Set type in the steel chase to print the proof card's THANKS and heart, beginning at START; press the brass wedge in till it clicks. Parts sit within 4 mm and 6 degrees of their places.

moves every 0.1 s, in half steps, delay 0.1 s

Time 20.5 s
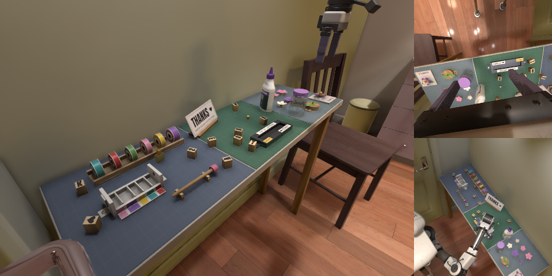C532 R593537425500600500433500426110e675504396

hold
B501502500
B504507500
B508515500
B511523500
B515530501
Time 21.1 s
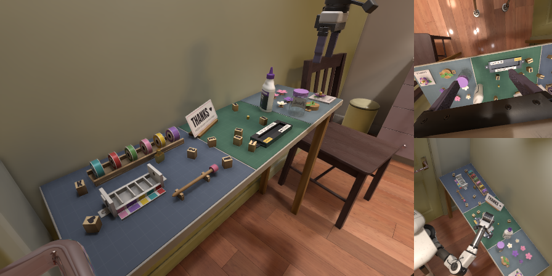C532 R588537423500600500433500426110e670504394

B517535501
B520538501
B521541500
B521542500
B521541501
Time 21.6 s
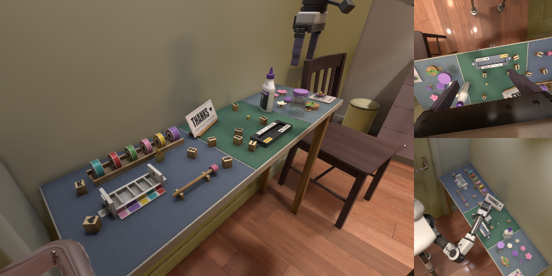C532 R567537414500600500433500425110e649504386

B520539501
B518536501
B515531500
B512525500
B509517500
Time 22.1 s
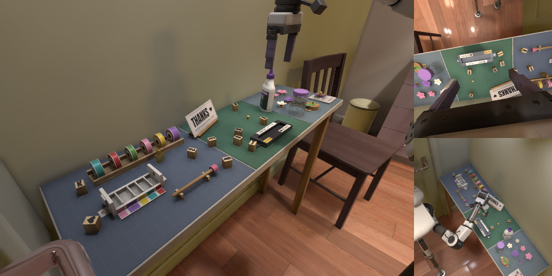C532 R548537407500600500433500425110e631504378

B505510500
hold
hold
hold
hold
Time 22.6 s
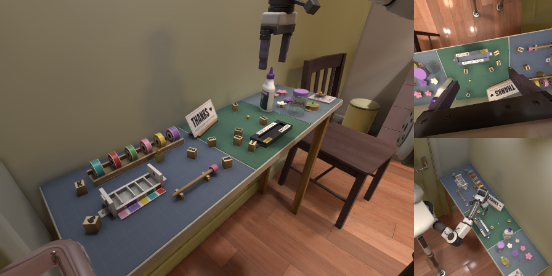C532 R546537406500600500433500425110e628504377

hold
hold
hold
R496512495500498500460
R490530489500496500460
R482558476500492500460
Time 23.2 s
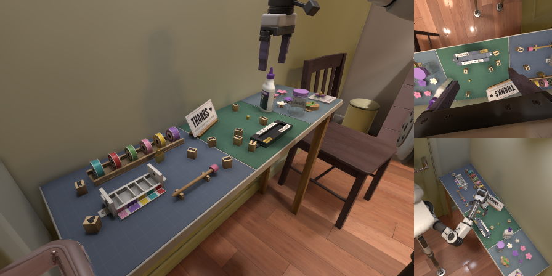C532 R545540405500600500434500424110e628505378

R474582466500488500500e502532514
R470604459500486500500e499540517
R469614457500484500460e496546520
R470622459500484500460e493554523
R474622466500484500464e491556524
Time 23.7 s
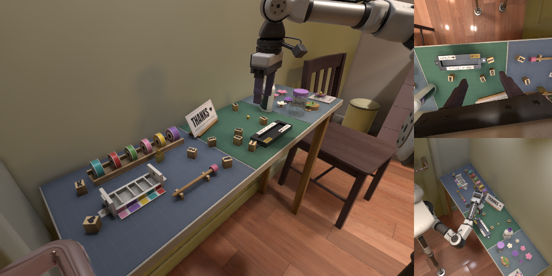C532 R538566395501600500444501417070e627515383

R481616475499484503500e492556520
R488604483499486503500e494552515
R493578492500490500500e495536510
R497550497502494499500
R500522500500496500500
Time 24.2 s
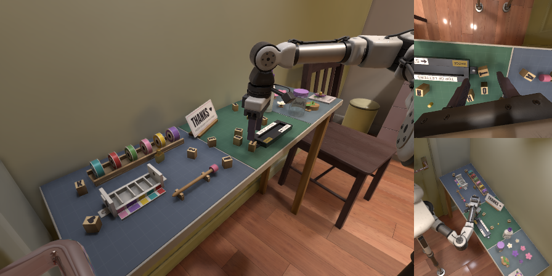C532 R535589391500600500453500412045e626526386

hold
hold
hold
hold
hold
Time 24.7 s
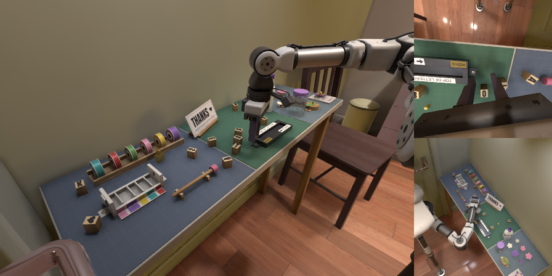C532 R535590391500600500454500411034e626527386

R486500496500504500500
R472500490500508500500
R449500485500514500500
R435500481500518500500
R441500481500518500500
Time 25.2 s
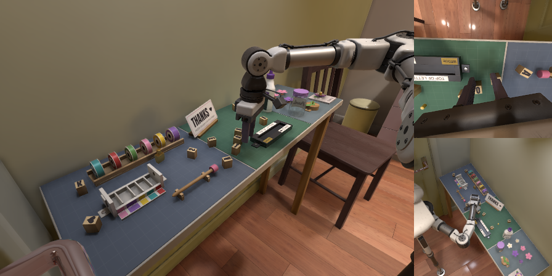C532 R526590388500600500446500416034e617527391

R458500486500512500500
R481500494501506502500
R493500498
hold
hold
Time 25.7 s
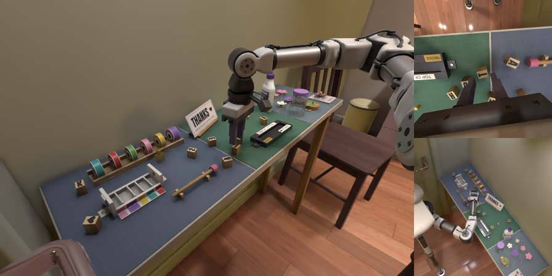C532 R521590387500600500442500419034e611527393

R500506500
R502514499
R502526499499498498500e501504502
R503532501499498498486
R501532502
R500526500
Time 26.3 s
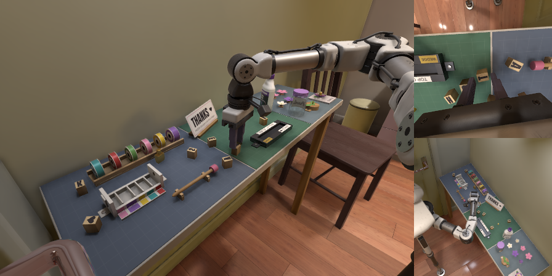C532 R521595387500600500442500418034e611529393

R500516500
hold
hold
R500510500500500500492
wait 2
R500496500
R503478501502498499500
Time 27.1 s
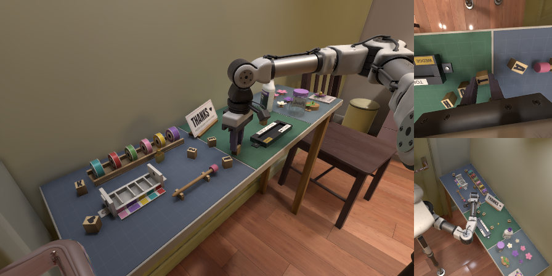C532 R521597387500600500442500418024e611530393

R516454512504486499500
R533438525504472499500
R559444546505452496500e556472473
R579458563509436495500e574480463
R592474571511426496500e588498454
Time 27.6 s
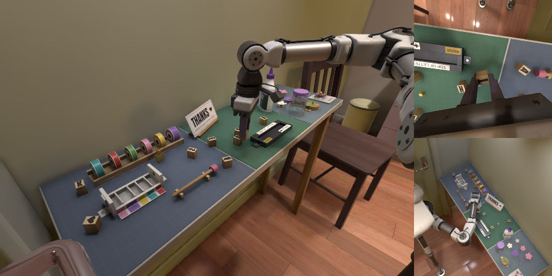C532 R532584395501600504470505405024e622524388

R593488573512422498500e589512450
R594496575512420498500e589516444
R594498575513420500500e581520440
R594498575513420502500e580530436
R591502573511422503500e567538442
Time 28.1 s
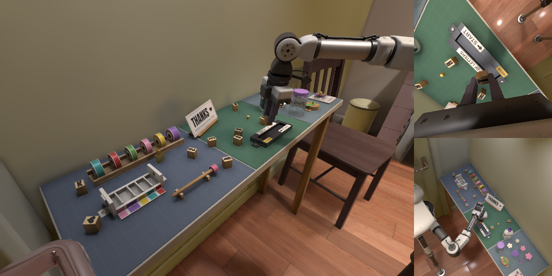C532 R556582414494599513538515409024e644529374

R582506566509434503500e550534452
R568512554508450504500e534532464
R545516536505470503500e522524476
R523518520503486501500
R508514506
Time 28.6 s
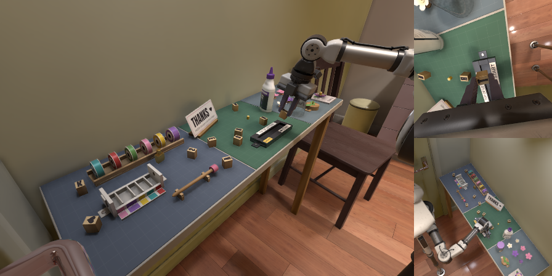C532 R570586426486598515568520430024e652536365

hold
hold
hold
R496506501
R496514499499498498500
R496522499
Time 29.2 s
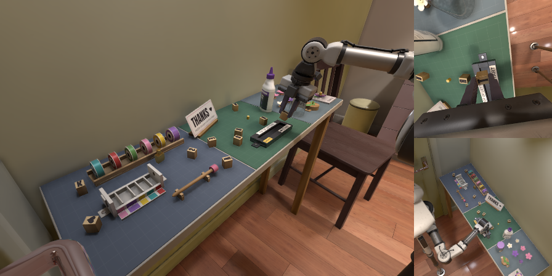C532 R570587426486598515569520430024e652537365

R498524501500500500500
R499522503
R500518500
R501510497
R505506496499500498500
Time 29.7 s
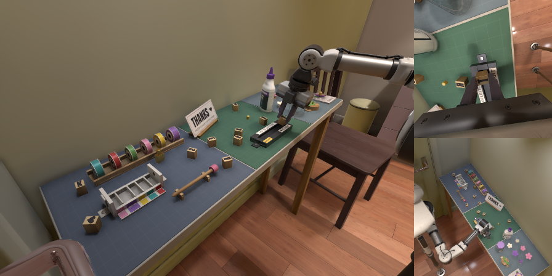C532 R570592426486598514569520430024e652540365

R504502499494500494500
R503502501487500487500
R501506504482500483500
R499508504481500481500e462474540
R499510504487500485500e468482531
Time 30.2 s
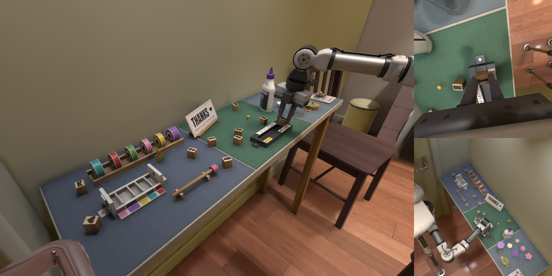C532 R570593426495600505570507429024e646536372

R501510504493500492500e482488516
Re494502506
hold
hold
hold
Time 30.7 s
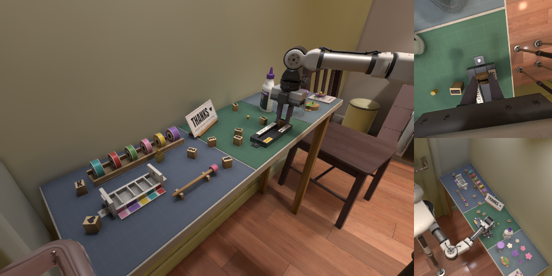C532 R570595427500600500570500429024e644536374

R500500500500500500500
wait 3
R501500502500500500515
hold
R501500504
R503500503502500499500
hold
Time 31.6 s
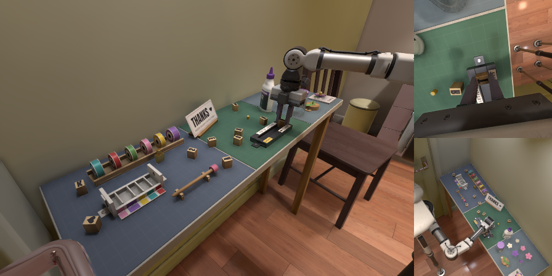C532 R570595427500600500570500429034e644536374

R500500500
hold
hold
hold
R500486500
R496472499500498500503
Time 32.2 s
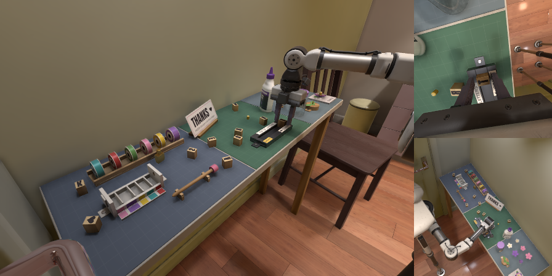C532 R570594427500600500570500429039e644535374

R476464491500496500500
R448468483500492500500
R415476473500484500500e454484538
R390484464500476500500e440486547
R378490460498470501500e426488551
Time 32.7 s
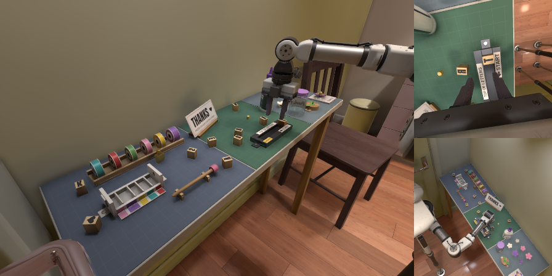C532 R555587422500600501578500437042e636531381

R375496459498468501500e416496553
R385500464500472500500e418496546
R401506467500478500500
R434514479500488500500
R465516488501494502500
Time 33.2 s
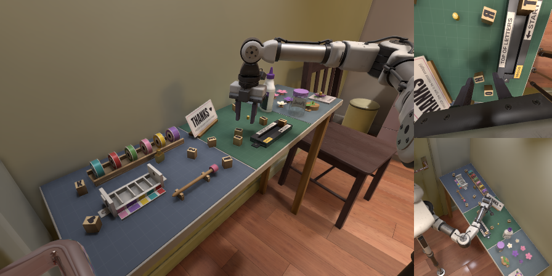C532 R528587413501600500589499455042e616531392

R488514495
hold
hold
hold
R500504500
R498512501
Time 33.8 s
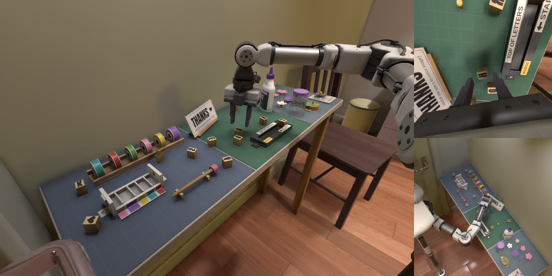C532 R527589413500600500590500456042e615533392

R498524501
R498534501498502501477
R500534500
R500526500
R500514500
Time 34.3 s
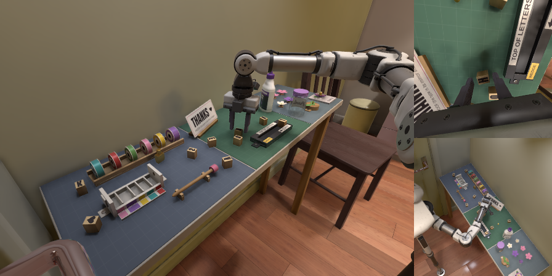C532 R527596413500600500589500455037e615537392

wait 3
R500502500500500500492
hold
hold
R502488499
R504470501
R521450506503506501500e520468489
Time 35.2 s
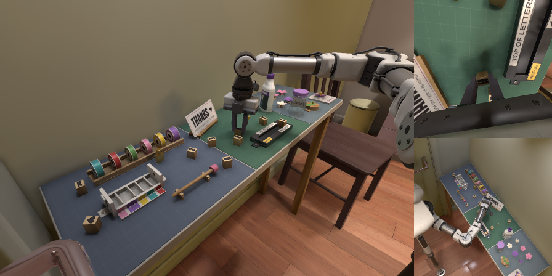C532 R527594413500600500589500455024e616536392

R543440509504512505500e546468479
R575446518506518511500e581480459
R600460524507524515500e605494441
R616484527509528514500e611512428
R617492529511530513500e603516422
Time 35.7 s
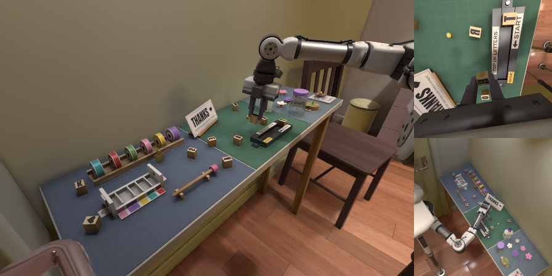C532 R547583418491599506580511440024e636532381

R607504526510526511500e587524425
R593510522507518508500e569520433
R559516514504510505500
R532520508503506501500
R509514503
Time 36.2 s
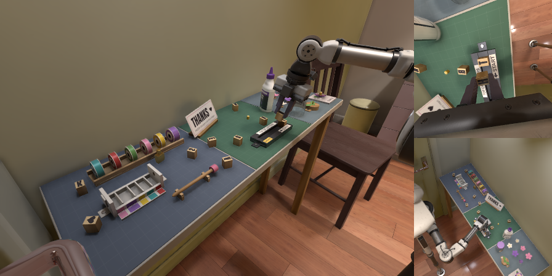C532 R566586422485598513569520430024e651537367

hold
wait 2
R500510500
R500518500
R500524500
R498524501
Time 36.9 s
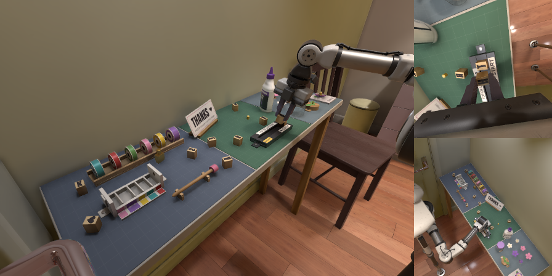C532 R566589423486598514569520430024e651539366

R498522501
R499516503
R502510499
R505504496
R505506496494500494500
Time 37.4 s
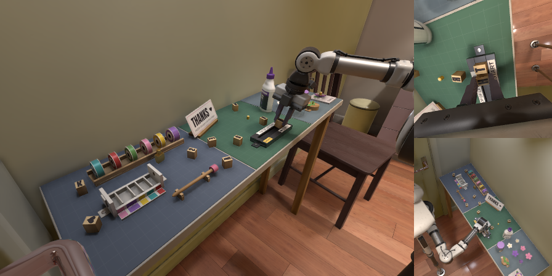C532 R566593423485598514569520430024e652542366

R502506499487500487500
R499508503481500481500
R499508504481500481500
R499510504485500486500
R501508504491500492500e482488516
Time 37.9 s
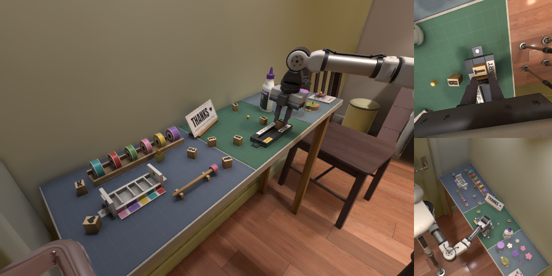C532 R566595423497600502570503429024e644538374

R501506502
hold
hold
R501504502500500500515
R500502500
hold
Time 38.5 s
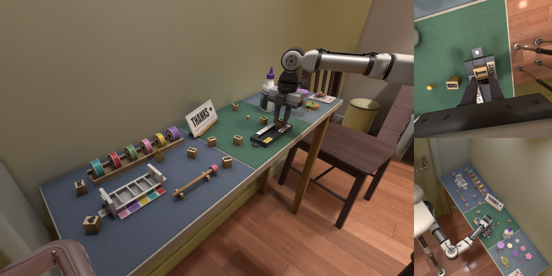C532 R567595423500600499570500429027e643537375

hold
hold
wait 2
R500486500
R497470499500498500494
R485460486500492500500
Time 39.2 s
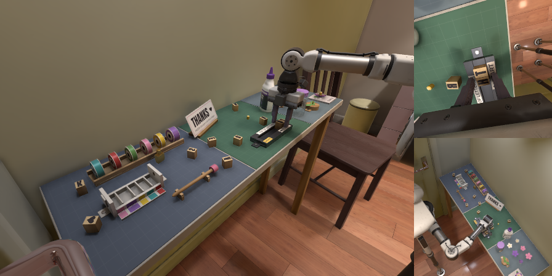C532 R567594423500600499570500429039e643536375

R469462468500486500500
R444470445500472500500e483482514
R428480429500460500500e475484521
R419490419500452500500e463490529
R416496418500448500500e456496533
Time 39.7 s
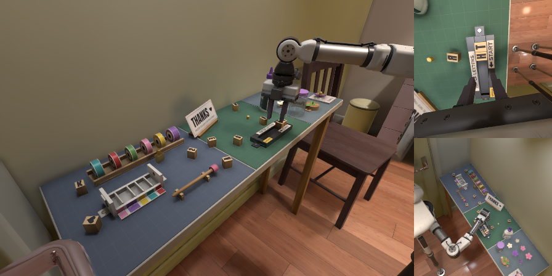C532 R555586411500600500584500446033e638532379

R416500418500446500500e449502538
R416500418500444500500e442502540
R416500418500444500500e431500541
R416502418500446500500e425502541
R416502418500448500500e416498540
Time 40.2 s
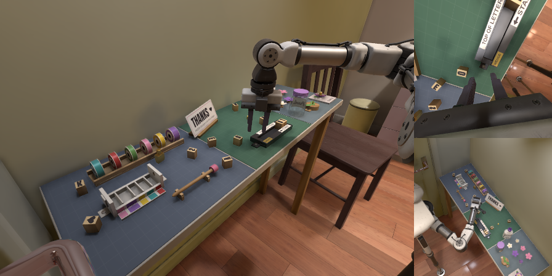C532 R533586390500600500600500492033e622532389

R418502417498448501500e407498537
R425506424498454501500e411500531
R437510436500464500500
R457516459500480500500
R478518478500490500500
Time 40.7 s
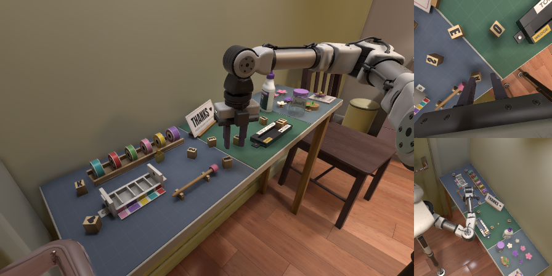C532 R515587371501600500595499531033e601532396

R491512492
hold
hold
hold
R500506500
R498514501
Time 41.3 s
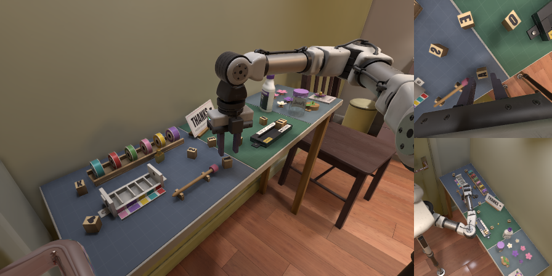C532 R513589370501600500594499533033e599533397

R497526499
R497532499499502503486
R500532500
R500526500500500500500
R500516500
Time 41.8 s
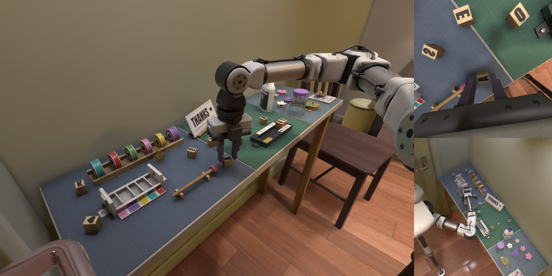C532 R513595370499600500595501532025e600537397

hold
R500516500500500500492
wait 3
R500502500
R503484503500502500500e506484498
R516456516498512501500e525474494
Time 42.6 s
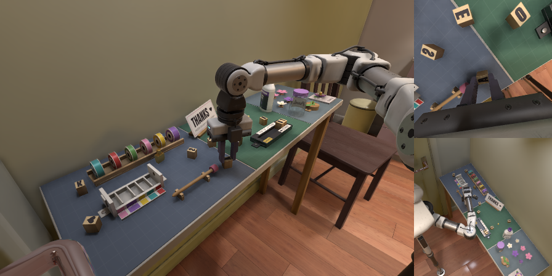C532 R513595370500600500595500532024e600536397

R533434531499524503500e553468487
R558438555498538507500e588478473
R579456573499550509500e615494460
R591476586499560511500e622502448
R594490589501564510500e616508441
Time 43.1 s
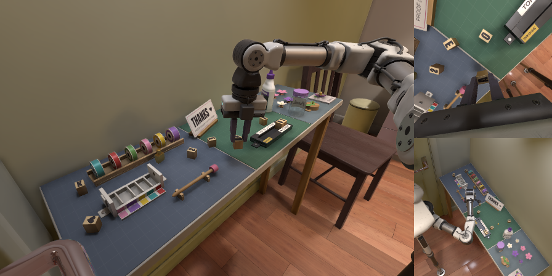C532 R526582382494600500600506502024e622532389

R595498591504564511500e605514436
R594498594504564511500e593518436
R595498593505564509500e577512439
R595502591505560509500e567510440
R586506583506550506500e553508449
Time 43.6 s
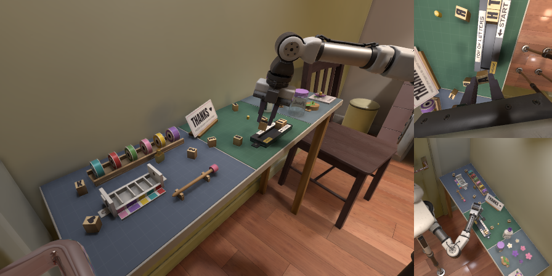C532 R550582406487599508584516449024e645535373

R573510571506538504500e534510464
R546516546505524503500
R524520524503512501500
R509516508
hold
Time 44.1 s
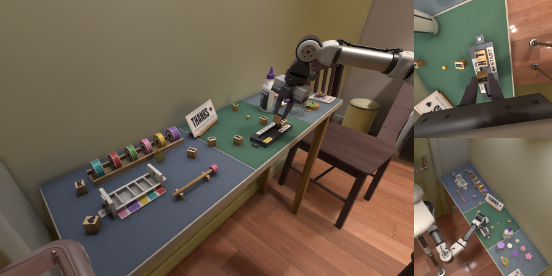C532 R563585419486598515569520430024e651538367

hold
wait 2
R499508503
R499516503
R498524501
R500524500
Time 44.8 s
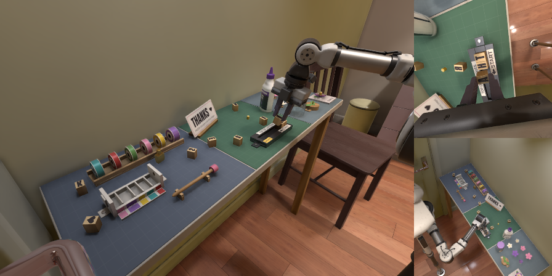C532 R563587419486598515569520430024e651540367

R500522500
R500516500
R501510497
R505506496499500498500
R504504499494500494500
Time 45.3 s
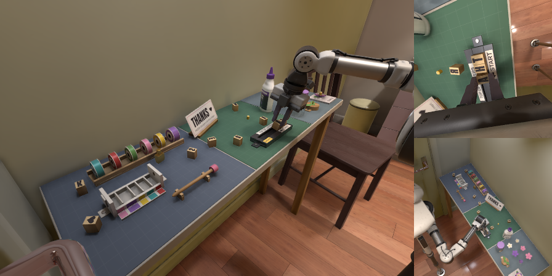C532 R563591419486598515569521430024e651542367

R501504502487500487500
R499506504481500481500
R497508505481500481500e459474541
R500510506485500486500e471482528
R499510504
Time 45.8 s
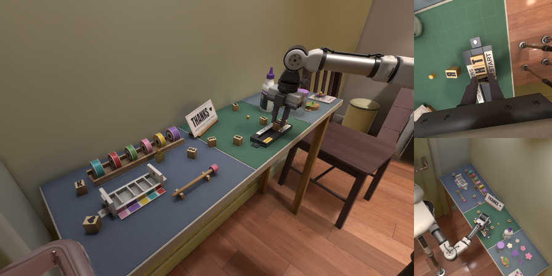C532 R563593420498600503570503429024e643537375

R501506504497500497500
hold
R501504502500500500500
hold
R501504502500500500515
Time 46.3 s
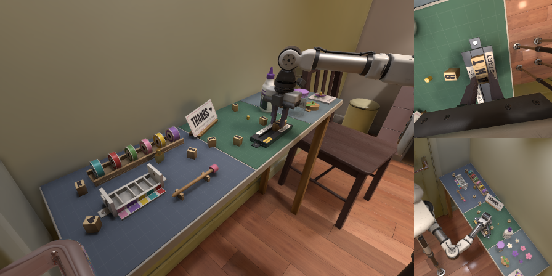C532 R563594420500600500570500429024e642537376

hold
R501502502
hold
hold
hold
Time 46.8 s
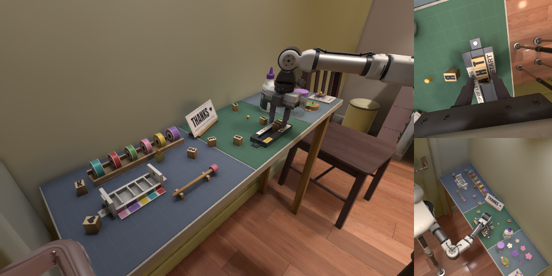C532 R563594420500600500570500429039e642537376

hold
hold
R500484500
R497470503502498499496
R487458519504490499500
R473456540505478496500
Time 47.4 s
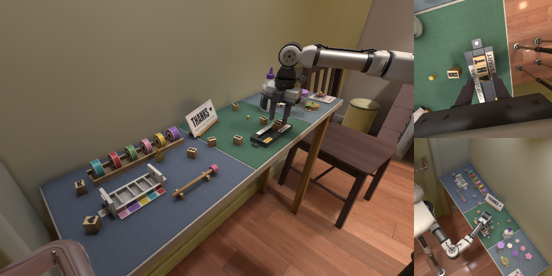C532 R562589422501600501572500431039e641535377

R456464571510458492500e442466542
R440476593515440489500
R432488606522428489500
R429494611525422492500e427492541
R428500614526418496500e433504534
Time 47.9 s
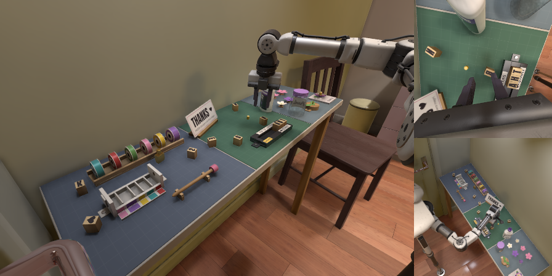C532 R547583444504599516597500476035e623530388

R427504612527420498500e442512527
R432516602523432501500e447520524
R442524588520446502500
R462528563514466504500
R480528536508484504500
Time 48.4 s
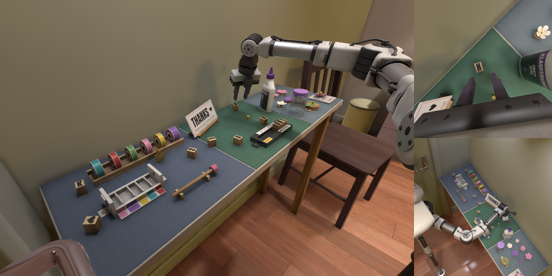C532 R532587468491595531596500529035e610534394

R492520515
hold
hold
hold
R500506500500498500500
R499514503
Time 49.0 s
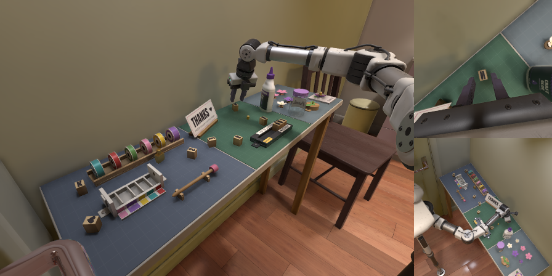C532 R531589469489594532595500531035e609536394

R496524506500498500500
R495532510500498500478
R495532510
R496526508
R497514505
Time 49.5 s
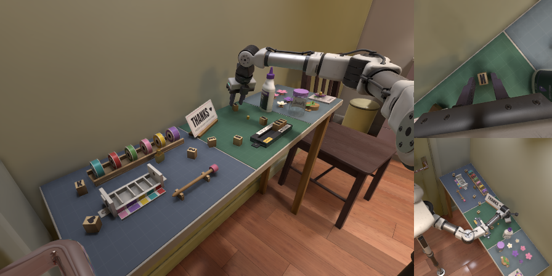C532 R530596471489594532595500532035e607540395

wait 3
R500500500500500500492
hold
hold
R503486495
R506472487e514478498
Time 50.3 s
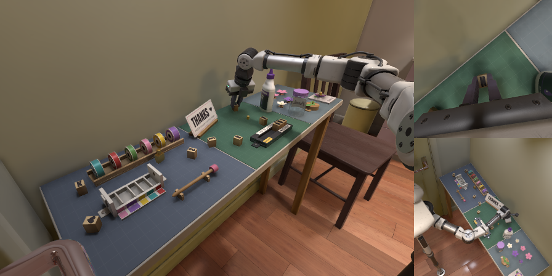C532 R530596471489594532595500532018e607540395

R513450468503496501500
R521440449504490501500
R533444426507484502500
R540458409507480502500e593484457
R545474399508476504500e602494446
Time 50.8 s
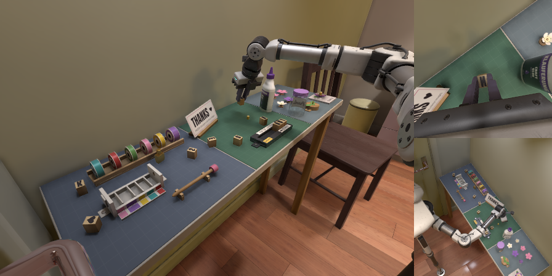C532 R536584457484592536591500541018e623534389

R548486396508474506500e602502437
R550494395508472506500e599510430
R548500396508472506500e597518422
R548504394508474506500e590520416
R548506396508476506500
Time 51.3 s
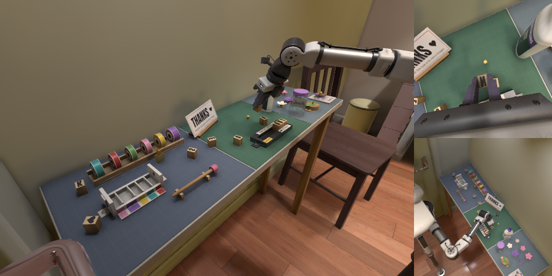C532 R549582431471588538579500561018e648537371

R543510406506478506500
R535516421504482505500
R523522448
R512524473500496500500
R504518492500498500500
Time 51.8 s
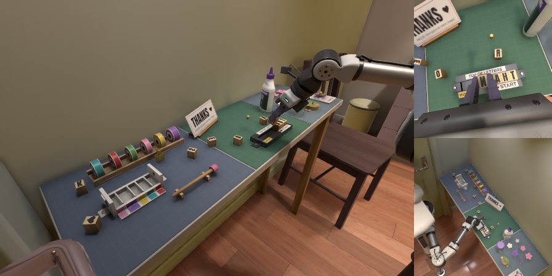C532 R556586414464585537572500570018e660543355

hold
hold
hold
R500508500
R498516501
R498524501
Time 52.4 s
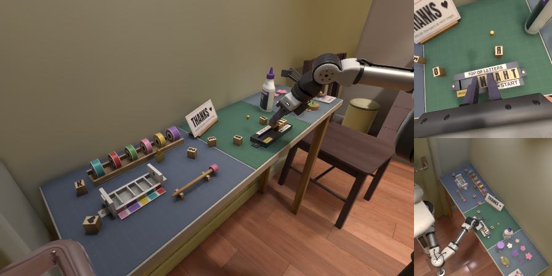C532 R556588414464585537571500570018e660545354

R500524500
R500522500
R500516500
R501510497
R505506496
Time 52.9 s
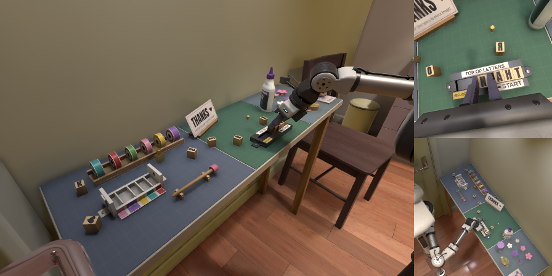C532 R556593414463585537571500570018e660547354

R503506497494500494500
R500506500485500486500
R498508501479500482500
R499510503481500481500e469462548
R499510503487500485500
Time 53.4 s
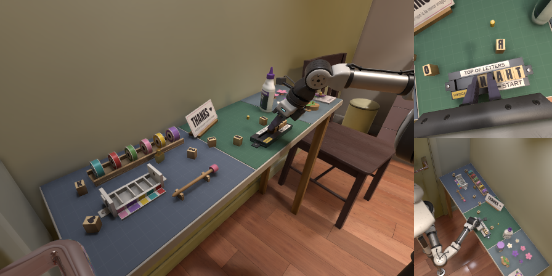C532 R556594414471591529571500570018e655542361

R498510501493500492500
R498508501
hold
hold
R498504501498500501510
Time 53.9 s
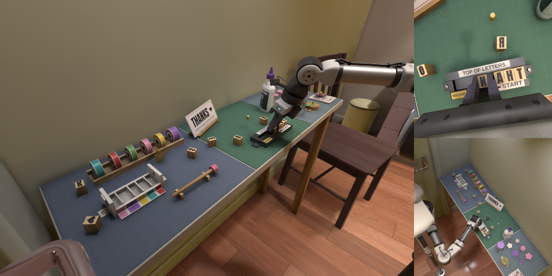C532 R556595414476594525571500570018e653540364

R500502500498500501508
R500502500500500500500
hold
hold
hold
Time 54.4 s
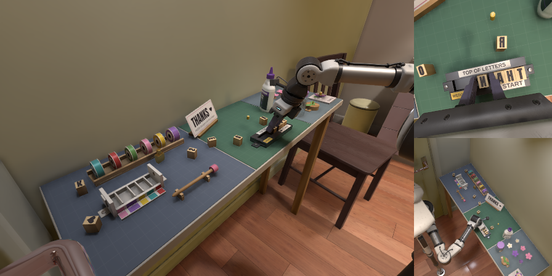C532 R556595414476594524571500570026e653540364

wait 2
R500486500
R497468497500500500515
R484448490500504500500
R465436484499510498500e477452526
R436442470497520497500
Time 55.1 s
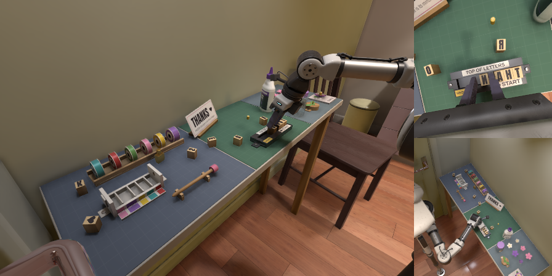C532 R554588413477594525572500569038e651534366

R408458456495528497500
R393476449492534496500
R390492445492540496500e380458585
R388498446492542496500e368460579
R390500445493542498500e360470567
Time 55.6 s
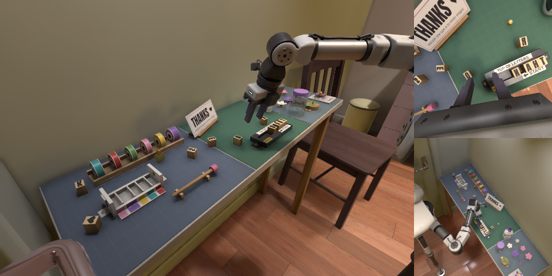C532 R530580402487596525589500546041e625523386

R389502444491542499500e358478555
R389500444491542499500e356484543
R389500444491542499500e354490531
R389500444491542499500e359494519
R389500444492542501500e359498506
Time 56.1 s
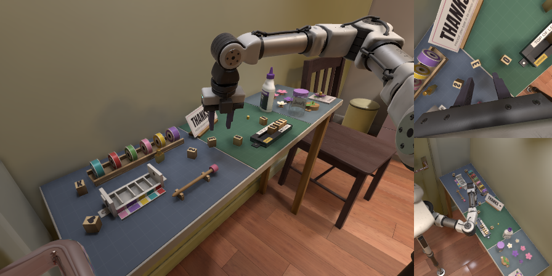C532 R502580387498598521599500511041e588519396

R387500444492542501500e364500496
R387500444490542503500e372504487
R389500444490542503500e377506479
R389502444492542502500e381510471
R387502442492542502500e383512462
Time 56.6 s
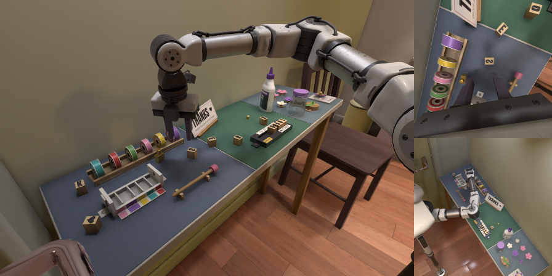C532 R474580373504599513596500474041e555520392

R385500443493542504500e389516456
R387500444491542505500e395514450
R387500444492542507500e399510442
R385502445494540506500
R383504443494540506500
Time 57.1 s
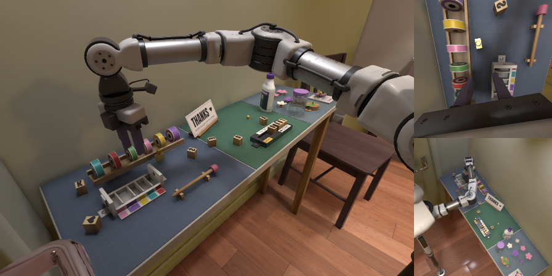C532 R445580358504600505580499440041e527523378

R386512447494538506500
R399524453496532508500e422520420
R418536461497526505500
R448538477499516504500
R474536492
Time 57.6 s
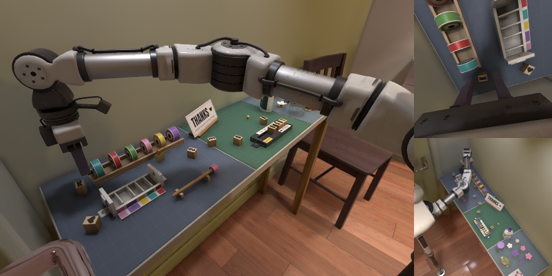C532 R420586345501600500560499420041e508530359

R492522502
R499508503501500502500
hold
hold
R501506502
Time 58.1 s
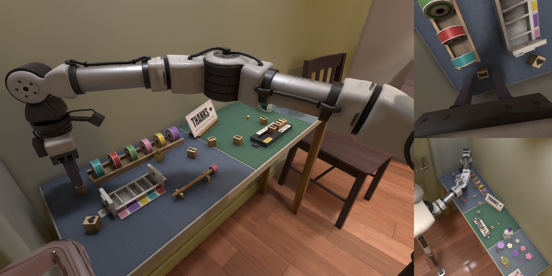C532 R418590345500600500559500419041e508531359

R503514501
R503526501
R502532499500502500478
R500532500
R500526500
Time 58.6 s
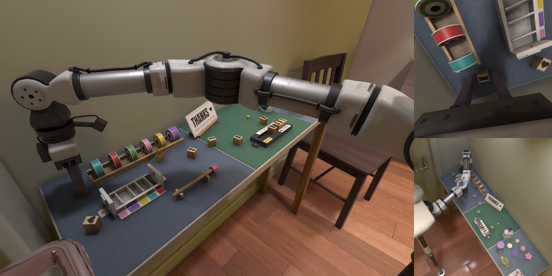C532 R418595345500600500558500419041e508534359

R500516500
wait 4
R500500500500500500492
hold
hold
R500486500
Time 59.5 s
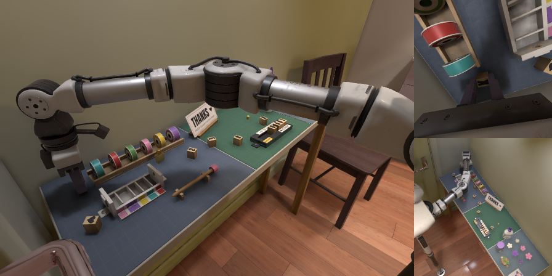C532 R418598345500600500558500419024e508536360

R501466502500502500500e502476499
R505436503500510500500e505460503
R515412506497520499500e511452509
R532396513497534499500e530444526
R552400525497546497500
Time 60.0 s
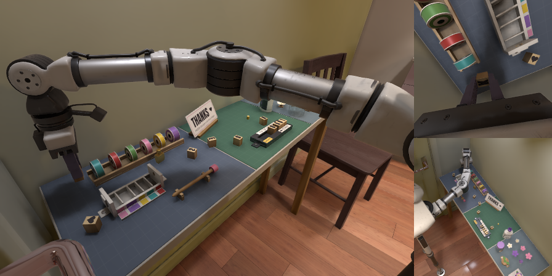C532 R421581346500600499547499412024e511526362

R576418534495558497500
R596444542495564497500
R608470549495566497500e608470585
R613488551493568498500e612476579
R614498553494568500500e620482572
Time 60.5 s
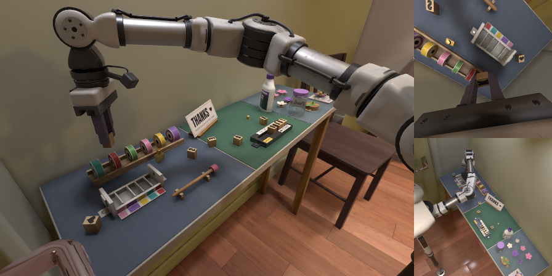C532 R445568357499600496494496400024e533517381

R614502553494568500500e621488562
R613502551494568500500e628486551
R613502551496568499500e629486540
R613500551496568501500e629486529
R612500554496568501500e633488520
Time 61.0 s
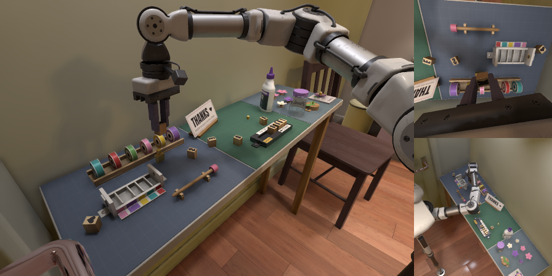C532 R474568371494600494439492421024e566513393

R612500554495566504500e635486509
R612502554497566503500e632486497
R612500552497566503500e632486486
R610500553497568503500e627488478
R610500555497568503500e626488467
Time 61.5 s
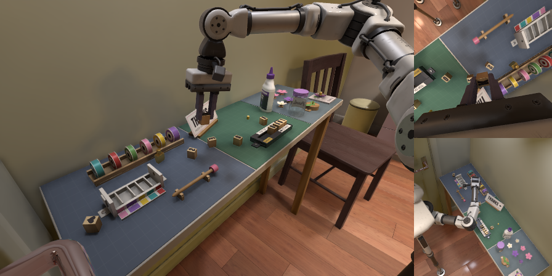C532 R502568384488599496406487469024e600510392

R610500555499566503500e621488458
R612500554501566504500e619518459
R613500556501566504500e610526456
R613506556499568504500
R613512556501566502500
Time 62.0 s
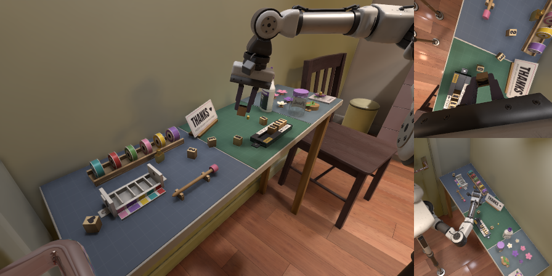C532 R531568399484599504405483528024e630512380

R607530551503564503500
R596548549503558503500e569512446
R571568536501548502500e547518464
R545578523501536502500e524524484
R523568512500520500500e511522496
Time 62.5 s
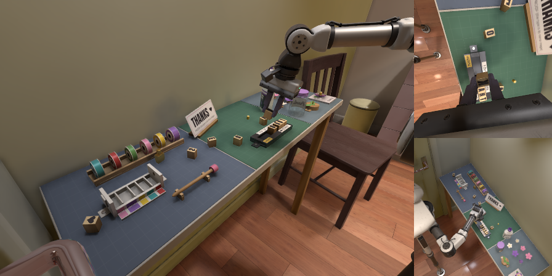C532 R552581409485598513429480567024e645517369

R508546504502508499500
R503522501
R500508500
hold
hold
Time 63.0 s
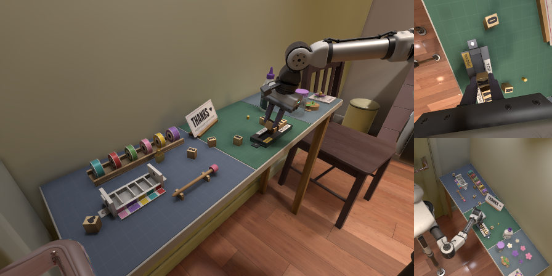C532 R553588410486598514431480569024e645519370

R500508500
R502516499
R502522499498500501500
R500524500
R499522503
R499518503
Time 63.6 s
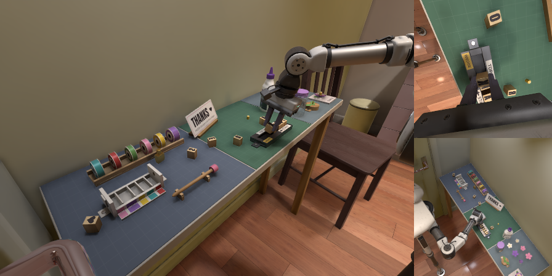C532 R553592409486598514431480570024e646522370

R502510499
R504506494
R505506496494500494500
R502506499486500488500
R501508502481500481500
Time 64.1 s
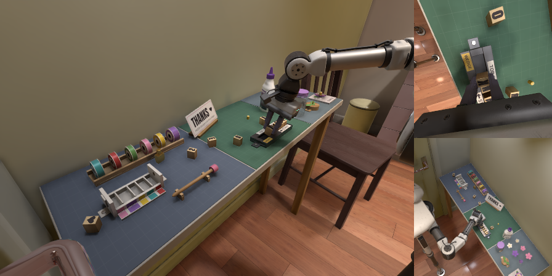C532 R553594409488599512431483570024e644522372

R501508504481500481500
R501508504487500485500e466488526
R502506506493500492500
R504504507
R507502508
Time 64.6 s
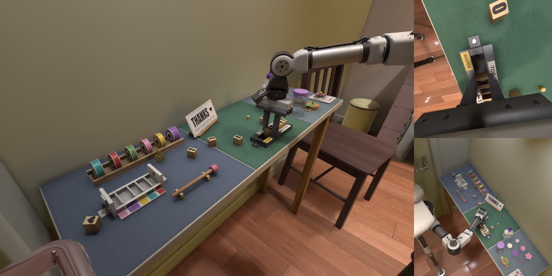C532 R554596411500600500430500571024e637520378

R509502510
R509504510
R509504510
R509506508
R506506506
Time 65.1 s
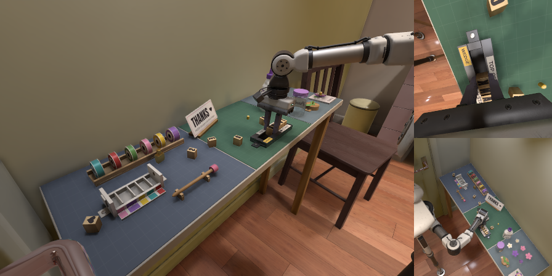C532 R556596413500600500430500571024e638521377

hold
hold
R501504502500500500515
R501502502
hold
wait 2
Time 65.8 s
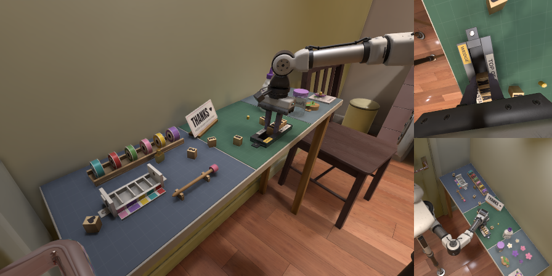C532 R556596413500600500430500571032e638521377

hold
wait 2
R500484500
R497470499500500500503
R480460492500498500500
R458460482500494500500e475476512
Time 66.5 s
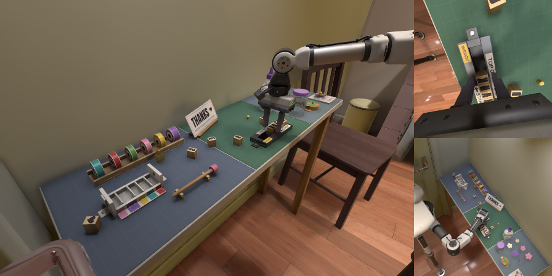C532 R556592413500600500430500571039e637519377

R429468468500490500500e454478527
R407478459500486500500e435484540
R394488452500482500500e424492546
R392494451500482500500e414494545
R392498451500480500500e409498542
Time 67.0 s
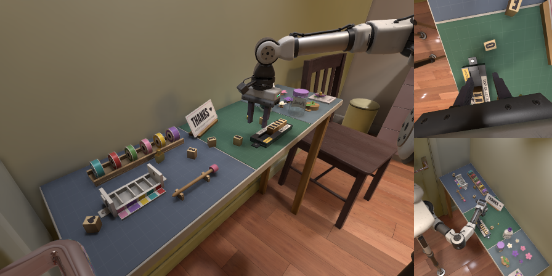C532 R535586404500600500422500563042e621515386

R392500453500480500500e404502540
R392500453498480501500e400504535
R392502451499480503500e395504528
R392502451501482502500e395504521
R392502453501482502500e392508516
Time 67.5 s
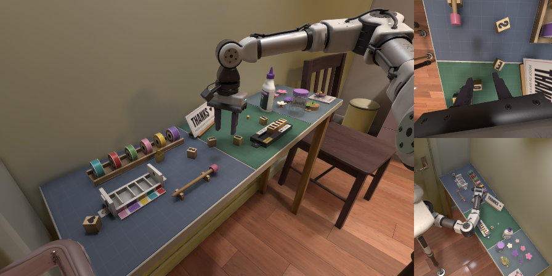C532 R507586391500600500412500548042e594515395

R402506456500484500500e400508509
R419512463500486500500
R446516476
R470518487
R488512495
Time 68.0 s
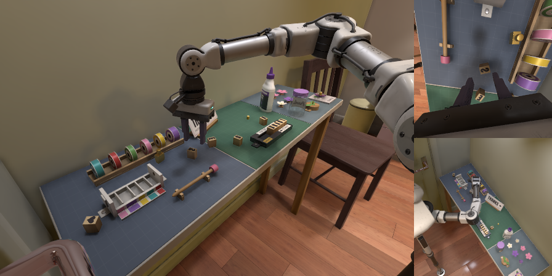C532 R487588382501600500408501538042e575518396

hold
hold
hold
R502506499
R502514499
R500526500500502500500
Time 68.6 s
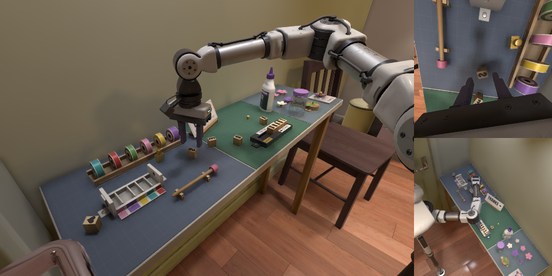C532 R486590382500600500408500538042e575519396

R500532500500502500477
R500534500
R500526500
R500514500
R500508500
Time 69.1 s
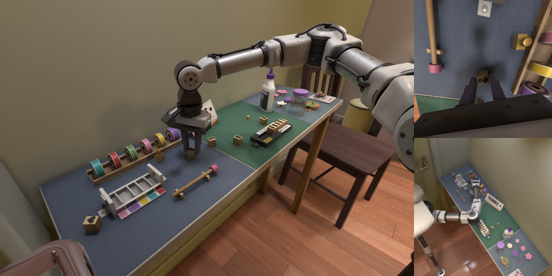C532 R486597382500600500408500539025e575523397

hold
R500508500500500500492
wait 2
R500496500e499490498
R503480501500496500500
R509460503500484500500
R521448506499470498500
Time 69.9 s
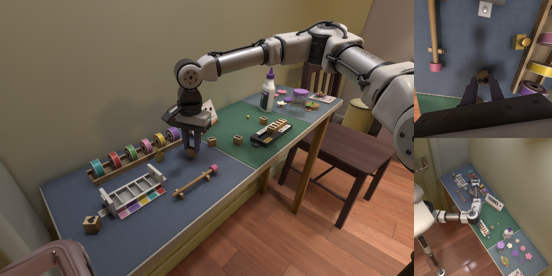C532 R487593382500600500406500535024e576520396

R538450513499448496500
R553458521498430494500e547484497
R566468527500420494500e556488497
R573478529502416493500e559492495
R574488528502412493500e566502495
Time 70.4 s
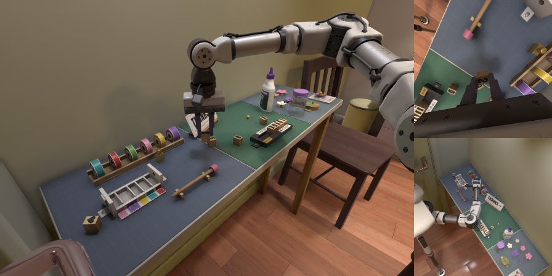C532 R501583387504600501403504477024e588517396

R574494528504412492500e567504493
R575498530504412494500e570506490
R573500531504412494500e573506487
R571500532504412494500e579508483
R571500530507412496500e581512478
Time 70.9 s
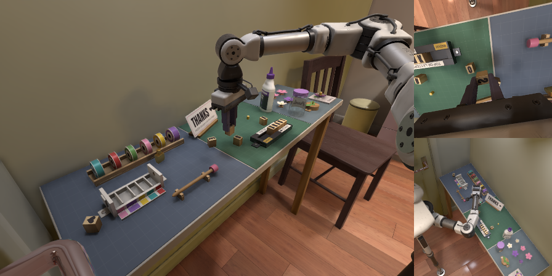C532 R519582395505600508447510416024e607519393

R571500530508412498500e587514472
R571500530508412498500e588512465
R571500530506414498500e590520460
R571502530506414500500e590528454
R571504530506414500500e590528448
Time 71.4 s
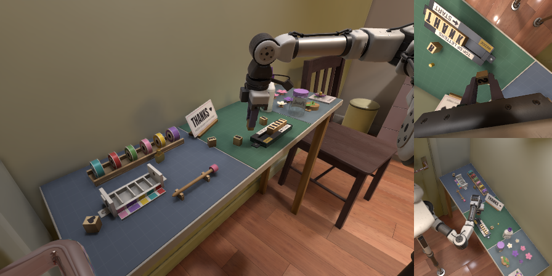C532 R537582403496599515520516403024e630524384

R567506526507416502500e583528444
R561508524505430503500
R550510519504446501500
R532516513502468499500
R516518505502484499500
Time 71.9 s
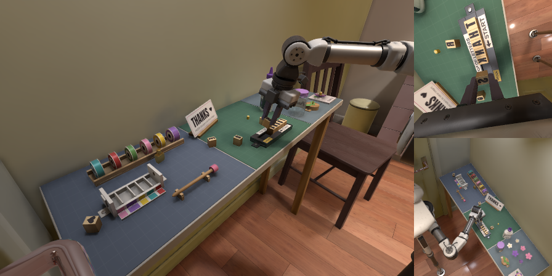C532 R551585408486598514567520428024e646531372

R505514503
R503504501500498500500
R500500500
hold
R499502498
R500508500
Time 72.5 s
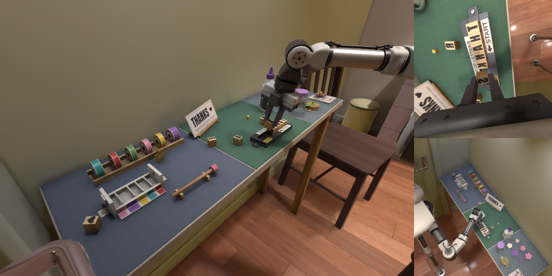C532 R552586408486598514569520430024e646532372

R503516501
R503522501
R501524502
R498522501
R498518501
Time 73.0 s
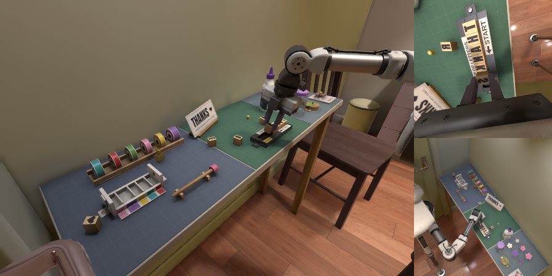C532 R552591409486598514569520430024e647535372

R501510497
R505504496
R503504497494500494500
R501504502487500487500e476478523
R501506504481500481500
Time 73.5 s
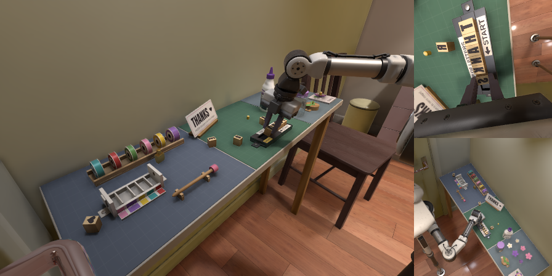C532 R552593408488599512569517430024e645534374

R500508506481500481500
R499508504485500486500
R499510504
R501506502497500497500
hold
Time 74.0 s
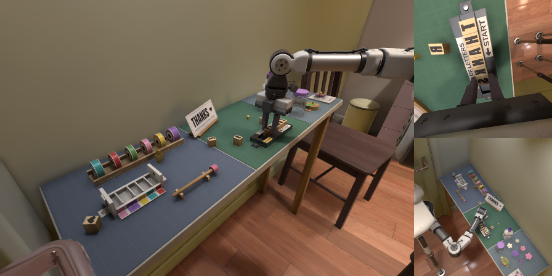C532 R552595409500600500570500429024e638532379

R501504502500500500500
hold
R501504502500500500515
R501502502
hold
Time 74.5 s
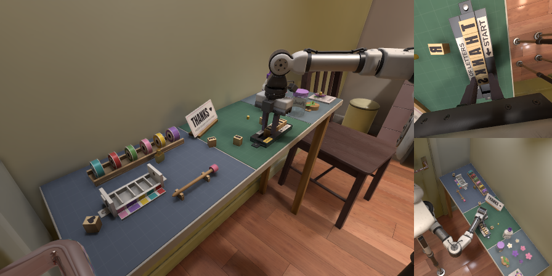C532 R552595409500600499570499429024e638532379

hold
hold
hold
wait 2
R500484500
R497470497500500500494
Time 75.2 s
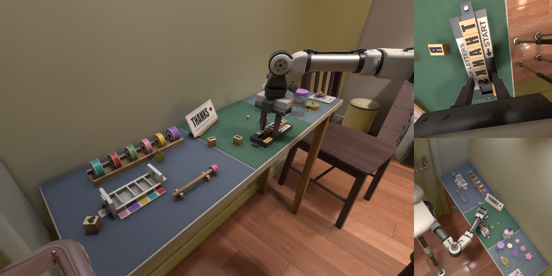C532 R552594410500600500570500429039e638532379

R482458485500498500500
R460456469500494500500
R435464450500488500500e458474526
R415476433500484500500e438476537
R402488425500480500500e424484544
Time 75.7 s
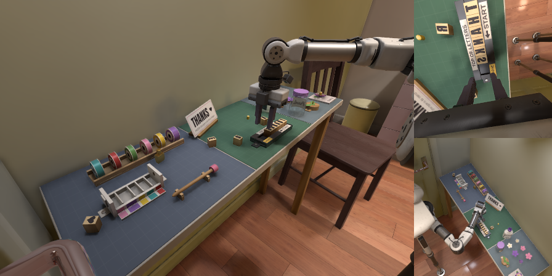C532 R541585400500600500575500434033e630526384

R399496421500478500500e410492546
R399500421500478500500e405494544
R401500421500478500500e399494539
R401500423498478501500e391496533
R401500423498478501500e385496527
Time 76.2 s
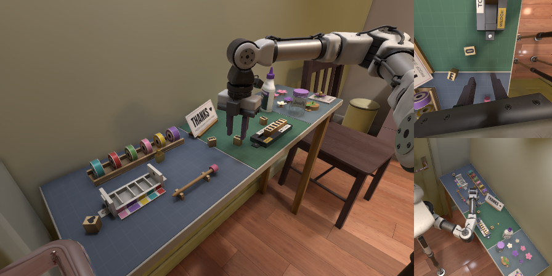C532 R515584380501600500587499450033e604524394

R401500423501478502500e382496519
R401500421501478502500e380498512
R401500421499478503500e377498502
R399500423498478501500e374502495
R401500423500478500500e376502486
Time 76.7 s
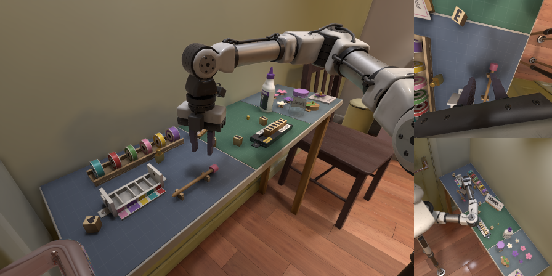C532 R490584360500600500595500468033e573523397

R401500423500478500500e377504477
R401500421501478502500e380502468
R401500421501478502500e384502460
R401500421501476502500e388506452
R399498423498478501500e391504443
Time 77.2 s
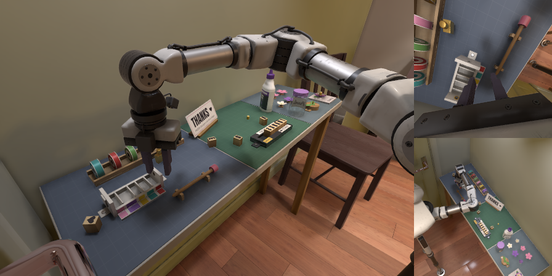C532 R465584340500600500599500487033e542524387

R399502423498478501500e395508435
R402504425501478502500e402512431
R409512429501482502500e412514430
R424518441501486502500e429516437
R450524462e457516459
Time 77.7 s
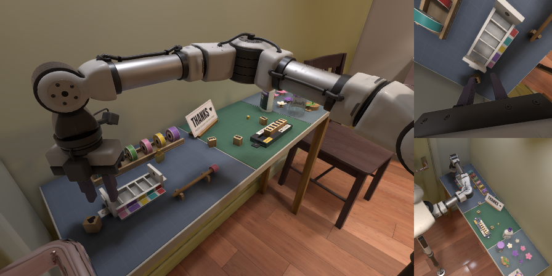C532 R441586321501600500600499504033e518527370

R474524483500496500500e478512478
R491516497e494508494
hold
hold
hold
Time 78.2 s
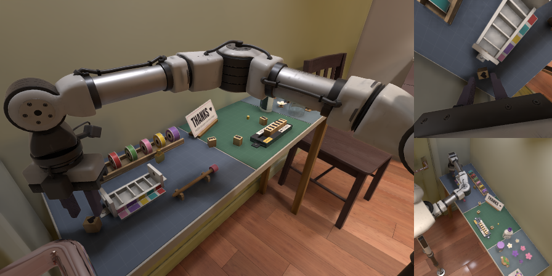C532 R438590319501600500600499506033e514529367

R500506500
R500514500
R500524500499502503500
R501532502499502503486
R501532502
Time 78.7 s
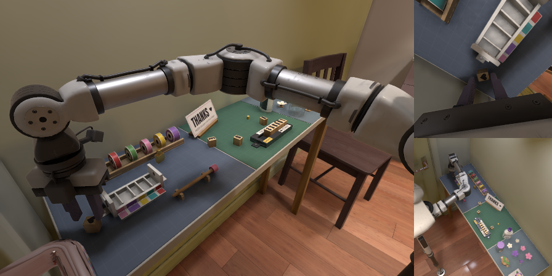C532 R438594319499600500600501505033e515532368

R500526500
R499516498
hold
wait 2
R500506500500500500492
hold
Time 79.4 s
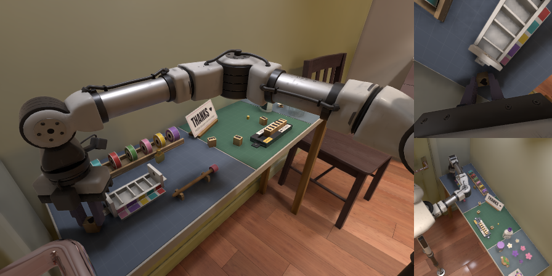C532 R438597319500600500600501505024e515533368

hold
R500490500
R500472500500502500500e499482498
R503440503500514500500e501462497
R511414507501526497500e511450503
R527400519501546496500e523442512
R543402530499562496500
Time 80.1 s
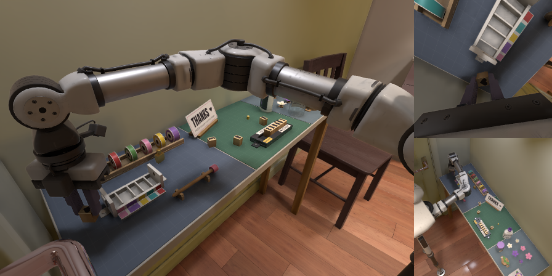C532 R439584320500600500600500493024e517524369

R564420547499578496500
R578442559498584494500e576458553
R589468566496590495500e591464559
R592486569496590495500e601472560
R594496570494590496500e609480557
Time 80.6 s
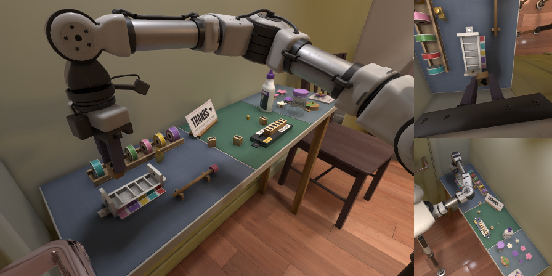C532 R457568333502600497570497429024e537514382

R594500570494590496500e615482551
R594500570495590497500e621482543
R592500571495590497500e624482533
R592502569496590499500e626506531
R590502570496590499500e626518524
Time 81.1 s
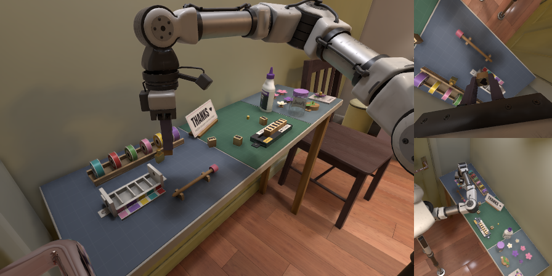C532 R481568351499600492499492400024e568511393

R590502570496590499500e630510512
R591498571496590501500e633490497
R591498571496590501500e634484484
R591500571497590503500e630484472
R591502571497588503500e624500468
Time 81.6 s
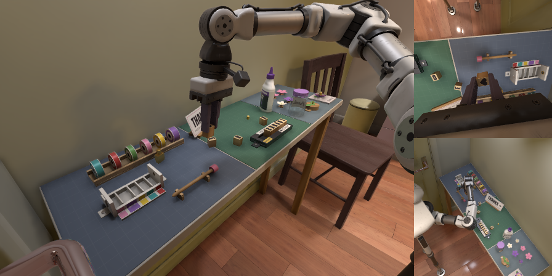C532 R504568369491599492428488432024e602510391

R591500573497588503500e618520468
R591500573497590505500
R592502575499590504500
R594504575501590504500
R594512575501588502500e581484440
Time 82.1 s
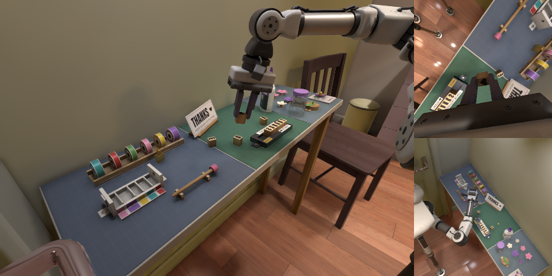C532 R527568388483599501401483503024e630512380

R588528570501584504500e567486442
R580546564501578504500
R560566548503564501500
R538576532503548501500
R518564515503528501500
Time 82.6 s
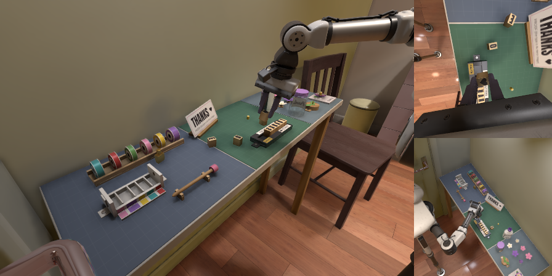C532 R547579404486598512425481563024e642513370

R506544506500512500500e501510504
R502520499
R500508500500500500500
hold
hold
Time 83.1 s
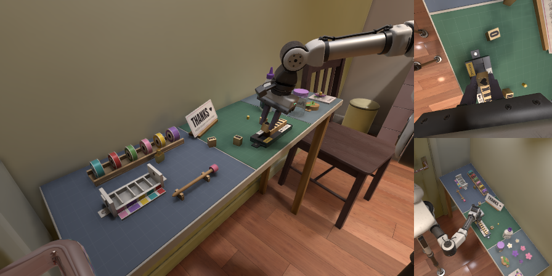C532 R548587405486598514431480570024e642514371

R500506500
R502516499
R502522499
R500524500
R498520501
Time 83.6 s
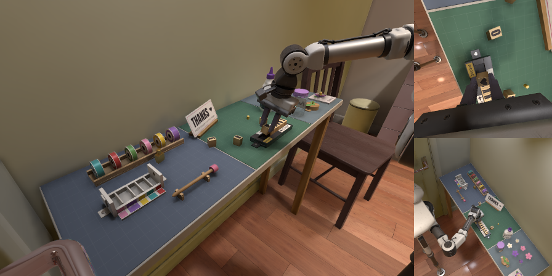C532 R549590405486598514431480570024e642516372

R498518501
R502510499
R505504496
R503506497494500494500
R502506499486500488500
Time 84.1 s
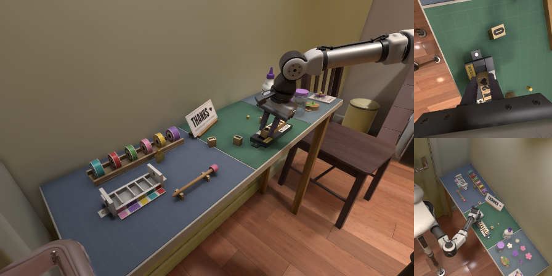C532 R549593405486598514431480570024e642518372

R501506502481500481500
R500508506481500481500e454488534
R500510506487500485500
R499510504493500492500
hold
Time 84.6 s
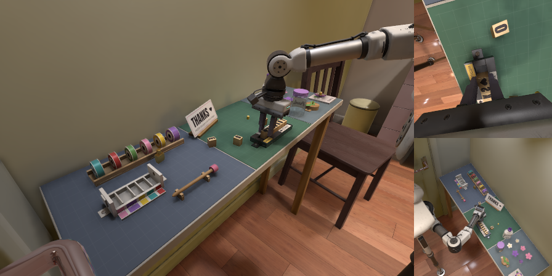C532 R549595406500600501430499571024e633516379

R501506502
hold
hold
R501504502500500500515
R501502502
hold
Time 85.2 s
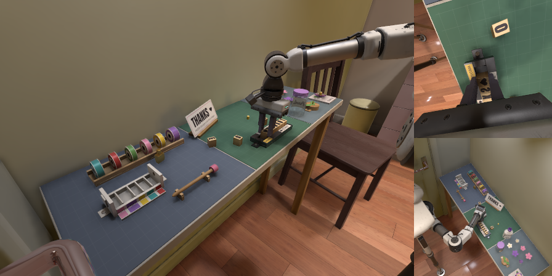C532 R549595406501600500429501571024e633516379

R501502502501500502500
hold
hold
hold
hold
R500484500
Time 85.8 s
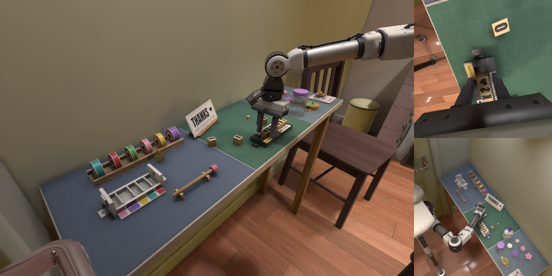C532 R549595406500600500429500571039e633516379

R497470499500498500503
R480460492500490500500
R455460485500480500500
R424468474500462500500e443488531
R401478467500444500500e424496544
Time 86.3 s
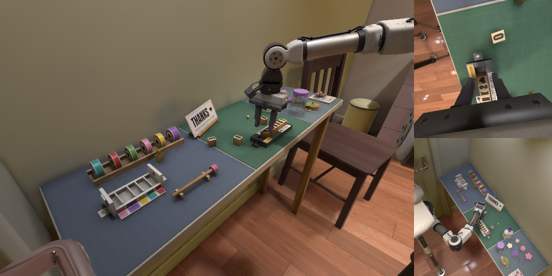C532 R543587404500600500423500564042e628513382

R389488463500432500500e407504549
R385494462500426500500e400514549
R386500461500424500500e394516543
R386500461500424500500e394518537
R386500461500424500500e390518530
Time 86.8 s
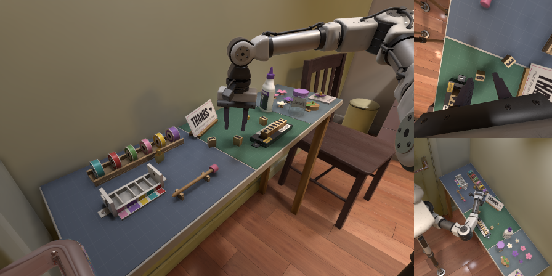C532 R515585394500600500400500507042e602516393

R386500461500424500500e387520522
R386500461501424502500e387520514
R386502461501422502500e386520506
R385502462501424502500e386518497
R386504461500426500500e387520490
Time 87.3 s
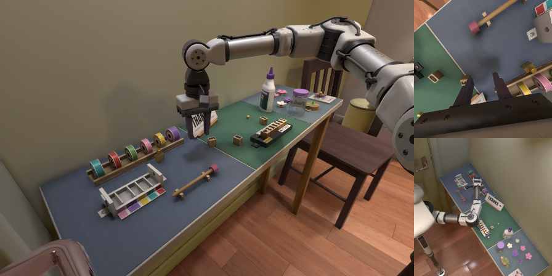C532 R486585384500600500418500443042e572521396

R398508464500438500500e396522485
R412514470500450500500e412520482
R443520481501470502500
R470522491501484502500
R489514497
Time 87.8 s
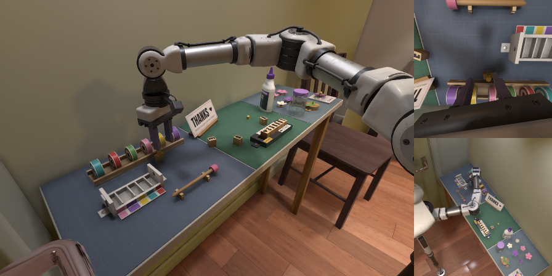C532 R464588377501600500450500413042e553525393

hold
hold
hold
R500506500500506500500
R497512499500512500500
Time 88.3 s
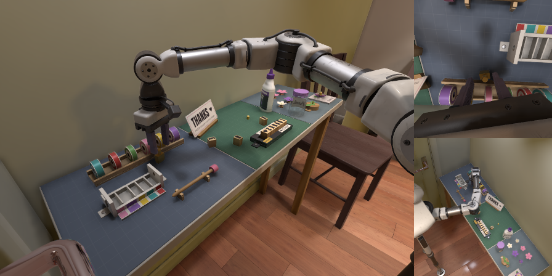C532 R464590377500600500451500413042e553526392

R495524497500512500500
R495534497500510500460
R497536499500508500460
R498528501500504500460
R500514500500500500460
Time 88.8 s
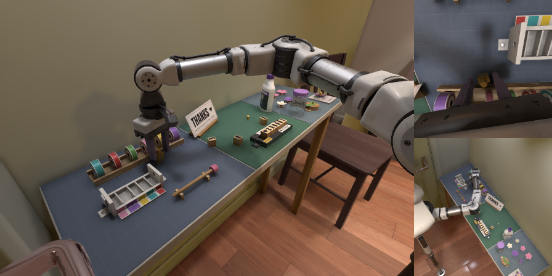C532 R463597376500600500443500418034e552530393

R500504500500500500473
Re502492499
hold
hold
hold
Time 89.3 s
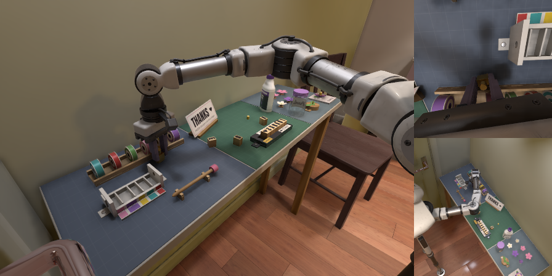C532 R463597376500600500443500418024e551529392

hold
R500490500
R504472501500502500500
R516446505498512501500
R537432509497526503500
R565436519497544503500e578458514
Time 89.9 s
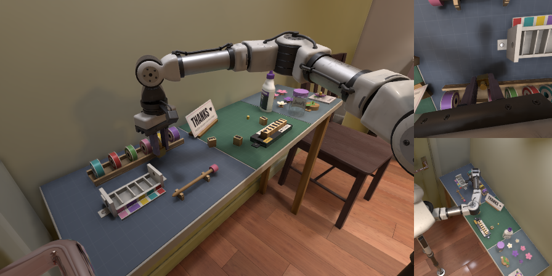C532 R466588377499600499436499423024e556525393

R590452525495556504500
R607470530496566506500
R612486533496570506500e631482508
R614496534496572508500e636484498
R612500535496572508500e635486488
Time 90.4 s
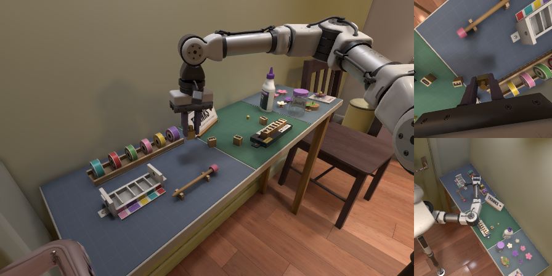C532 R492581385492600498405492469024e586519396

R612500535498572507500e632486478
R612500535498572507500e628484467
R613500537501572508500
R615500536502572508500
R615502538502570506500e613486440
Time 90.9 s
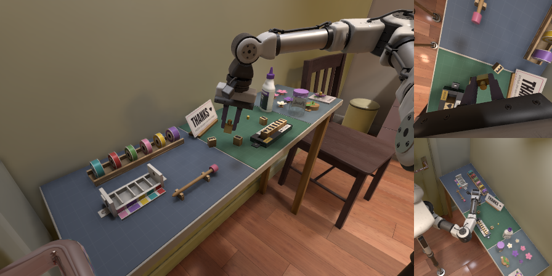C532 R521581394486599505406485532024e620516387

R613506537502568506500
R603512534504558505500
R586518527503544503500
R556524517503526501500
R528526508500512500500e517504486
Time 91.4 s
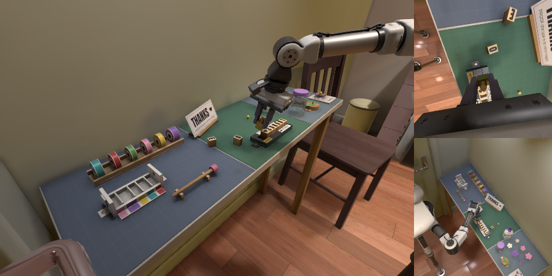C532 R544585401486598514430480569024e640516373

R508516504
hold
hold
hold
R499508498
R499516498
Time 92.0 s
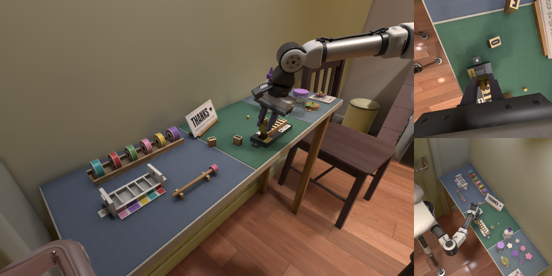C532 R545587402486598514431480570024e641516373

R499522498
R500522500
R498520501
R498516501
R501510497
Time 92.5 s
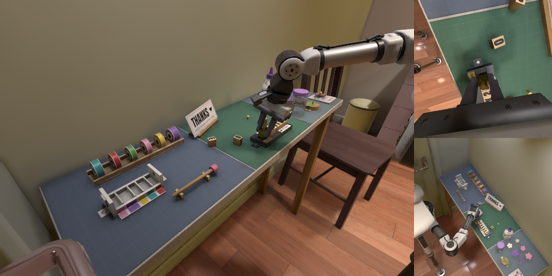C532 R545593402486598514431480570024e640519374

R505506496499500498500
R503504497494500494500
R500504500487500487500
R498506501482500483500
R496508501481500481500
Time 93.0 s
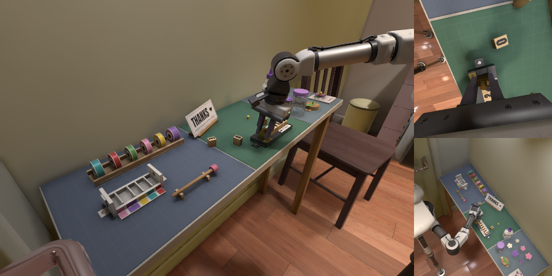C532 R545594402493600507430491571024e636518378

R496508501487500485500
R498508501493500492500e479494513
R498506501
hold
hold
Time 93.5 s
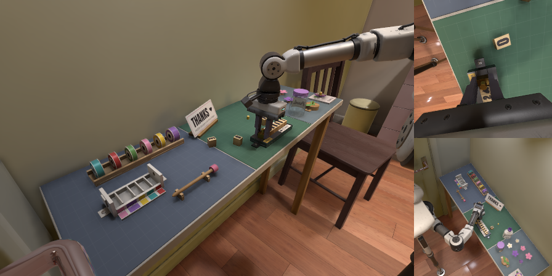C532 R545595402501600500430500571024e631517381

R498510501
R498512501
R498516501
R498520501
R498524501
R498528501
hold
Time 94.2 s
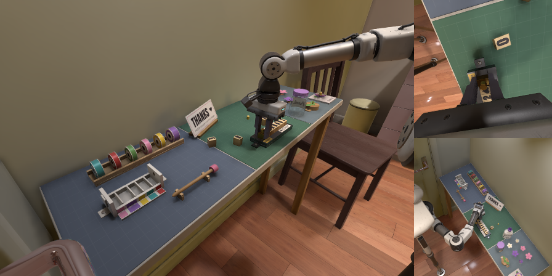C532 R545595402501600501430500571024e630517381

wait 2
R499530498
R499532498
R500534500
R498536501
hold
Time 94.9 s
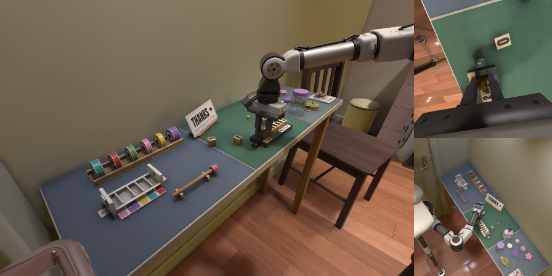C532 R545595402501600501430500571024e630518381

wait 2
R497526499
R497518499
R497510499
R497502499
R497500499
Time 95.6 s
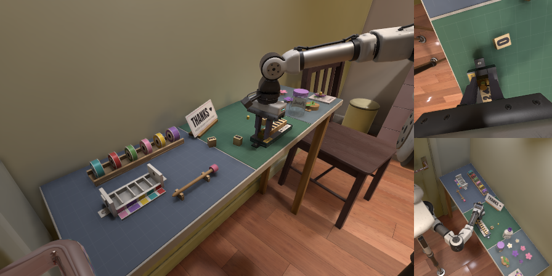C532 R545595402501600501430500571024e631518381

R497498499
hold
hold
R497500499498500501515
hold
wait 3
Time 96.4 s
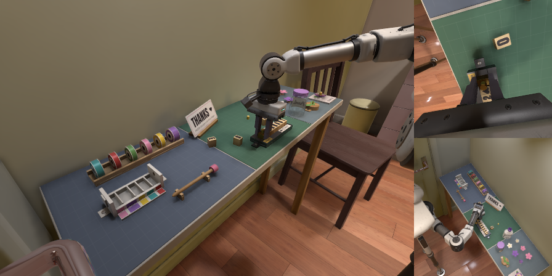C532 R545595402501600501430500571037e631518381

hold
hold
hold
R500486500
R500468500e502480493
R500438500e504464486
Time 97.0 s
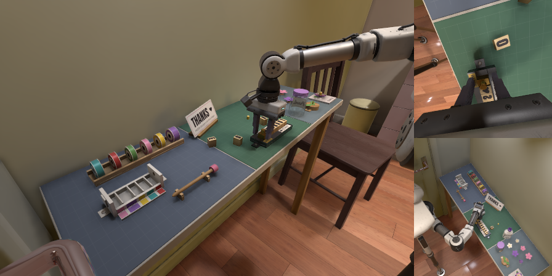C532 R545592402501600500430500571039e631516381

R502416499e505458482
R500410500e506472485
R500420500e507498496
R500442500e506508500
R500462500498500501500e504502499
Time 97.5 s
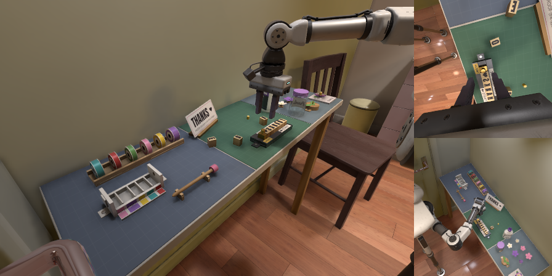C532 R545572402500600500430500571039e632511378

hold
R500494500500500500500
hold
hold
hold
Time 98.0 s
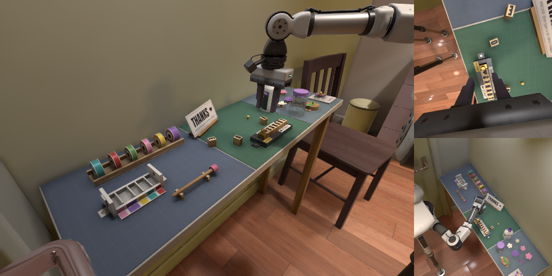C532 R545570402500600500430500571039e632511378

hold
hold
hold
hold
hold
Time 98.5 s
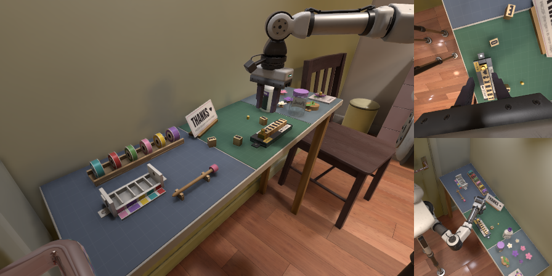C532 R545570402500600500430500571039e632511378

done
